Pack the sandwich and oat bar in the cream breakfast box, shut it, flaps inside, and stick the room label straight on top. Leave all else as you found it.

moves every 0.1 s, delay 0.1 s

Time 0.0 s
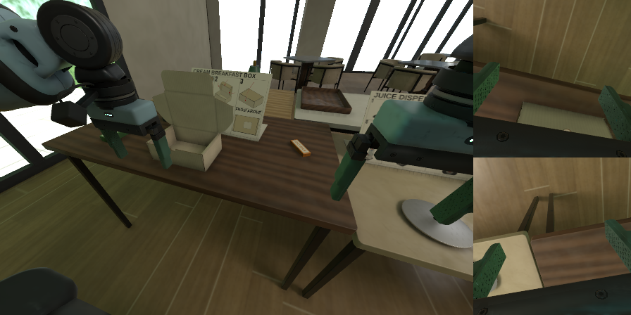C538 R550546280500600500404500530110e613508240 L449557318501600500405501530110e380521289 E517538

hold
B500501500
B501503500
B502506500
B504510499
B505513499
B506516499
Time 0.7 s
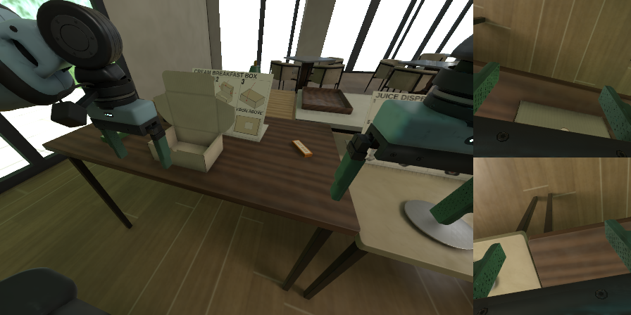C538 R550546280500600500404500529110e612508241 L449557318500600500405500530110e379521290 E517538

B506519499
B507522499
B508524499
B510526498
B511529498
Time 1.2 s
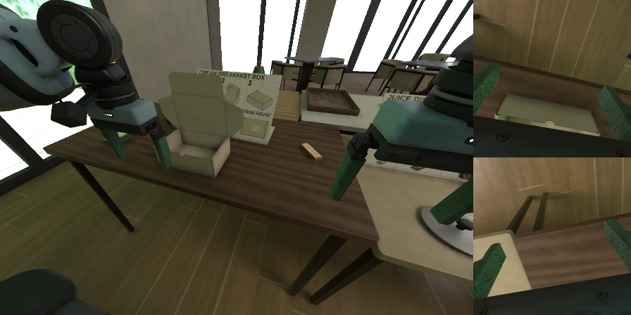C538 R550546280500600500404500530110e612508241 L449557318500600500405500530110e379521290 E517538

B511531498
B511533498
B512534498
B512536498
B513537498
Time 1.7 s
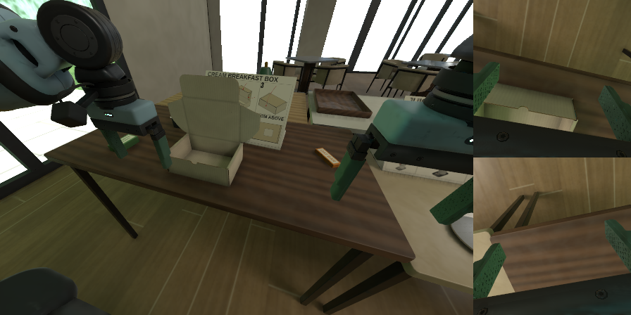C538 R550546280500600500404500530110e612508242 L449557318500600500405500530110e378521291 E517538

B513538498
B514538498
B514538498
B514539498
B513539497
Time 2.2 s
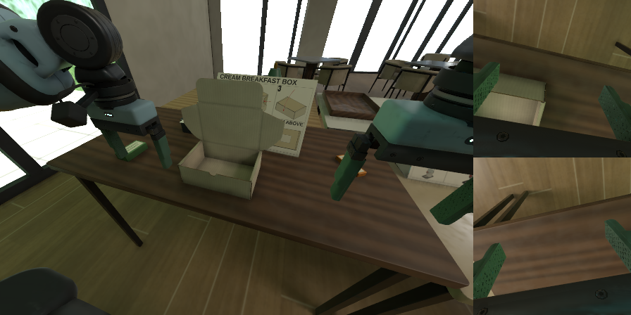C538 R550546280500600500404500530110e611508242 L449557318500600500405500530110e378521291 E517538

B513538497
B513537498
B513536498
B512535498
B512534498
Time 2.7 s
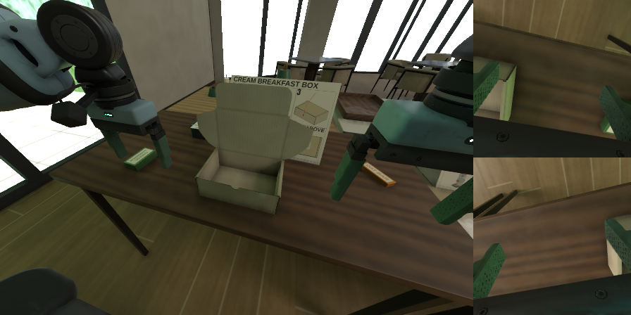C538 R550546280500600500404500530110e612508241 L449557318501600500405501530110e378521290 E517538

B511532498
B511530498
B510528499
B509525499
B508522499
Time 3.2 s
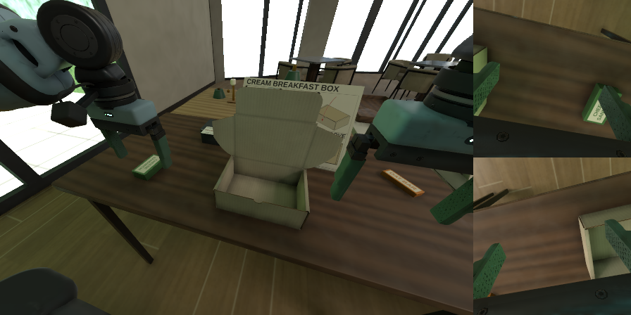C538 R550546280500600500404500530110e613508240 L449557318501600500405501530110e380521289 E517538

B507520499
B506517499
B505514499
B504511499
B502508499
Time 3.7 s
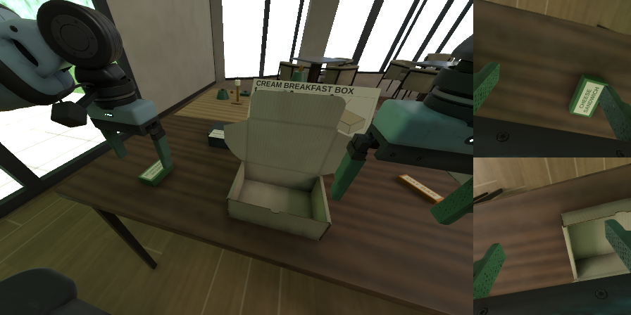C538 R550546280500600500404500530110e613508240 L449557318501600500405501530110e380521289 E517538

B501505500
hold
hold
hold
hold
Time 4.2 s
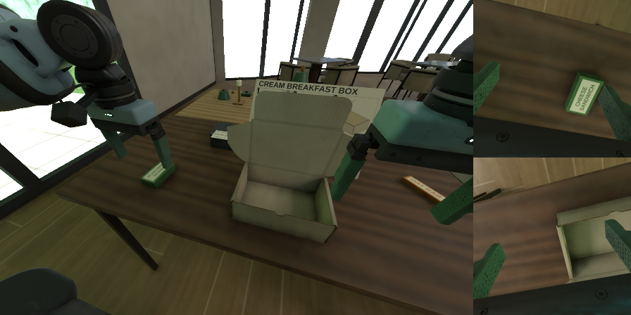C538 R550546280500600500404500530110e613508240 L449557318501600500405501530110e380521289 E517538

hold
E497501
E480506
E456514
E436521
E437521
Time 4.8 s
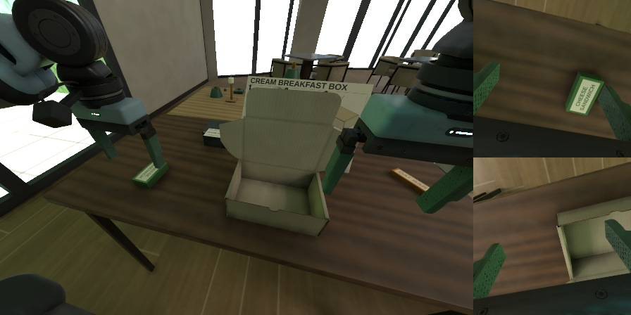C539 R546545284500600500403500523110e612507249 L443556314501600500403500523110e376521281 E513539

E457514
hold
hold
hold
hold
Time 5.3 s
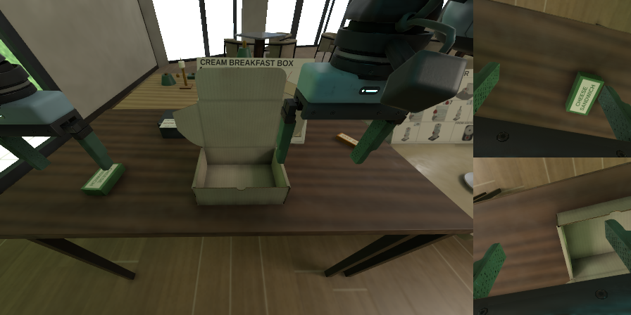C544 R533544294500600500400500501110e605506274 L425555300500600500400500501110e367519253 E500544

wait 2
R507503502497508500460 L488503514508505504469
R515506503493517499460 L476506528516511508500
R521508505490524499460 L467505539522516512500
R524508505488529498467e515507493 L460501547526519516500
R525509505487531498500e515507492 L457493549528521520500
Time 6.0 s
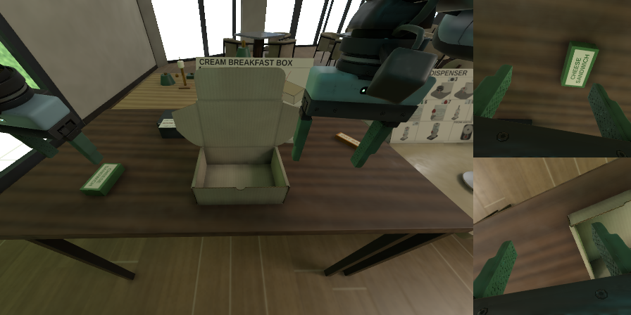C544 R540546295500599488404503528069e609509272 L414556313489596527403485517079e363524248 E500544

R524509505487530499500e516509492 L457485547528522523500
R523508505487530500500e515510493 L460477543526522526500
R522508505486530500500e515510492 L462470539525522529500
R521509505485530500500 L465465534524521531500
R519508505485530500500 L469462528522519533500
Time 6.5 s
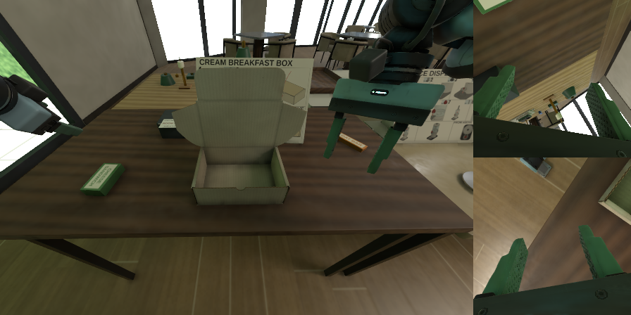C544 R552551298487593466435518574057e618514268 L392545337474561575434432532079e358531237 E500544

R518507505485530500500 L473460522520517535500
R518507505486529500500 L478460517518516536500
R517507505485529501500e514509488 L483460512517515538500
R516506506485529501500 L487461507516513539500
R515506507485529501500 L492465503514511540500
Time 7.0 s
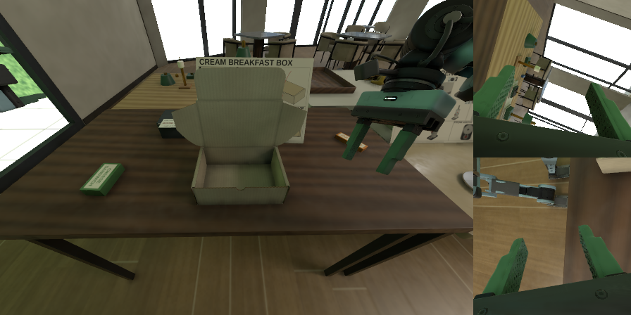C544 R562555301462581455482542589057e625520262 L380524347477512597503401513079e355536228 E500544

R514506507484529502500 L497469501513510540500
R514507508483529502500 L501473498512509540500
R513506508484528502500e512509486 L506478496511509540500
R512506509484528502500e511507486 L509484494510508541500
R512506510483528502500e511507484 L512490493509508541500
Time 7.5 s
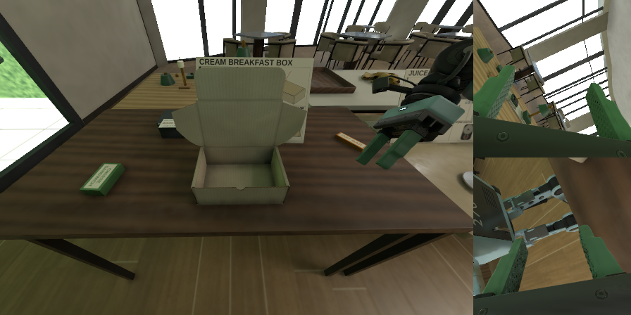C544 R570558305436565460525567569057e632526255 L380509346500479598571431485079e354540222 E500544

R513506510483529502500 L516497493509508542500
R512506511483528502500 L517502492508508541500
R510505510486523502500 L516506492506507534500
R508504508488519501500 L514509494504505528500
R507504507489517501500 L512510495504505525500
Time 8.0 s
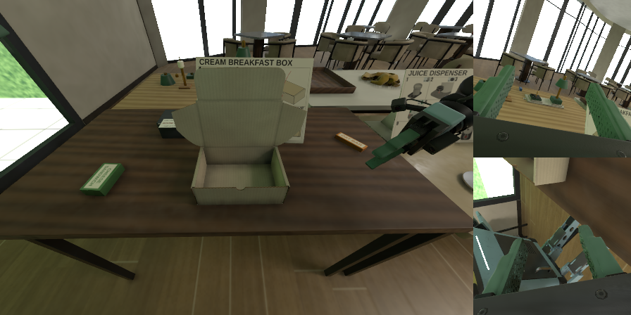C544 R576561311418553479547584528057e637531247 L389510342531476592594497467079e353541219 E500544

R508505509488519501500 L513514494504507529500
R510506512485524502500 L517521492505509535500
R512507514483527502500 L519530491505511539500
R512507515482527502500 L518535490504512541500
R512507517481527501500 L516540489503513541500
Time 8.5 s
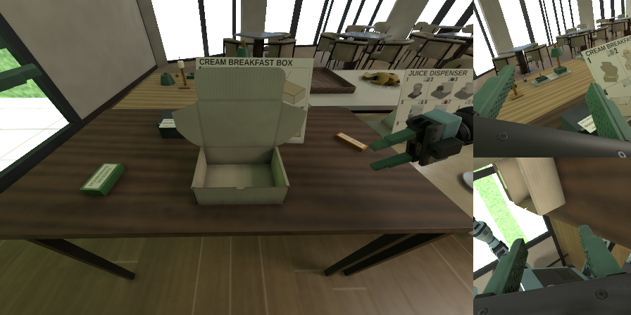C544 R581564317412547502546587482057e641534240 L397522338555496583570556456079e353541218 E500544

R512508517481528501500 L513543489502514540500
R513509518481528501500 L510545488501515540500
R513509518481527501500 L508547487501516540500
R513509519481527500500 L505548487500518539500
R513509521481527500500 L501547486499519539500
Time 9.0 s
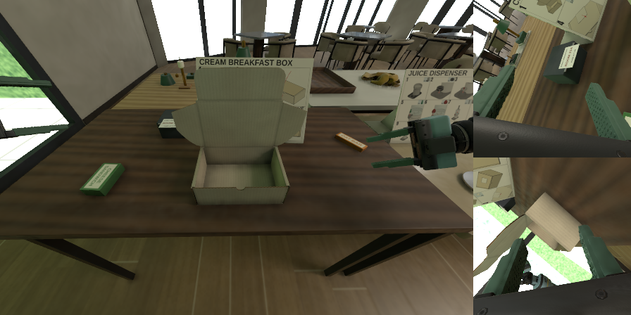C544 R588569327419551528521572434057e642535235 L403546331563541566498586449079e353540221 E500544

R513510522481527500500e500502504 L497545486498520539500
R513510522481527499500 L496543486497521537500
R514512523480528498500e497498504 L494541487497522537500e503493515
R514511525480528498500e492491517 L493538488497523536500e504493516
R515512526480527498500e490488523 L492532491498524536500e504494517
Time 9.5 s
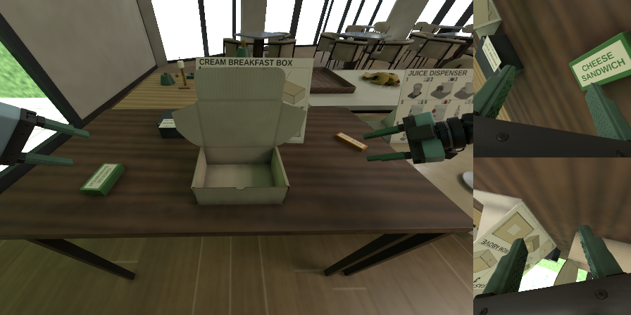C544 R595575339439566544480542411057e641534241 L400570323540581542425555465079e355538229 E500544

R516511528481527497500 L492528493497524535500e505493518
R515512528480527497500e483489532 L494522495498522531500
R515513529480527496500e478491537 L495517498498518525500
R516514531481527495500e471488543 L497510499499512517500
R517513532481526494500e463490547 L499504500499505507500
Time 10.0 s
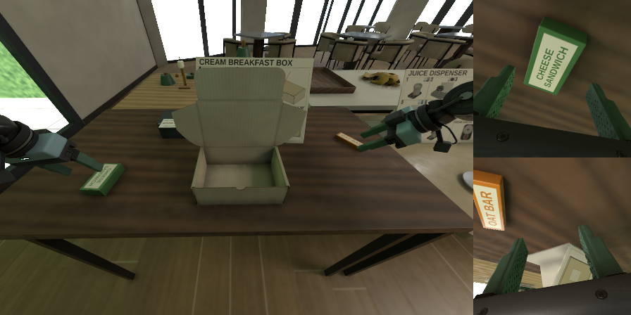C544 R604581354465585540438511422057e629527259 L396582320503595530400503500079e357535237 E500544

R515512529483524494500
R512511525485520495500 L500500500500500500500
R508507516490513497500
R503503506496506498500
hold
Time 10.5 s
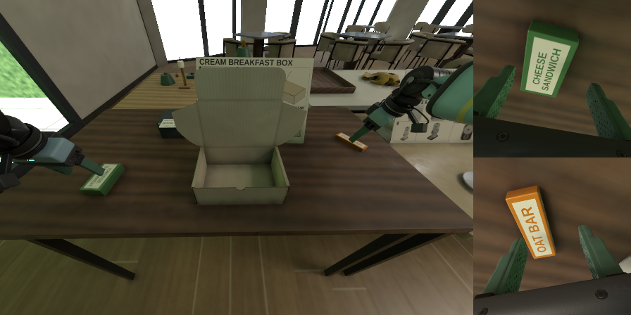C544 R611586367484596524416499447057e612528277 L396583320500596529400499503079e357535237 E500544

R500499500
hold
R503504504 L502507503
R508509508 L505516506500501500500
R506515511 L506522509500502500500
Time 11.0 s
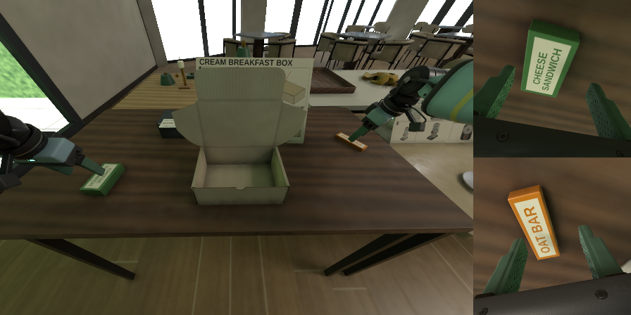C544 R612587368485596525415500447057e610531280 L397585321501596529400500503079e358535239 E500544

R502518512500500500497 L504524510500501500497
R498518510 L502523509
R496516508500500500497 L501519508
R496511506 L501513506500501500497
R498506503500500500497 L500506503
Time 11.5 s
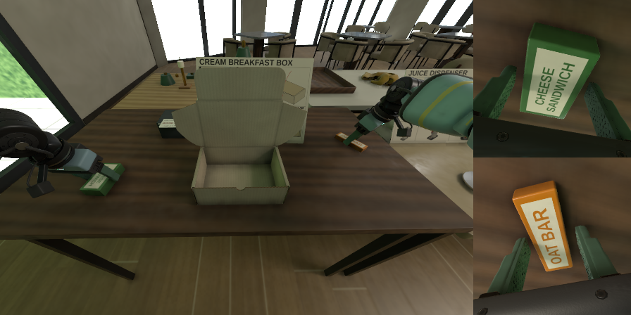C544 R612595373484596524415500447051e602538285 L399596326501596529400500504076e359537243 E500544

L500501500500500500497
R501500500500500500497
L500500500500500500497
R500500500500500500497
L500500500500500500497
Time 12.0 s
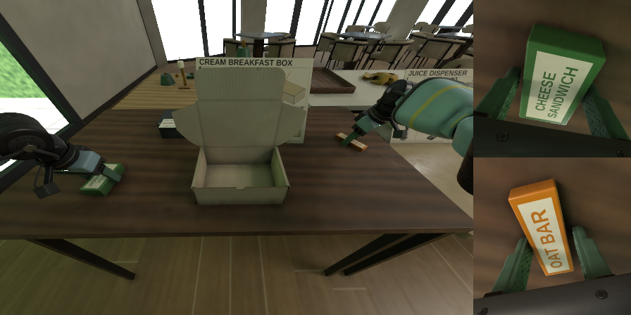C544 R612597374484596524415500447045e600540287 L399597326501596529400500505067e359537244 E500544

R500500500501500500497
L500500500500500500497
R500500500500500500497
L500500500500500500497
R500500500500500500497
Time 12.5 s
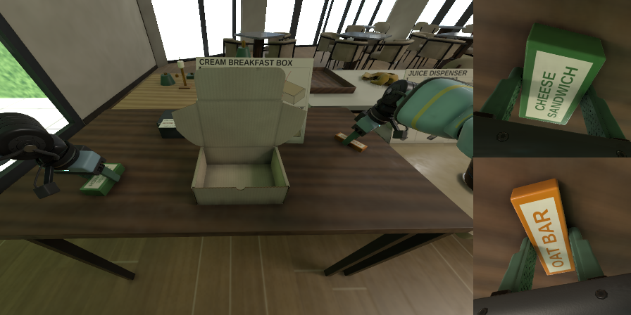C544 R612597374484596525415500447036e601539286 L399597326501596529400500505058e359537244 E500544

R500500500 L500500500500500500497
hold
R498495498499499500500 L502494500
R495487495498498501500 L505485499498499500500
R488479487497494502500 L514474497495498501500
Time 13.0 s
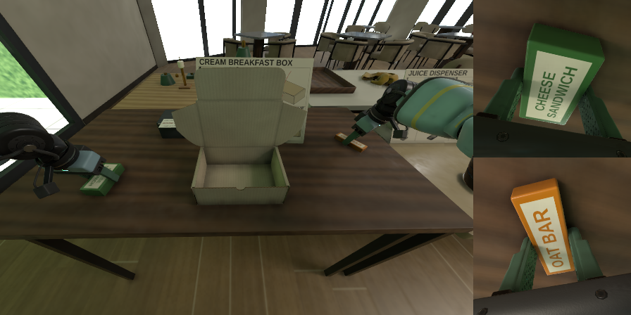C544 R611595373484596524416499446035e602537285 L399596326501596528400500505056e360537244 E500544

R479475475495489503500 L526466495492497501497e512482521
R472476464493484504500 L537463495491498501500e516477526
R467479457493481505500 L543464495492498502500e521475530
R464481453494479505500 L547466496494498502500
R464481451496477505500 L551468497496498501500
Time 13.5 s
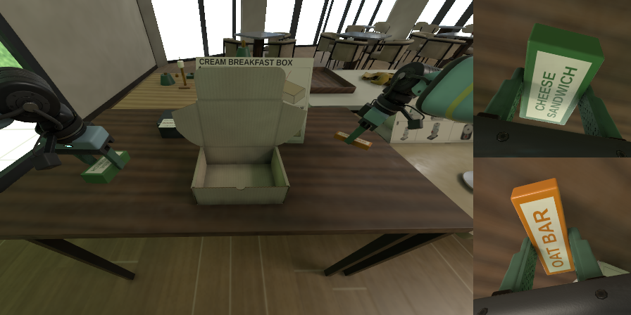C544 R599584359475596510430489429035e613527277 L414579324498599516400498501056e366527255 E500544

R463482450498476504500 L554472497
R463483451500477504500e519488476 L555475497e530479526
R463483451502478504500e517492478 L557480498501500499500e532479524
R462483452503478503500e516501480 L559485499503500499500e536482525
R462484454505479501500 L560493499504500499500e538486524
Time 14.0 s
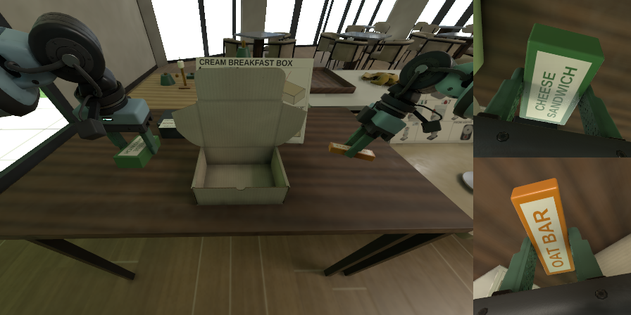C544 R577574330467594496470486406035e627521261 L447564322497599514400497499056e387514273 E500544

R461484456507481500500e509500487 L561499500505500499500e539489523
R463484461508484499500e506501492 L560506500506500499500e541493522
R469486469507488498500 L558513500507500498500e541497520
R479491480505492498500 L552517501507500498500
R490496491 L543519501506500499500
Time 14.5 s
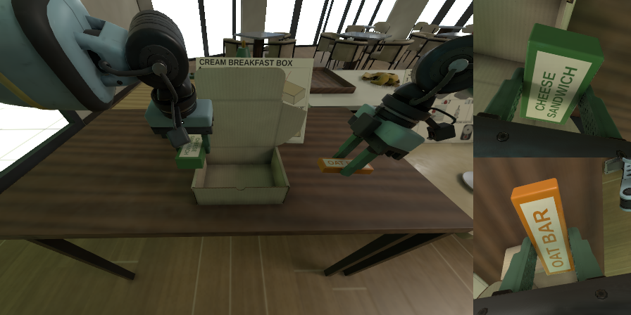C544 R558566309471596499499499400035e629520257 L480567322498597525400499498056e409511285 E500544

R497499498 L529514501504501499500
L513506500
hold
hold
hold
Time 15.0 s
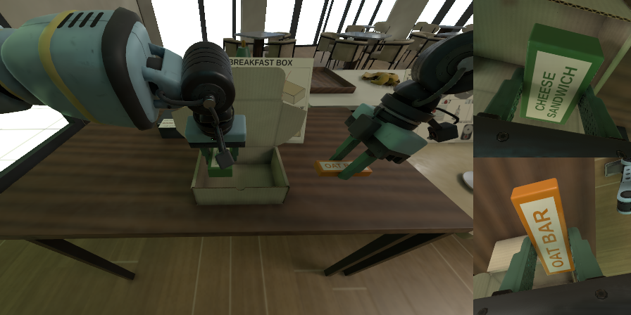C544 R557566308471596500501500400035e629519257 L490571322500596529400500499056e415512287 E500544

L499512503
L499526505
L499536507
L500540508500501500500e503519507
L500538507e504517506
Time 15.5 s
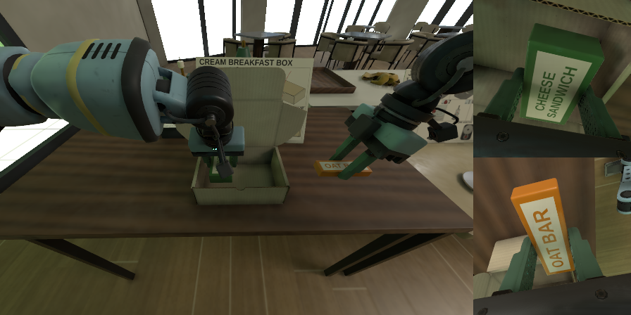C544 R557566308471596499501500400035e629519257 L490583325500596529400500499056e416520290 E500544

L500532505e504515505
L500522503
L500513502500500500516
L500506501
hold
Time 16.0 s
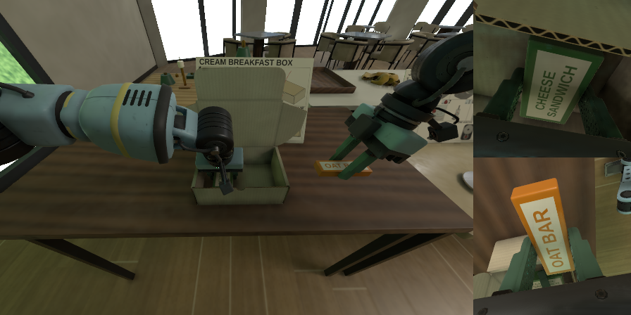C544 R557566308471596500501500400035e629519257 L490596327500596529400500500071e417525292 E500544

hold
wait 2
R487501502500501500500 L500486497
R472501503500502499500 L499471495
R459501504500502498500 L498458493
R453500505500502499500 L495453492500502500497
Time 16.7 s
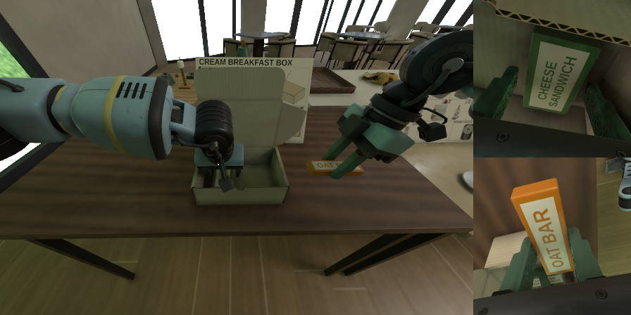C544 R549566309472596500499500400035e622517264 L489588325500596529400500500072e416519290 E500544

R450500505499502499500e464486529 L489452490500504500500e484474486
R448500505e461485527 L481454489500506499497
R448501505500500501500 L469462488500506499500
R450503506501499502500 L459471487500505500497
R457504506501498502500 L453481488500502500500
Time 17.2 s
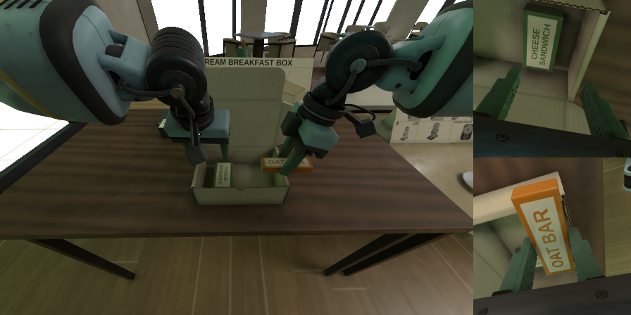C544 R521567312473596500497499400035e602511279 L479564320504595529400501509063e400510280 E500544

R467504504501497502500 L449488490500499500497
R482502502 L446495492500496501500
L448499494500494501497e462517475
L455500496499494501500
R501500500500500501500 L464501498499495501497
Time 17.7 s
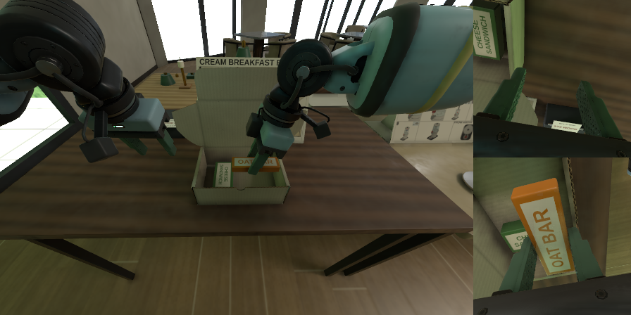C544 R510568314471596500500500400035e595512282 L453560315502595530400501505057e381515269 E500544

L479501500500497501500
L493500500500499501497
hold
L501500500500500500497
hold
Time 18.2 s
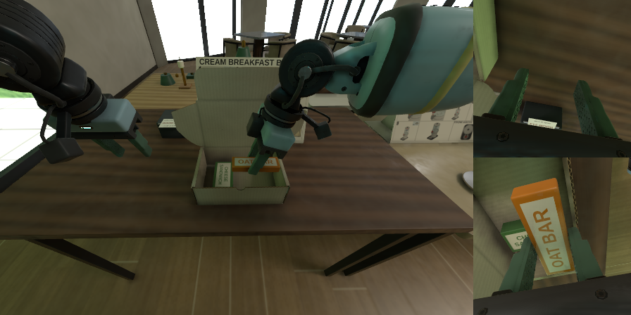C544 R510568314470596500500500400035e595512282 L443560315500596529400500500048e375518263 E500544

L500500500500500500497
hold
L501500500500500500497
hold
L500500500500500500497
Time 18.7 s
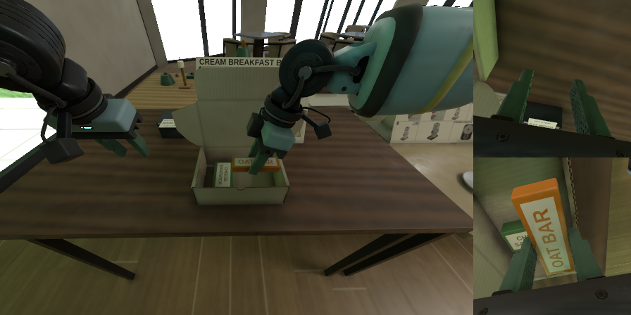C544 R510568314470596500500500400035e595512282 L443560315500596529400500500042e375518263 E500544

hold
L500500500500500500497
hold
L500500500500500500497
hold
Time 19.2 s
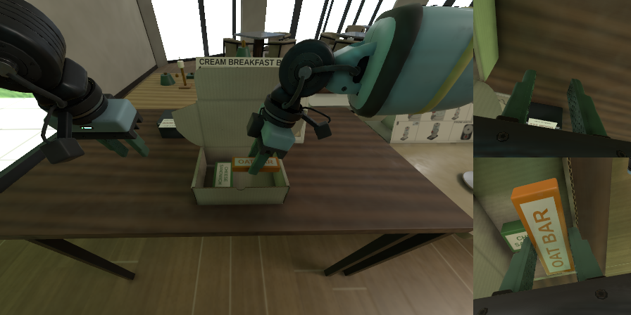C544 R510568314470596500500500400035e595512282 L443560315500596529400500500033e375518263 E500544

R500501500 L500500500500500500497
R500511502
R500524504
R500534506500499500500
R500540506
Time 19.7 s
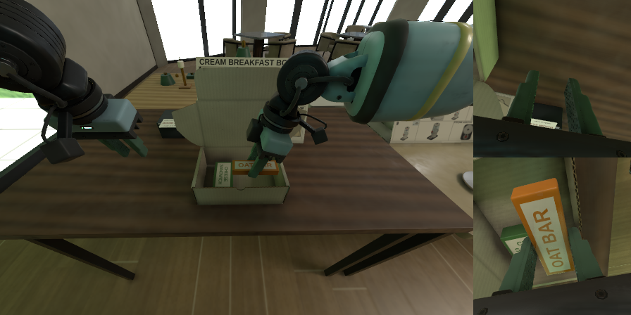C544 R510575315471596500500500400035e595516284 L443560315500596529400500500030e375518263 E500544

R500538506
R500533505e497512505 L500500500500500500497
R500523503
R500514502500500500519
R500507501
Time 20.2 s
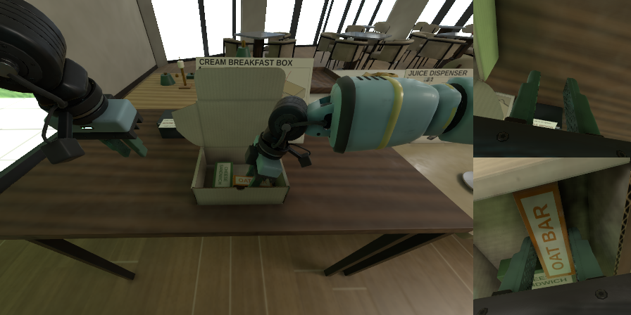C544 R510591318470596500501500400035e594522287 L443560315500596529400500500027e375518263 E500544

hold
R500500500
hold
hold
R500488499
R500474496
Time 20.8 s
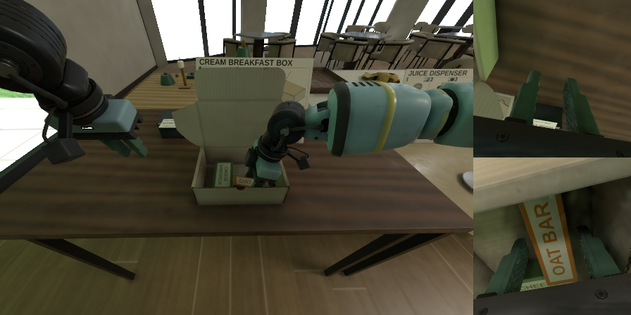C544 R510593318471596499501500400054e594523287 L443560315500596529400500500027e375518263 E500544

R500464494
R500459493
R500457492
R500458492
R500464492
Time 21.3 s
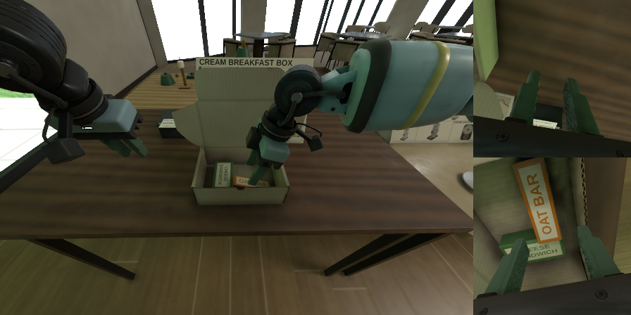C544 R510572314470596500501500400054e595513283 L443560315500596529400500500027e375518263 E500544

R500472493
R500485496
hold
hold
hold
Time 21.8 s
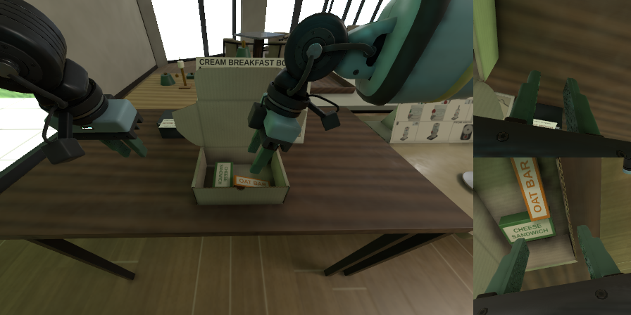C544 R510562312470596500501500400054e596509281 L443560315500596529400500500027e375518263 E500544

B499500500
R500500500 B490498501
B476496502
B465494502
B464494502
B473496501
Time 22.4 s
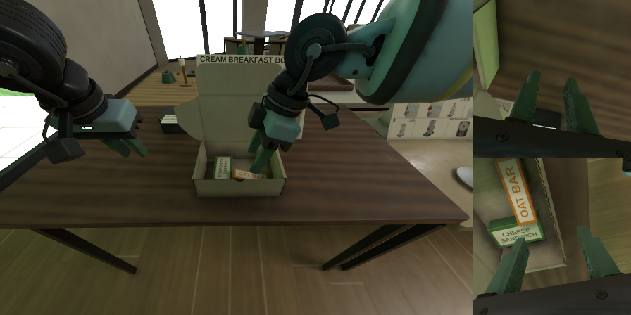C544 R510562312470596499501500400054e596510280 L443560315500596529400500500027e375518262 E500544

hold
hold
hold
hold
hold
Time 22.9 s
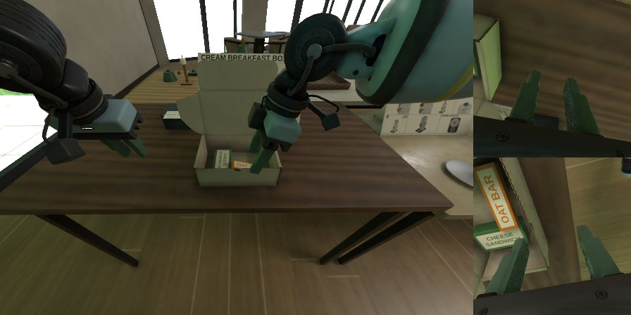C544 R510562312470596499501500400054e596509281 L443560315500596529400500500027e375518263 E500544

hold
hold
hold
hold
R502495505505492500474 L501495511497493498500
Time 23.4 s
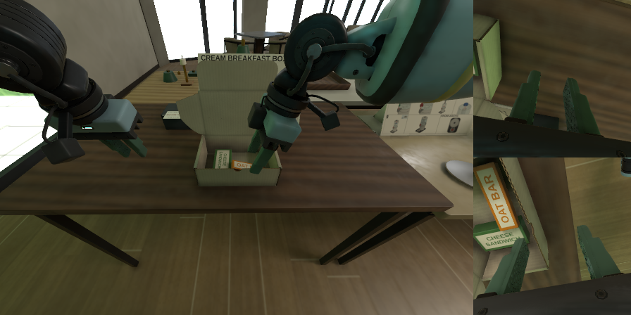C544 R510562312470596499501500400054e596509281 L443560315500596529400500500027e375518263 E500544

R504490511510484500500 L502490524494484496500
R507487516513478501500 L502487533491478494500
R508484518516474501500 L502485535490474493500
R509481519517472501500 L502485532490472493500
R509480520518471501500 L502486529490472492500e524492516
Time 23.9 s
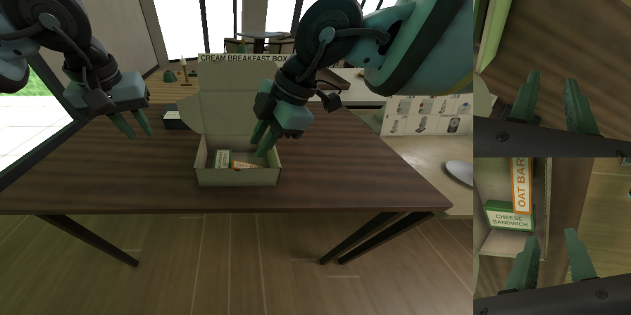C544 R512556318468595508532519407028e598510280 L444555327500599517405506469027e384515271 E500544

R511479521518471502500 L503488525491472491500e521493513
R512478521518471502500 L503489522492471490500
R513477523518472502500 L504492520491472490500
R515476524517472502500 L505493519491472489500
R517475525518471502500 L508494519491472489500
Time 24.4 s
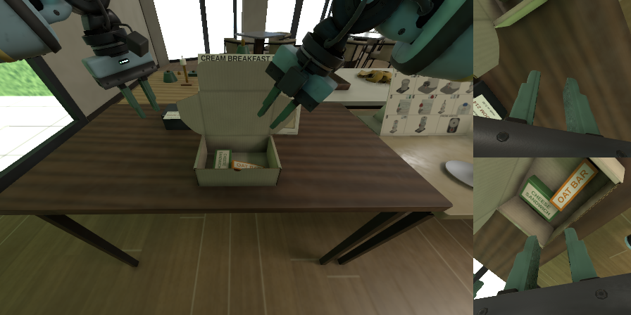C544 R519543331456588520574547453028e605515279 L446548342514599501441509420027e397514280 E500544

R517475525519471503500 L510496520492473488500
R515477525519472503500 L513497523492474487500
R513480524519473503500 L515499527492475487500
R509484522520473502500 L515500527493478488500
R507487519521473502500 L513500523495483490500
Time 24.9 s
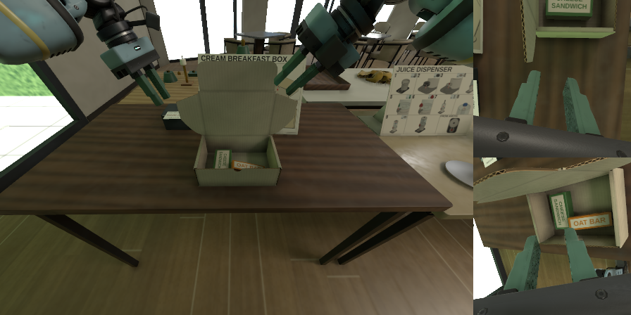C544 R528531344441578522581557515028e606521280 L453547354537593498488502401027e408517287 E500544

R503490516521473502500 L508500513497491495500
R501492514521474502500
R499494513520474502500
R497495512521473502500
R496496511521473502500
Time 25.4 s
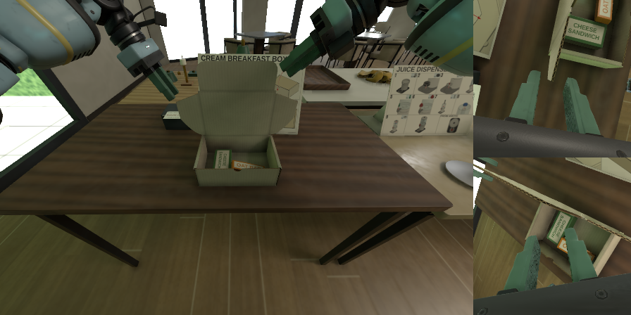C544 R529526352428567516556543571028e600526285 L456547359544590499500499400027e411518288 E500544

R497497510521474501500
R496497509521474501500
R496498509520474501500
R496499507517478500500
R497499505514483500500
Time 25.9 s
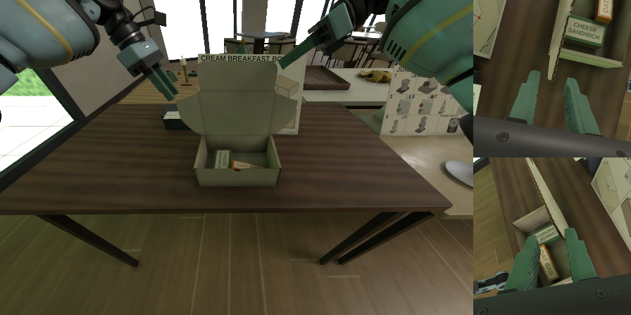C544 R527524358421561503512510599028e587525290 L456547359544590499500499400027e411518288 E500544

R498499503508490500500
hold
R500500500
R500501500500500500500
hold
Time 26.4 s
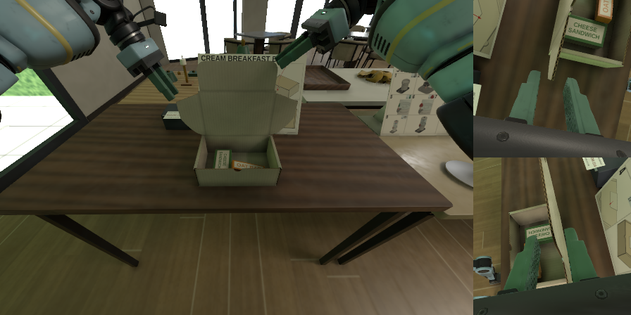C544 R526524359421561500500500600028e583524291 L456547359544590499500499400027e411518288 E500544

R500500500
R499500500 L500501500
R494504500 L503505499
R487509500 L507511499
R481513500 L509516499
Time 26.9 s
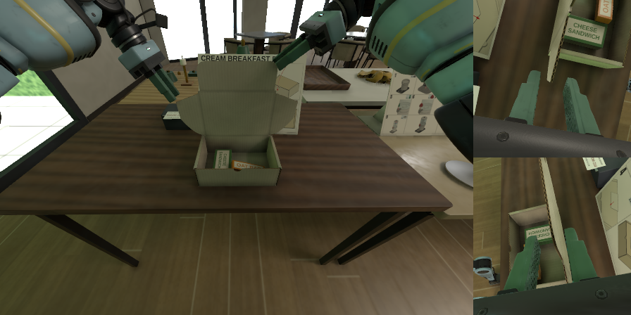C544 R524525359421561500500500600028e582524291 L457548359544590499500499400027e411519288 E500544

R479515499 L510519499501500500500
R481515499 L509518500
R485511500500500500472 L507515500500500499473e498503500
R491507500 L505508500e499501499
R497503500 L502503500
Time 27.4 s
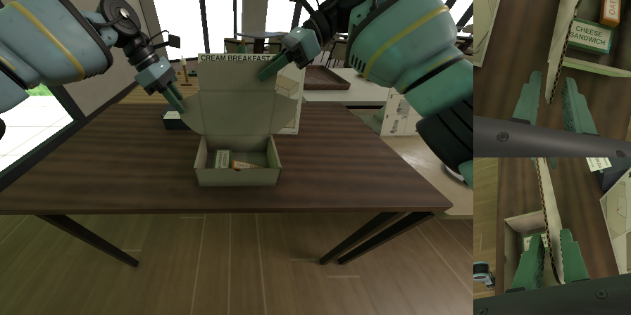C544 R514532358421562499499500600004e581530292 L462557358544590499500499400009e409522288 E500544

hold
hold
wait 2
R500500497508500500500e518503496
R500500494517500500500
R501501492523500500500
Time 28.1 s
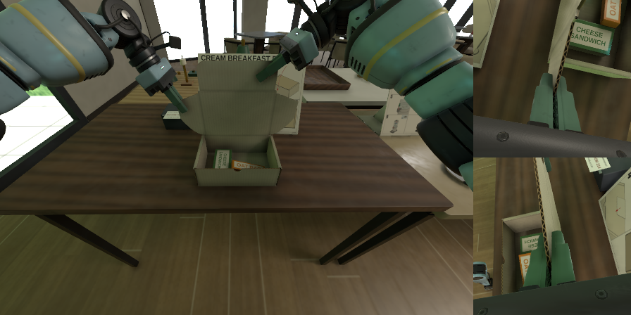C544 R514532358421561505500492600002e588531291 L462557358544590500500500400002e409522288 E500544

R501501490527499500500
R501502490530499500500
R501503490530499500500 L500500500499499500500
R501505490530498500500
R501506491530498500500
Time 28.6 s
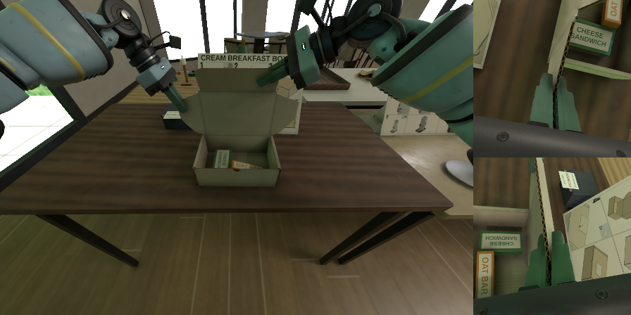C544 R515534353422551536501443582002e607540283 L462557359544590501500501400002e408522288 E500544

R501507491530498500500
R501509492529497500500
R501510493529497500500
R501511494529497500500
R501512495529497500500e512525486
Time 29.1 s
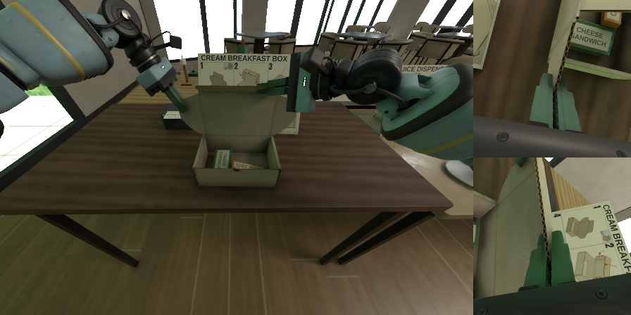C544 R515538350423524559500407538002e617552275 L462557358544590500499501400002e408522288 E500544

R501513495528497500500e507528488
R501514496527498500500e503533488 L498501501
R500515497526498500500
R500514498519498500500
R501511498510497500500
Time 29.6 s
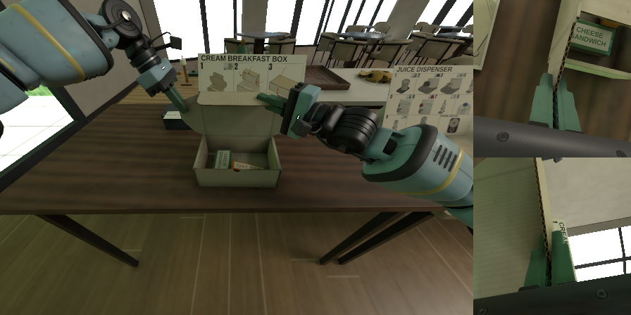C544 R515542349422493563499401488002e616568271 L463557358544590500499501400002e408522288 E500544

R501506498496497500500
R501502499483497500500
R500498499473498500500
R500495500467498500500
R500494502466498500500
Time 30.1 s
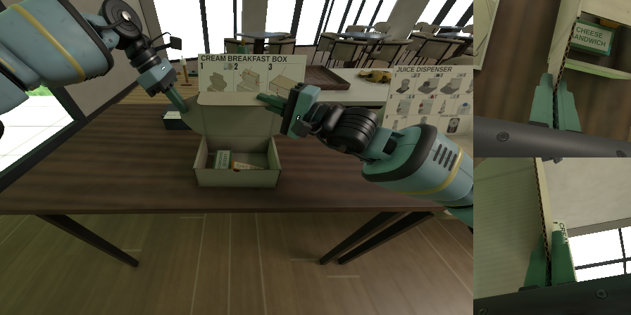C544 R514541349422504563500400506002e618558273 L462557358544590500499501400002e408522288 E500544

R501494503467498500500
R501495503472499500500
R500496502478499500528
R500498501487499499500
R501499501
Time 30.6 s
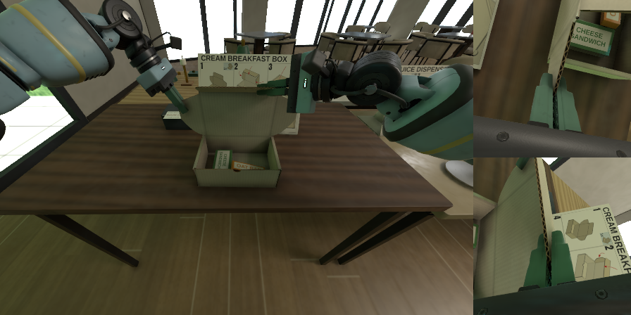C544 R514537350421532552500415553015e615545277 L462557358544590500500500400002e408522288 E500544

R500500501499500500500
hold
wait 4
R500501501
hold
hold
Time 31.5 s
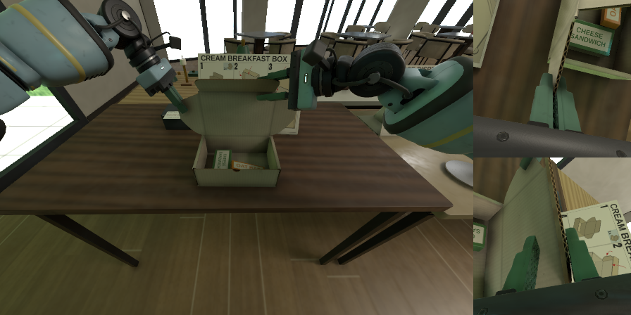C544 R515537350421534551500416555030e614545277 L462557358544590500501499400002e409522288 E500544

hold
R510496494499500500500
R520492489498500499497
R526490490493501498500
R527491495487503496500
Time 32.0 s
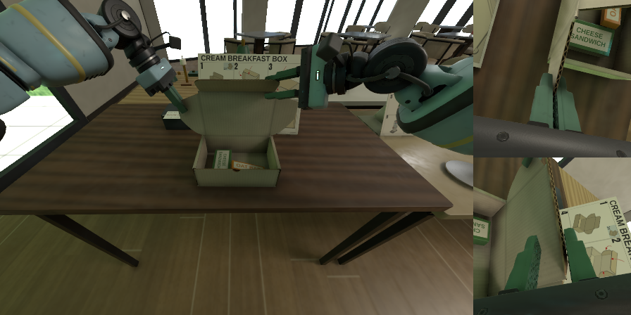C544 R522534347422537550499419559027e619544274 L462557358544590500501499400002e408522289 E500544

R525495504479504493500
R524501512473505491500
R524508517471505489500e478474516
R525515519470506488500
R523522518471507487500
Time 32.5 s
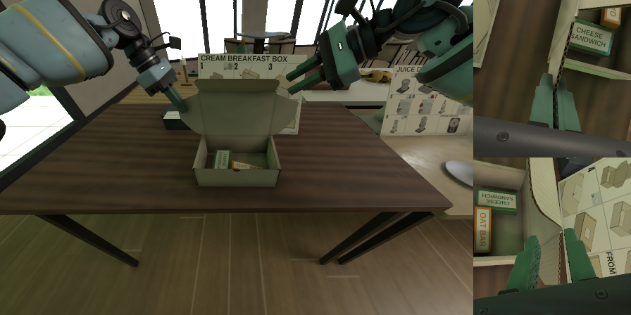C544 R536536353435570530496457590027e611532279 L462557358544590500501499400002e409522288 E500544

R519528517472507485500
R513529513475507486500
R506528508479507488500
R500527505486505491500
R494526503493503495500
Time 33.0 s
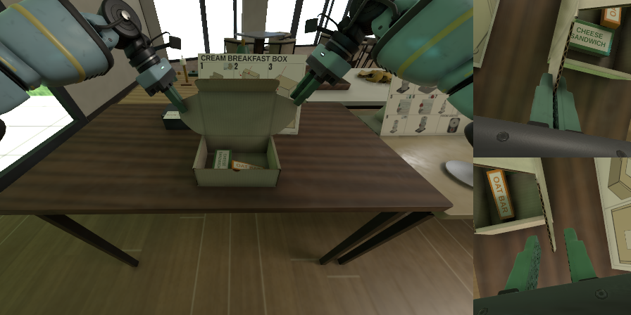C544 R541550358454589502502498600027e591527289 L462557358544590500501499400002e409522288 E500544

R492523501
R492518500500500499473
R495511500
hold
hold
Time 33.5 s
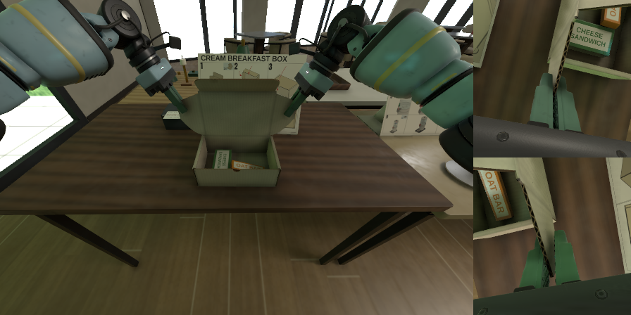C544 R538558359456590501503500600003e590530290 L462557358544590500501499400002e409522288 E500544

hold
hold
hold
R500500498500507500500 L501500497501493500500
R499500494500515500500 L501499494501485500500
R498499491501520500500 L502499490501480500500
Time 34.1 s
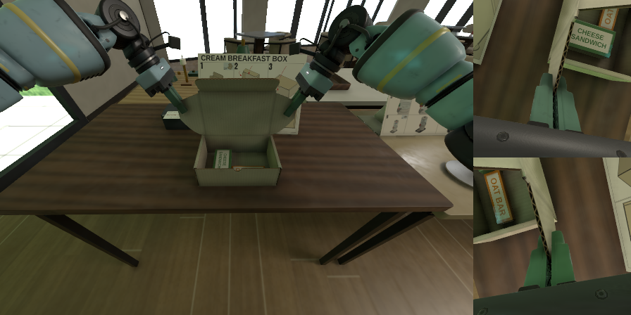C544 R538558358457590507514499599002e595531288 L462557357544590505512500401002e404521286 E500544

R497499489501523501500 L503499489501477500500
R496499489501525501500 L504500489501475499500
R495499489501526501500e518491488 L504500489501474499500
R494499490501525501500e514491490 L505500490501474499500
R493499491501525501500e508491493 L507500490501474499500
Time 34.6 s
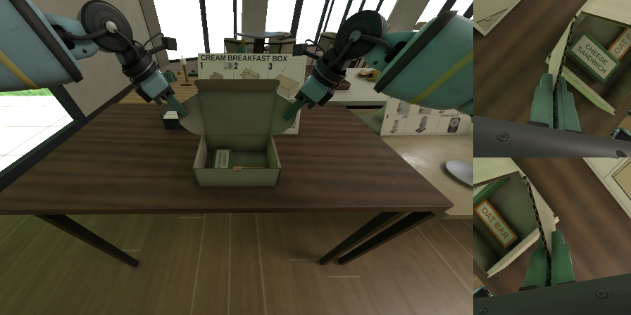C544 R537558352464589528557497582002e606529282 L464557351537589527556502417002e393516279 E500544

R492500492502526502500e504492495 L508500491501474499500e499481491
R492501491502526502500 L508502491502474499500e503483494
R491500491504525502500 L509501491503475498500e503491498
R490502491505525502500 L509504491504475497500e504496501
R489502492506525503500 L509504491505475497500e506500504
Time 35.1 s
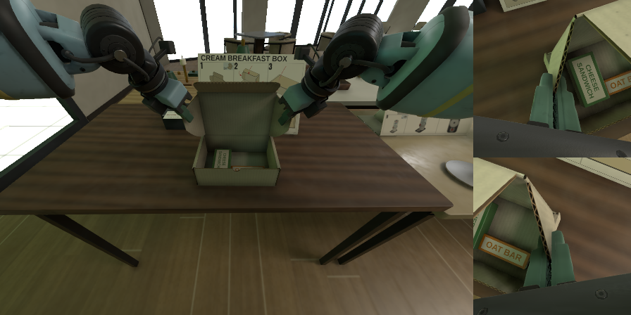C544 R533559348478586546587496550002e607525280 L467558347522586546586504449002e393510276 E500544

R489503492507524504500 L510504491506476497500e510499506
R489503492508524505500 L511505492506476496500e513497507
R489503492508523505500 L511505493507476495500e515501510
R490506492511519505500 L509508493509480495500e513507511
R491508492514515505500 L507510492513485496500e511509510
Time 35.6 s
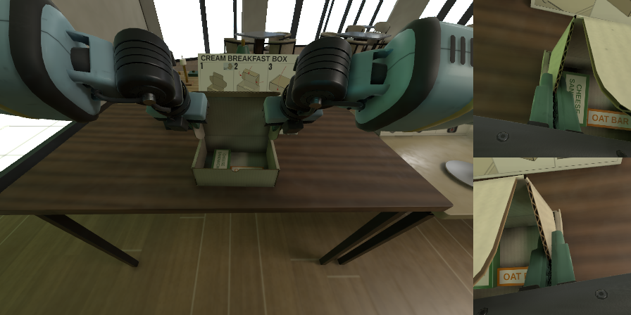C544 R528561343500576565600499502002e601522283 L472560342501575566600501497002e399510280 E500544

R494512490518509504500 L505514490517490497500e507509508
R496515488522504502500 L503517489521495499500e506510508
R497518488525501501500 L501519490523499501500
R497519489525499501500 L501520491524500501500
R497518491522498501500e493519507 L501519493521500501500e518515513
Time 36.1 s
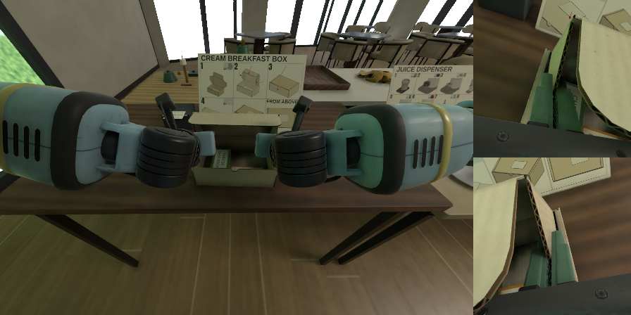C544 R527569337506542590600503492002e598530287 L474569336497542591600494506002e403518285 E500544

R497515494516498501520e486499506 L501515496515500502500e518508510
R498509496508498501500e489491504 L501509498508500502500
R499503499502499500500 L500503500
hold
hold
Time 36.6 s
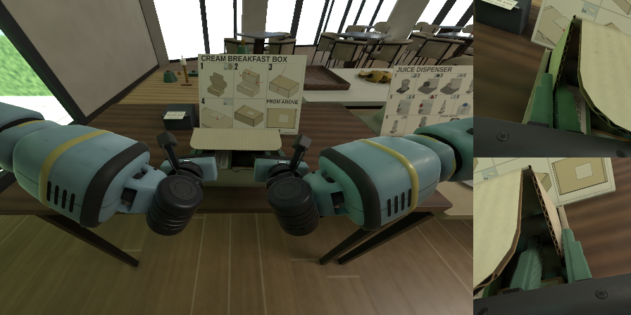C544 R526574335504528596600505494022e594529288 L474573334497529596600494504002e408520288 E500544

hold
hold
R500496488
R500493476500500500523e495488500
R500491466497501499500e487472499 Le502501501
R501491461492502497500e485465497
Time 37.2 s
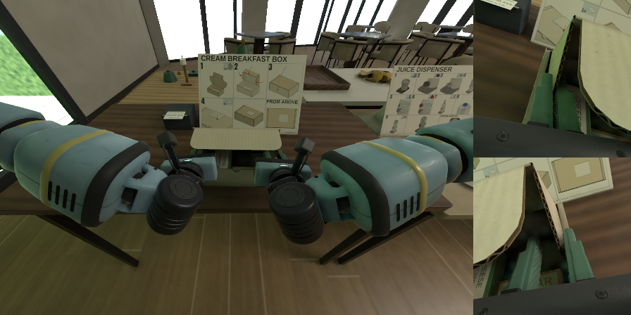C544 R526573329504528596600505494039e591525288 L474574335497528596600494504002e408521288 E500544

R504492459484502494500e492469492
R505488462479502491500
R503486465475498487500
R499482470473493485500
R493478477474487485500
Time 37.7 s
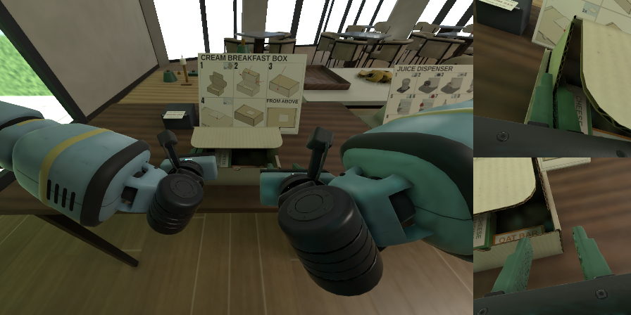C544 R527566309511554583599489494045e591511284 L474572334497528596600495505002e408520287 E500544

R488474484476482485500
R484472492480478484500
R481473498483476484500e494496501
R479475504487474484500e489502507
R478477510491472484500e484499506
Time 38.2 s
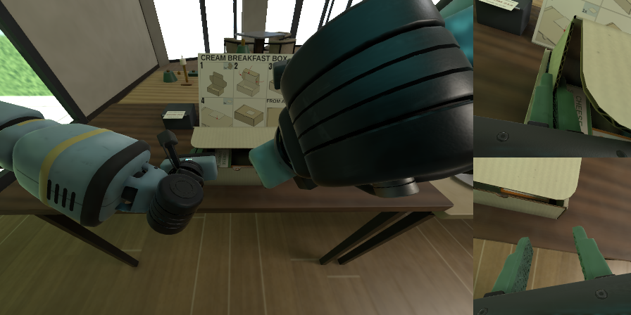C544 R519551302507583556584465541045e591503280 L474572335497528596600495505002e408520288 E500544

R477480514495471483500e480494504
R476483518499471483500
R475489523504472483500
R475495526507473483500
R476501528511475484500
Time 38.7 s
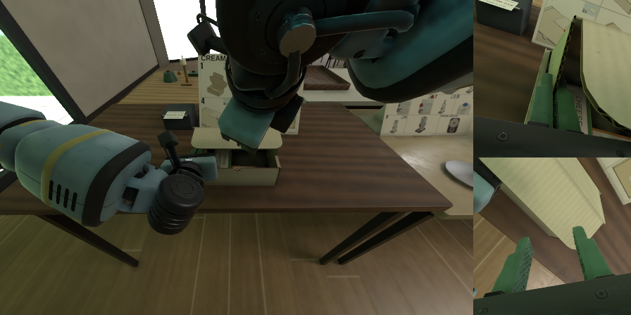C544 R506542312505583556537446576045e578501283 L474573335497528596600495505002e408520288 E500544

R479506528513478486500
R485511526511484490500
R491514523507490495500
R495514517504495498500
R499512512 L500500500501500500520
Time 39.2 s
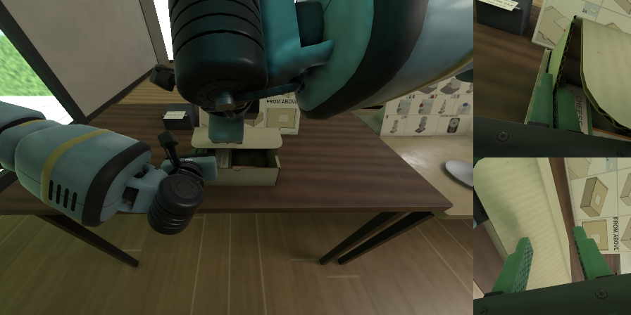C544 R498547326501571570502430571045e573505286 L474573335497528596600495505002e408520288 E500544

R500507506
hold
hold
hold
L500499495
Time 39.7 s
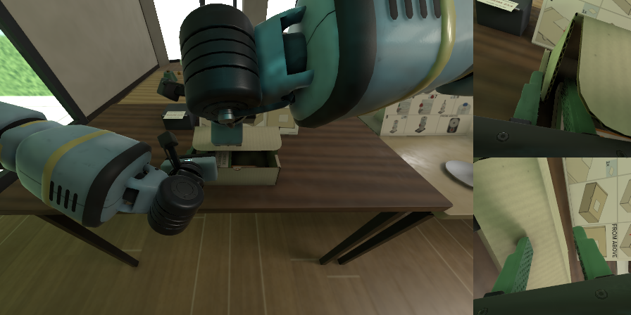C544 R498549328501571571501429571045e573506286 L474573335497528596600495505022e408520288 E500544

L500497489
L500494480499500499500
L498492472497501499478
L492493474491503497500e479490488
L484495481484506494500e458487474
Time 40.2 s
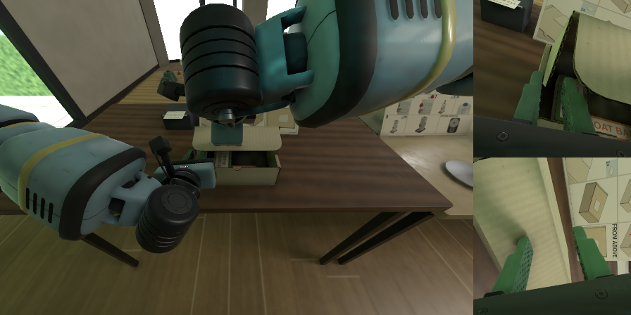C544 R497549328501571571501429571045e573506286 L473570325498531595600494504008e404518285 E500544

L476497491478508490500e438493459
L472498499474510488500e428506448
L473496505473510488500e439515450
L476495509474510489500e458516460
L481493515477510490500e476513475
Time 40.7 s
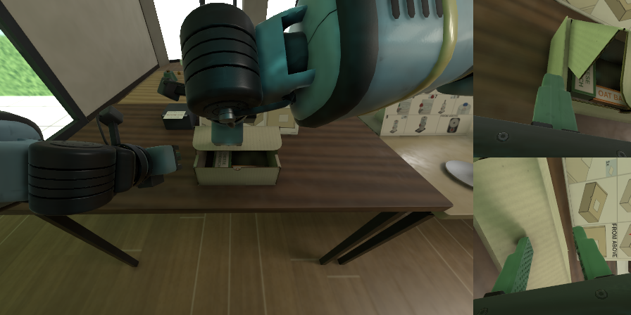C544 R498549328501571571501429571045e573506286 L461568322518564574597477496000e377519266 E500544

L486491520478509490500e491508491
L494490528480509491500e507501509
L504491536481508493500
L517494542483507495500
L528498544485506496500
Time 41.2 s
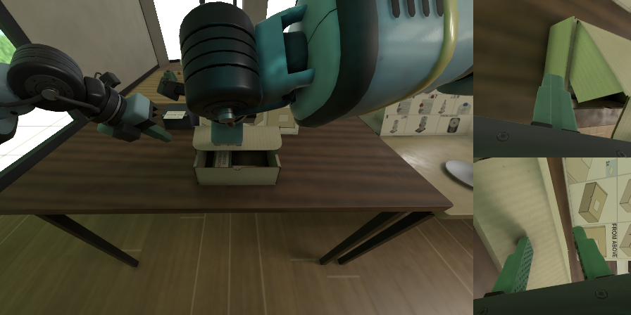C544 R498549328501571571501429571045e573506286 L456564335541583539591458494000e374522264 E500544

L536503542487505498500
L542507538489503500500
L544511531490502500500
L541514525490502500500
L537515520491502500500
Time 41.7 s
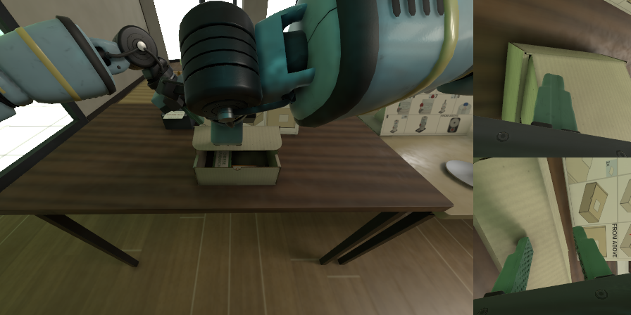C544 R497549328501571571501429571045e573506286 L478566357547588511588453497000e411526290 E500544

L534514516492502500500
L524510511494501500500
L511505505
hold
hold
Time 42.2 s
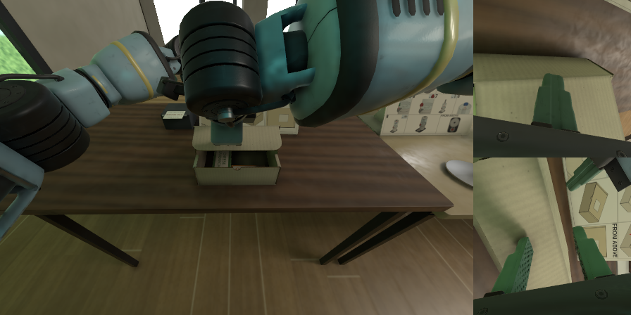C544 R497549328501571571501429571045e573506286 L491571363547588500588453500000e430530295 E500544

hold
hold
hold
L499500501
hold
hold
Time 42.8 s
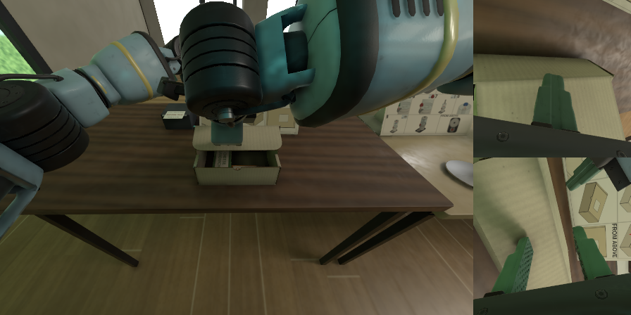C544 R498549328501571571501429571045e573506286 L491571363547588501588453500000e430530295 E500544

hold
L506513500500501500500
L511525500
R500502501500499500500 L513530500499501500500
R500505502 L513527498
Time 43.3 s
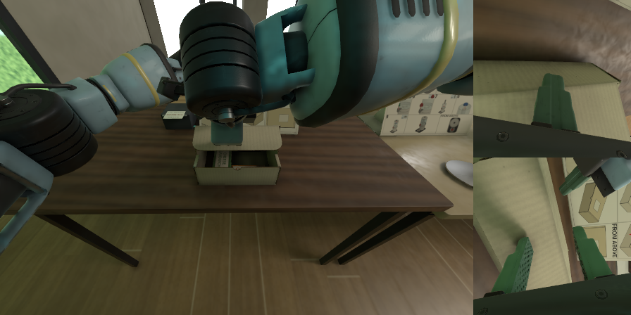C544 R498549328501571571501429571045e573506286 L494580363547588499588453499000e432534295 E500544

R500510504500499500500 L509518496
R500513507500499500500 L504508495
R500513509e500504502 L501502497
R500513511
R500512511
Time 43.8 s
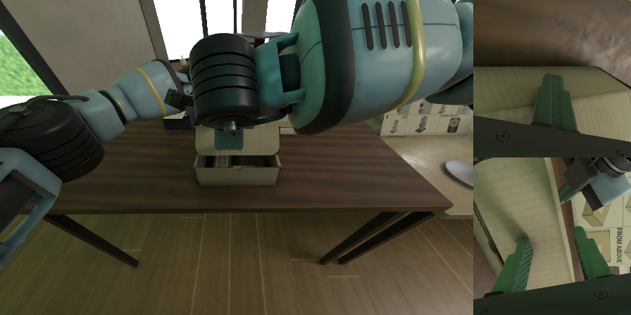C544 R498554331500571571500429571045e574508287 L497585362547588500588453499000e432536296 E500544

R500512509
R500508506
hold
hold
hold
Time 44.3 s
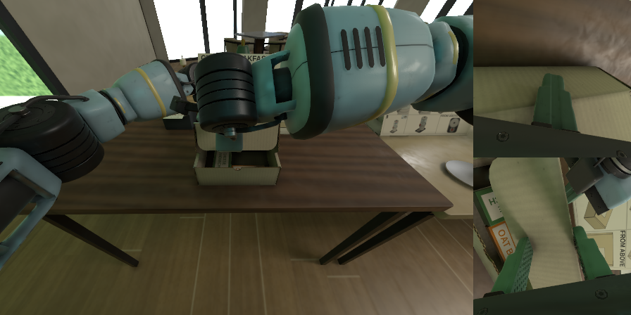C544 R497558334500571571500429571046e573510288 L497585362547588500588453499000e432536296 E500544

R500506503
R500511503
R500516500
R500519497
R500521495
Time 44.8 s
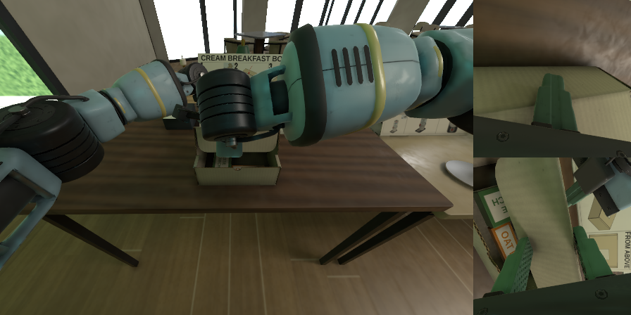C544 R497563334500571571500429571046e573513290 L497585362547588500588453499000e432536296 E500544

R500521494
R501519494498500500500
R501517494495500500500
R501511493490500500500
R501505492484500500500
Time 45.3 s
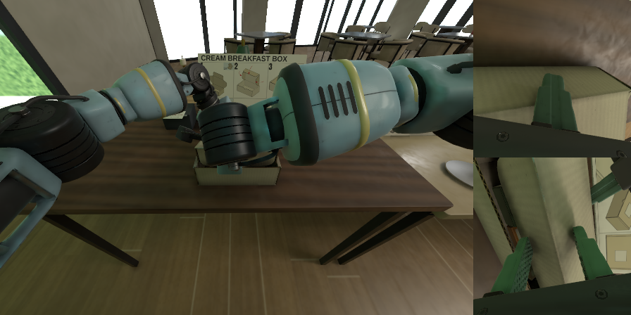C544 R497572330500576565500435576046e573517291 L497584362547588500588453499000e432536296 E500544

R500500491481500500500
R500499490480500500500
R500500490482500500500
R500503491485500500500
R500508493491500500500
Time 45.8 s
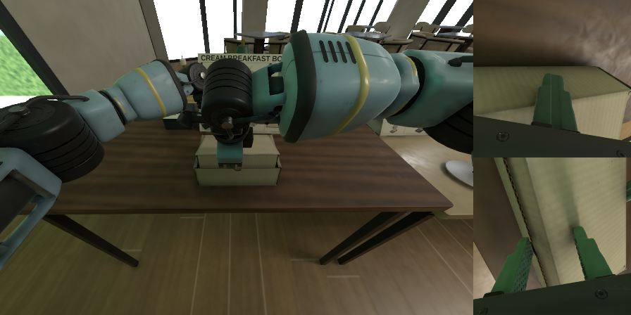C544 R498572325500592539500461592046e573519291 L497585362547588499588453499000e432536296 E500544

R500513495e499503501
R500517496499500500500
R500517497
R500516498
R500512499
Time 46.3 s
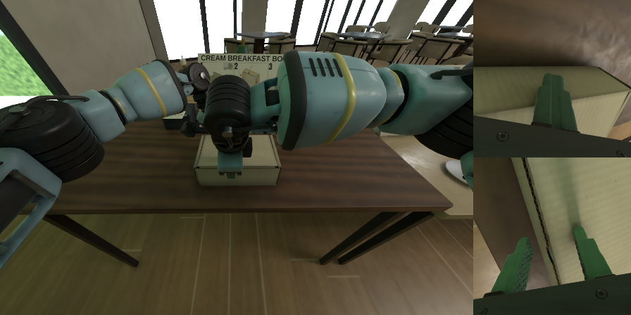C544 R498580323500594534500466594045e573522292 L497585362547588499588453499000e432536296 E500544

R500508500
hold
hold
R501494497 L495493503501500500500
R503484495497500500468 L490484506502500499530
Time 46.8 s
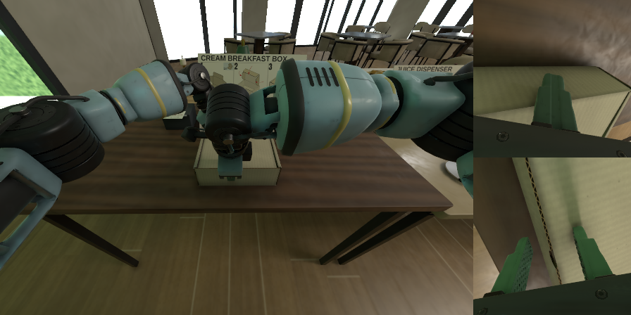C544 R498580322500594535500465594045e573522292 L496584362547588500588453499000e431536295 E500544

R511478498495501500500 L486477510505498496500
R521479503491501500500 L485478514509496492500
R533486512486501502500 L484483518514493486500e457498493
R541492519482501505500 L484488521518491482500e449507489
R545494522482501509500 L482491520518489480500
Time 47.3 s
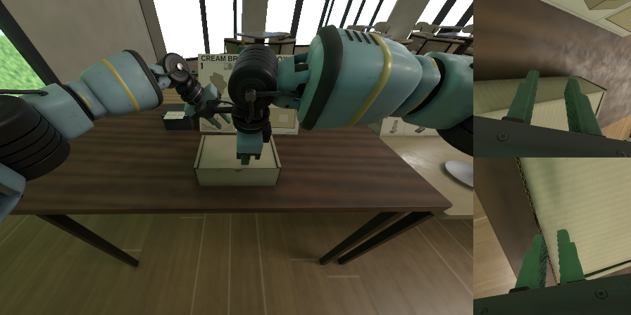C544 R511571326496599515502486599014e584523290 L488574371562575522578437496030e414535292 E500544

R546494524485501513500 L481492518517488478500
R544493526491500516500 L478491517517487477500
R542494526496499517500 L475493515515485477500
R536495524500498515500 L470495512511483476500
R528497520502499512500 L465496510509482477500
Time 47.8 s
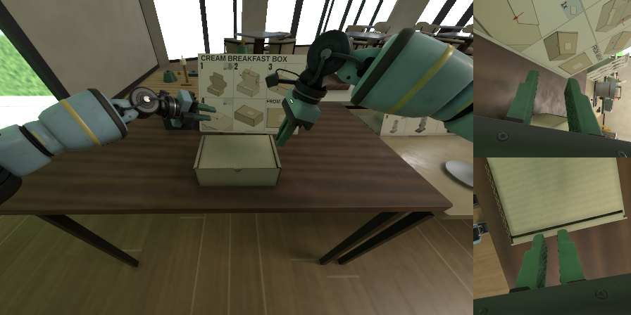C544 R534568339468595499502501600014e602532284 L476570379574534557547412492030e392549283 E500544

R515499511 L460497507507480478500
R505500503500500502500 L459496504504479479500
L459497502501480483500e480476486
L460497500500480487500e486473491
L456498499499479489500e486476488
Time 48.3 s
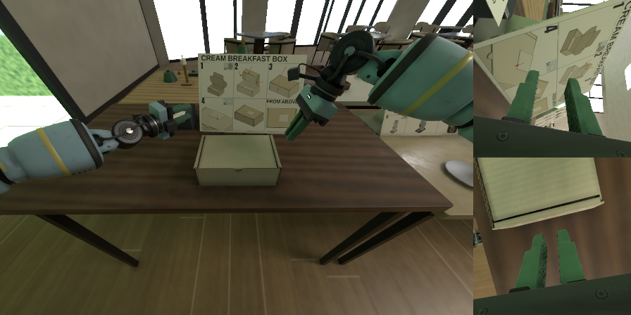C544 R538567342462592500502500600014e605534283 L454568381554507584517401498030e380546274 E500544

L449497497497477490500
L446496495495476492500
L452498494495479494500
L466498495496485496500e493487491
L484499498498492499500
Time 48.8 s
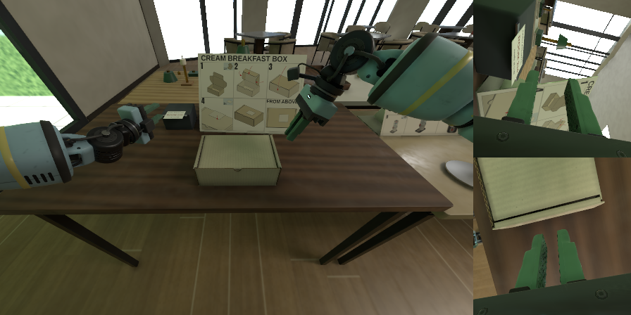C544 R538567342462593500502500600014e605534283 L429567379519509598502400508030e374537267 E500544

L496499500
L501501501500500500500
hold
L501502501
L502509504
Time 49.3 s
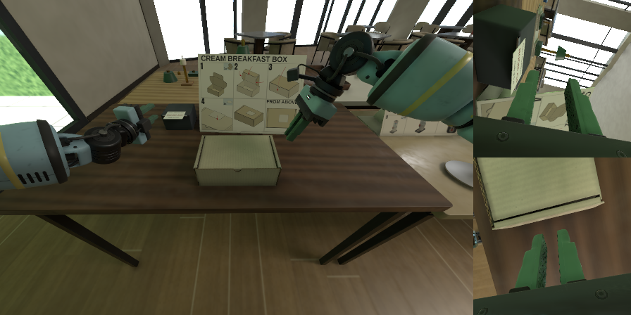C544 R538568342462593500502500600014e605534283 L428568379517509598502400509030e374536267 E500544

L503517508
L503523510
L504523511
L504518511
L504513513500501500500
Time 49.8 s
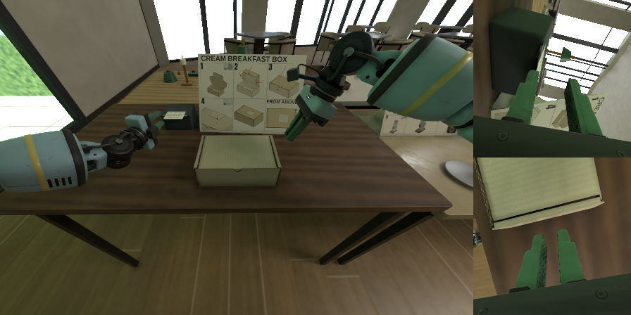C544 R538568342462593500502500600014e605534283 L430577383517509598502400509030e377542271 E500544

L503507514
L503504514e510502509
L502501513e509500508
L501500510500500500470e507499506
L501500505e504499503
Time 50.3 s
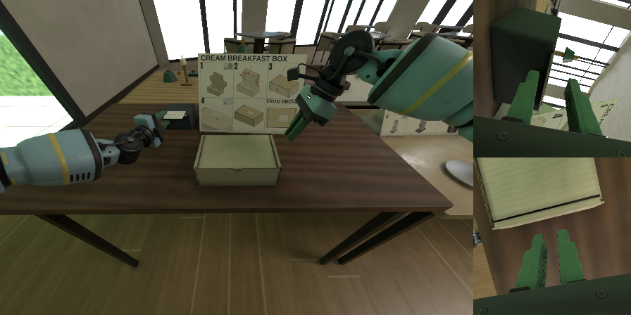C544 R538567342462593500502500600014e605534283 L431580391518509598502400509025e383545277 E500544

L501500502
hold
hold
L500501500
hold
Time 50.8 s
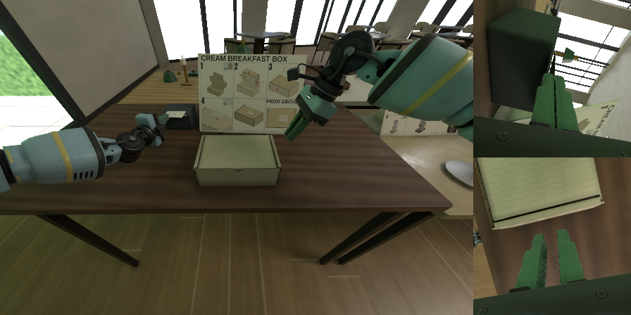C544 R538567342462593500502500600014e605534283 L431580392518509598502400509000e384545277 E500544

hold
hold
hold
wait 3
L500495498
L502488495
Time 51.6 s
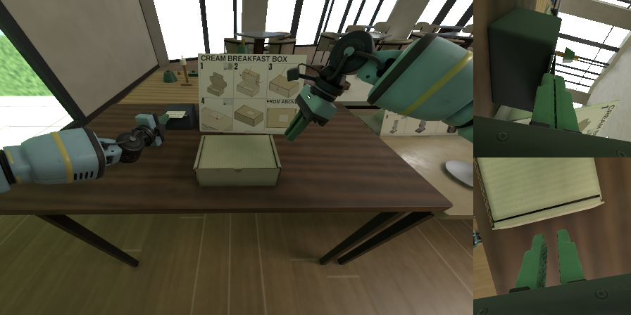C544 R538567342462593500502500600014e605534283 L431580392518509598502400509000e384545277 E500544

L507482488499498502500
L513480481497497504500
L521479473496496506500
Re500500501 L527480466495495508500e504464499
L532481462494495510500e509465501
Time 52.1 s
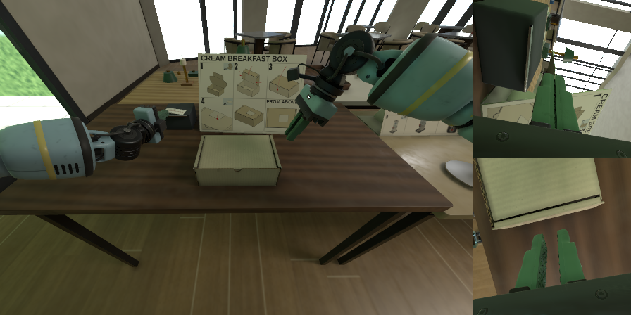C544 R538567342462593500502500600014e605534283 L437571383514513598506401512000e382535275 E500544

L534481462494496512500e509476502
L535481462495497512500e512479504
L536485462496498513500e518482508
L538484463497499514500e521483510
L540486463498501515500
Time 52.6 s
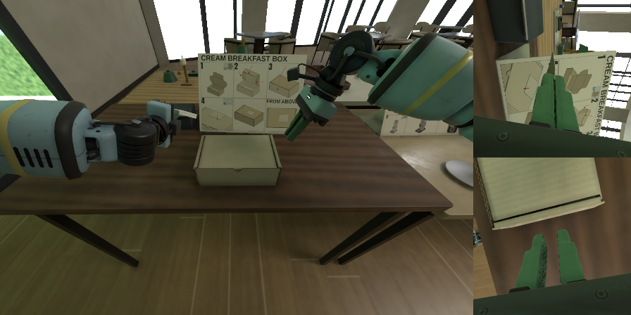C544 R538567342462593500502500600014e605533283 L455561362503524597527406522000e388521277 E500544

L543489465500502514500
L545494468501503514500
L546501472502505513500e544486515
L548508475504507512500
L547516480506508509500
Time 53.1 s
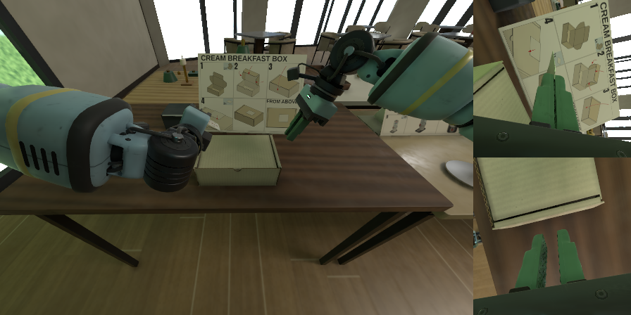C544 R538567342462593500502500600014e605533283 L481557342502523597554418518000e412511286 E500544

L545522486508508506500
L538524492508507503500e540517514
L529521496507506501500
L516512498504504500500
hold
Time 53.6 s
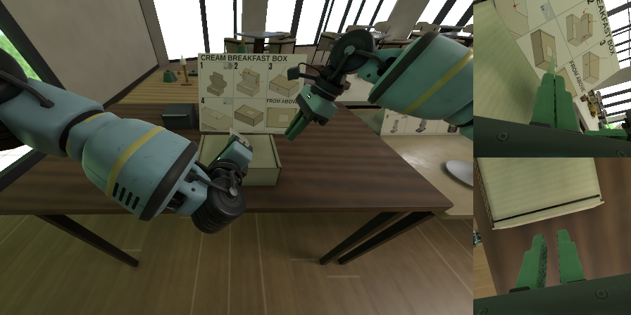C544 R538567342462593500502500600014e605533283 L501568336513511599562421500000e430519292 E500544

hold
hold
L500500500
hold
R493501500 L500502500
R480504499 L500505500
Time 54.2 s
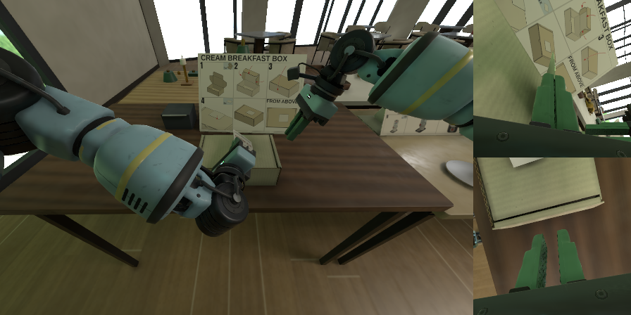C544 R538567342462593500502500600014e605533283 L501568336514511598562421500000e430519292 E500544

R468506498500499500500 L499509500
R461507497 L499512500
R461509497e478498510 L500512500
R463511498 L500509501
R470511498 L500506501
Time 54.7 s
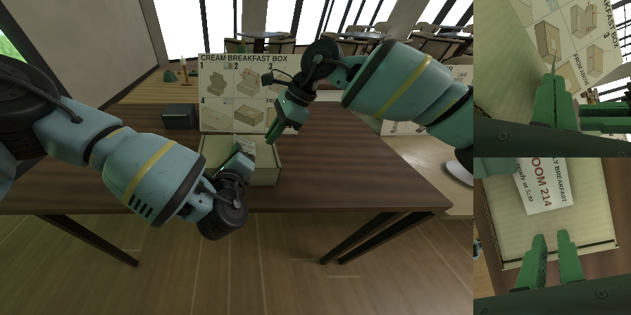C544 R520571341462593500501501600014e593534289 L501574336514511598561421500000e431523293 E500544

R479514499 L500504500
R488514500
R495512500
R499510500
R500511500
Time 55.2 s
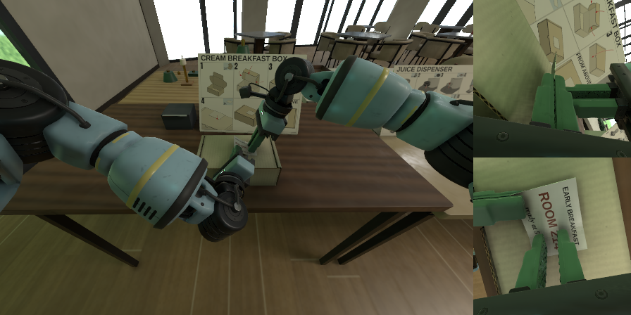C544 R511577341462593500501500600013e590536291 L501575336514511598562421500000e431524294 E500544

R501513500 L499500500
hold
hold
L500501501
hold
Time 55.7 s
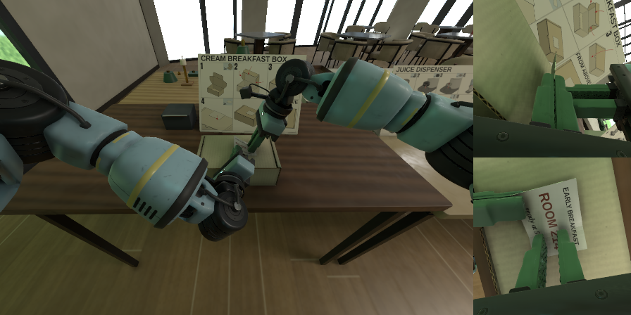C544 R511577341461592501501499600013e590537291 L501575337514510598562421500000e431524294 E500544

hold
R500513500
L500500501500500500513
L499499501
L498499500
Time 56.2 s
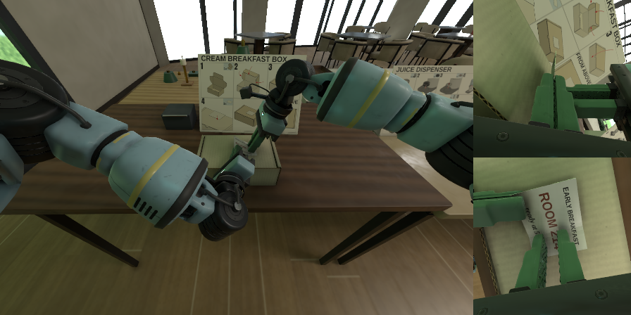C543 R511577341461592501501499600013e590537291 L501575337514511598562421500013e431524294 E500544

hold
hold
L500500501
L500500501
L499499497
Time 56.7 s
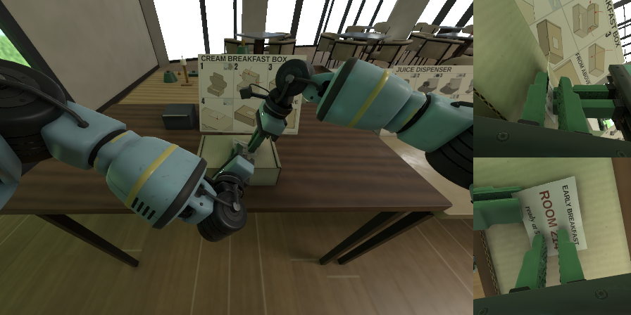C543 R511577341462592501501499600013e590537291 L501574336514510598562421500013e431524294 E500544

L498497492
L497495485
R499511500 L493492482499501500500
R496506500 L484487489498502500500
R489502500499499499500 L474484499498503500500e467479489
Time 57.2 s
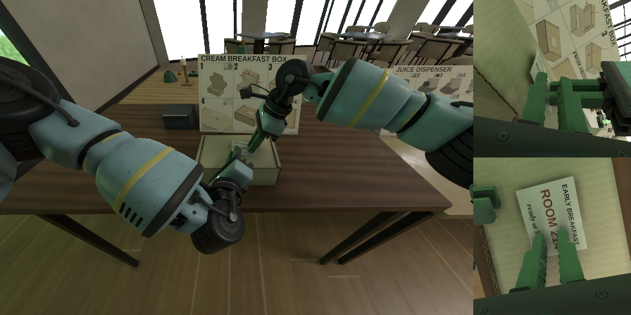C543 R511577341462592501501499600013e589536291 L498571329515511598562421500013e426521293 E500544

R480501500 L464484508497504500500e450481483
R480503500 L458485512496504500500e433495479
R488507500 L456485513496505500500e426507472
R496510500 L456485513496505500500e428511465
L456486513496505500500e434512459
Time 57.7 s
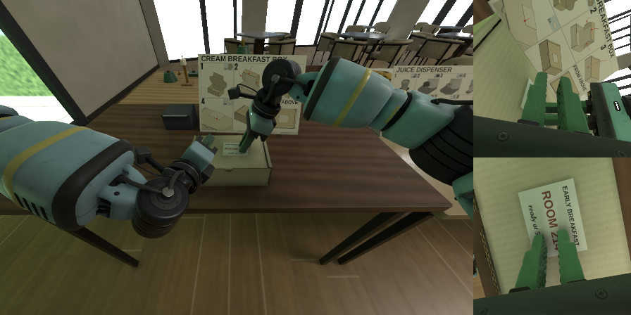C544 R505577341462593501500499600014e584536293 L478562334523518596562421500013e392519279 E500544

L458486514496505500500e442515457
L463489512497504500500e457513462
L472492509498503500500
L486496505
L496499503
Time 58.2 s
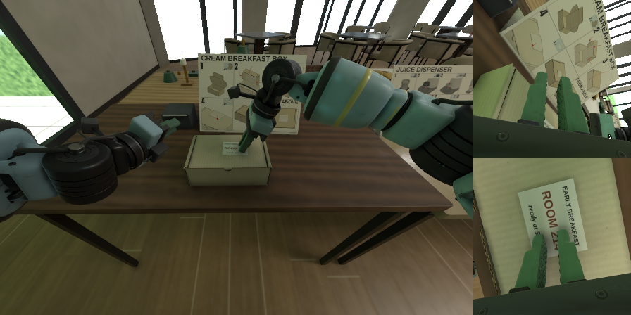C544 R504577341462592502500499600014e584536293 L459555339530522593562421499013e372523262 E500544

L500501502499500500500
hold
hold
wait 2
L501502502
hold
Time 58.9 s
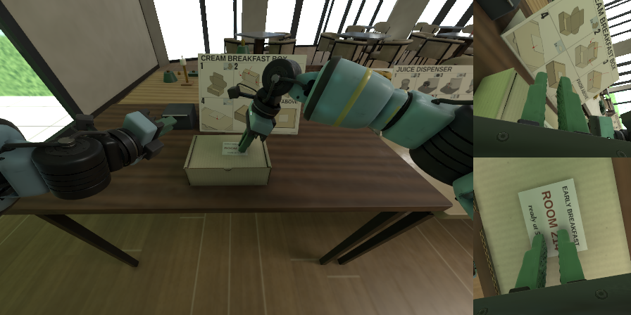C544 R504577341462592501500499600014e584536293 L458555339530523593562421500013e372523262 E500544

hold
hold
R498505499
R494501499
R486500499
R481502499499500500500
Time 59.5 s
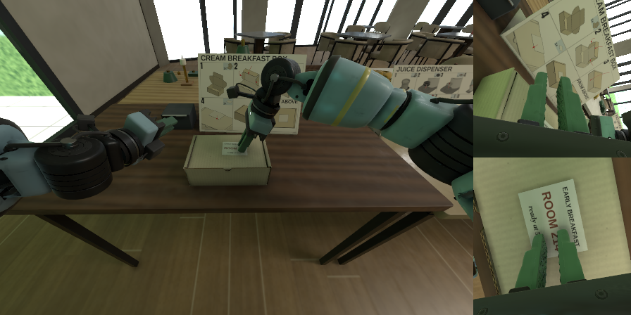C544 R503577341463593501500499600014e581536293 L459556340530523593562421500013e372523262 E500544

R486505500
R495508500
R500509500
hold
hold
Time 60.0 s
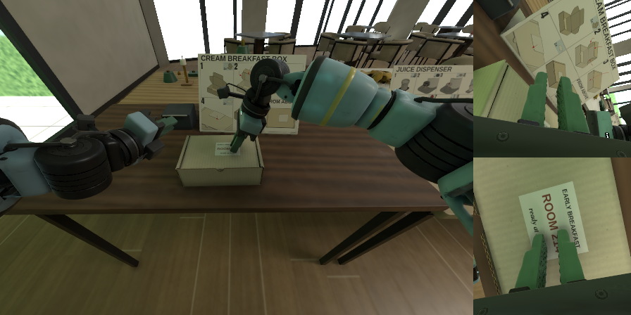C544 R498577341462592501501499600013e579536294 L459556340530523593562421500013e372523262 E500544

R502502500 L500500501500500500540
R506494500499500499540 L500499501500500500540
R515486500499500500540 L500498501500500500540
R524479500500500500540 L500497500500500500539
R534480500500500500540 L500496500
R539483500500500500528 L500496500e497505499
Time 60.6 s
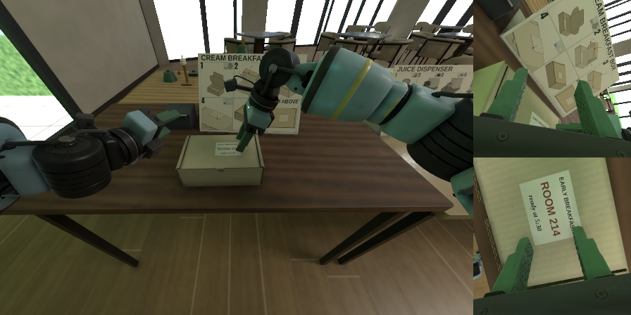C544 R506571341463593500501500600059e586533291 L458555340530523593562421500067e372522262 E500544

R542483501 L500497500
R542483501 L500498500
R542484500 L500497500
R540485500
R534487500 L500499500
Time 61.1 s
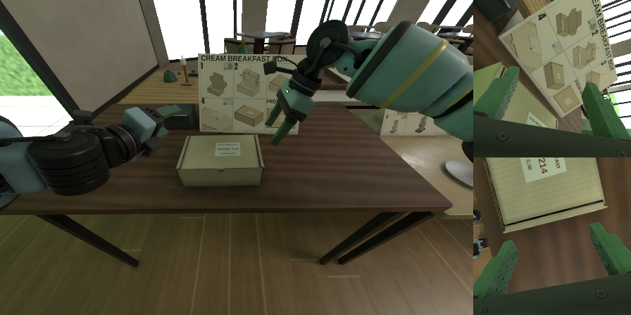C544 R529562341462593500501500600080e601531285 L458553340530523593562421500070e372524261 E500544

R526490500e513492491
R515494500e507495496
Re501499499 Le499502500
hold
hold
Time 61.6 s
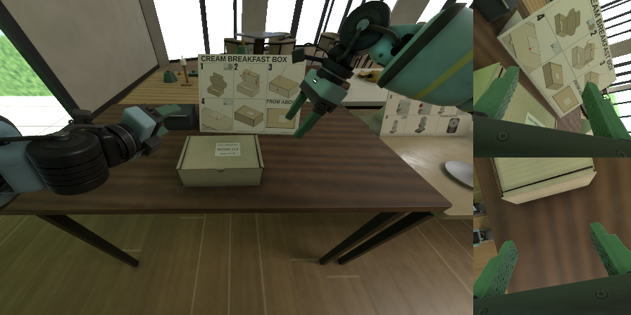C544 R538558340462593500500500600080e605529283 L458553340530523593562421500070e372524262 E500544

hold
hold
R500500500 L500500499
L500499499
L500499499
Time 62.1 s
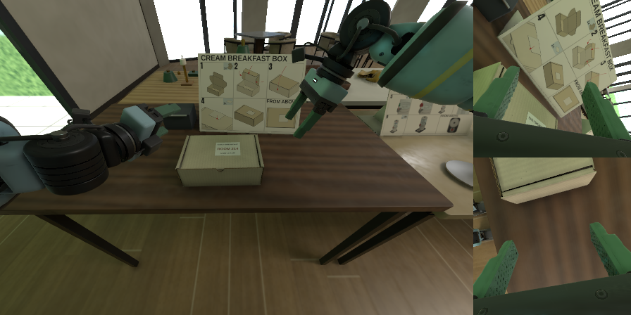C544 R538558340462593500500500600080e605529283 L458553339530523593562421500070e371524261 E500544

hold
hold
hold
R485503500500500500460
R469506500500499500460
R458509500500499500460
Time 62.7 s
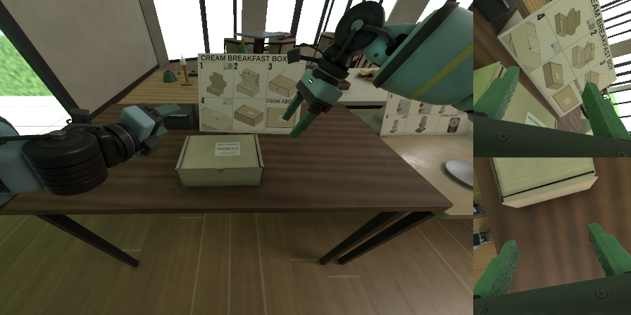C544 R532559340462593500500500600062e601529285 L458552339530523593562421500070e371524261 E500544

R455510501500500500460
R452510500500500500467
R452510500500499500500
R453510500
R454511500500499500500
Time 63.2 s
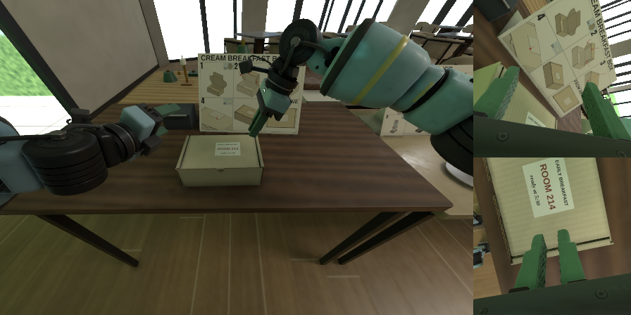C544 R506564341463593499499500600014e583530292 L458553339530523593562421500070e371524261 E500544

R457513500e467501506
R462516500
R470517500
R478518499
R487516499
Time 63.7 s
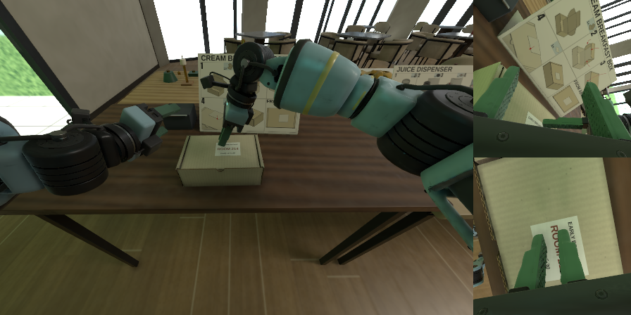C544 R489572341463593499498500600014e569532295 L458553339530523593562421500070e371524261 E500544

R495514500
R500512500
R500510500
R501508500
hold
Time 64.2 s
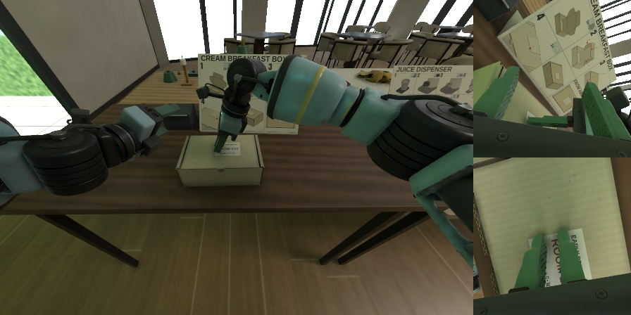C544 R486577341462593500498499600014e567535295 L458553339530523593562421500070e371524262 E500544

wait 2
R501501500
R502494500
R507490500
R512490500
R514499500
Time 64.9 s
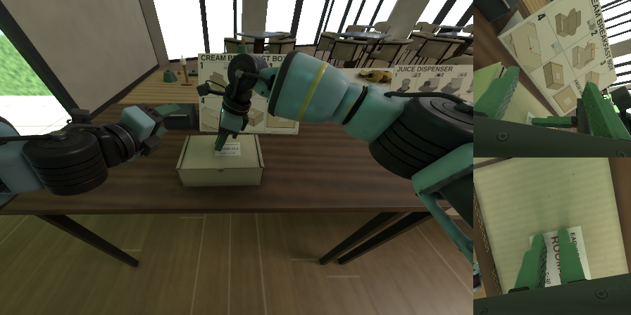C544 R488574341463593499498500600014e569534295 L458553339530523593562421500070e371524261 E500544

R513507500
R508511501
R502511500
R500508500 L500500500
hold
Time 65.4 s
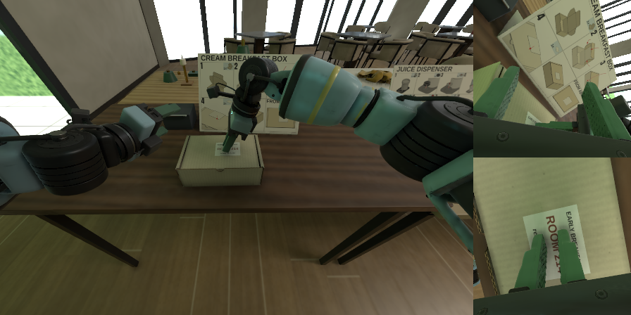C544 R492577341462593500498500600014e573536295 L458553339530523593562421500070e371524261 E500544

R502507500
R505507500
R512507500
R519508500
R521507501
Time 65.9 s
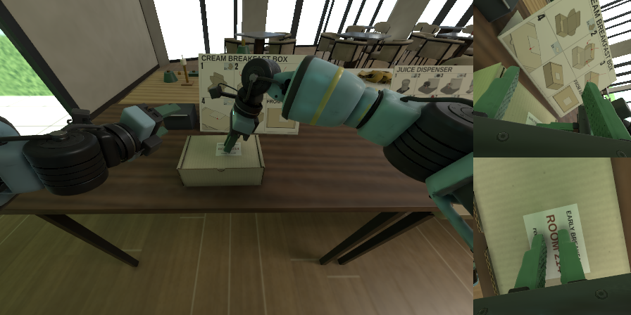C544 R495577341462592500498499600014e577536294 L459553339530523593562421500070e372524262 E500544

R520507501
R519507501
R517507500
R512507500
hold
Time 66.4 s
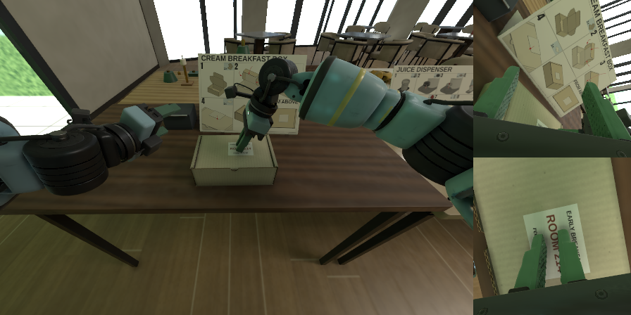C544 R504577341462592500498499600014e583537293 L459553339530523593562421500070e371524262 E500544

hold
hold
R502499500
R504490501499500499540
R510481501500500500540
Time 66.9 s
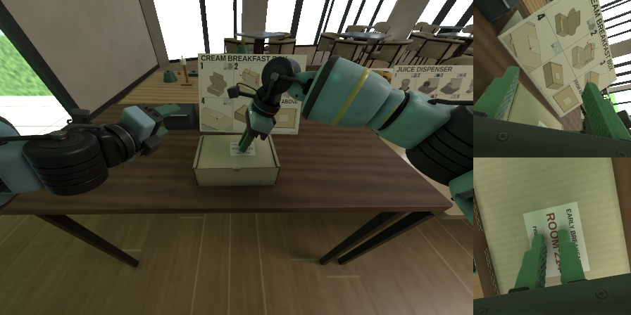C544 R505575341462593499498500600023e583536292 L458553339530523593562421500070e371524261 E500544

R520477500500500500540
R532477500500500500540
R542480500500501500529e529490489
R547481500e531488487
R546481500e528492487
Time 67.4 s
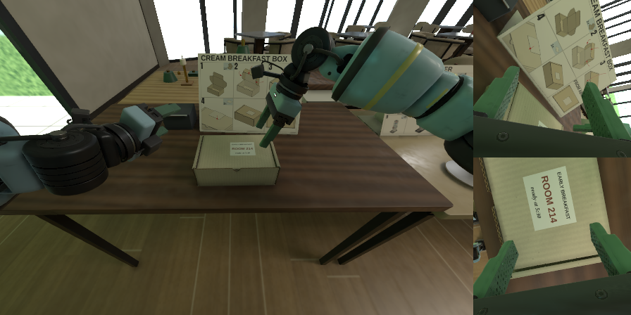C544 R521565341462593500499499600080e592532289 L458553339530523593562421500070e371524261 E500544

R541483500
R534487500499500499500
R520492500
hold
hold
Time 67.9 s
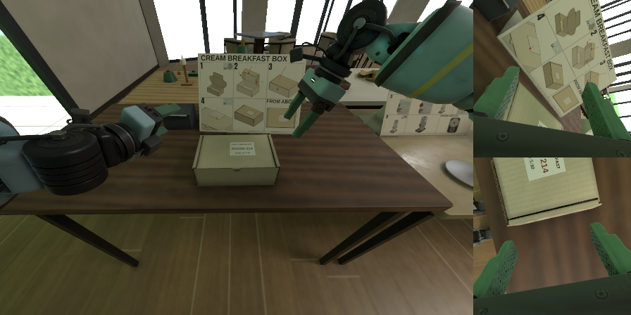C544 R538558341462593499499500600080e603529283 L458553339530523593562421500070e371524261 E500544

hold
hold
hold
hold
hold
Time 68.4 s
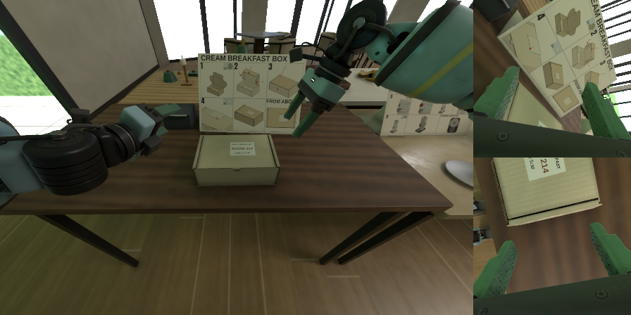C544 R537558341463593499499500600080e603529283 L458553339530523593562421500070e371524261 E500544

hold
hold
hold
hold
hold
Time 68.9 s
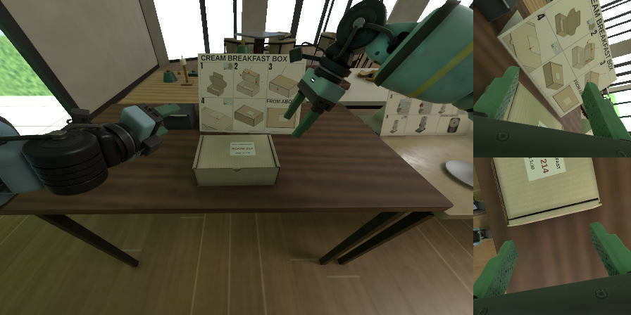C544 R537558341463593499499500600080e603529283 L458553339530523593562421500070e371524261 E500544

done
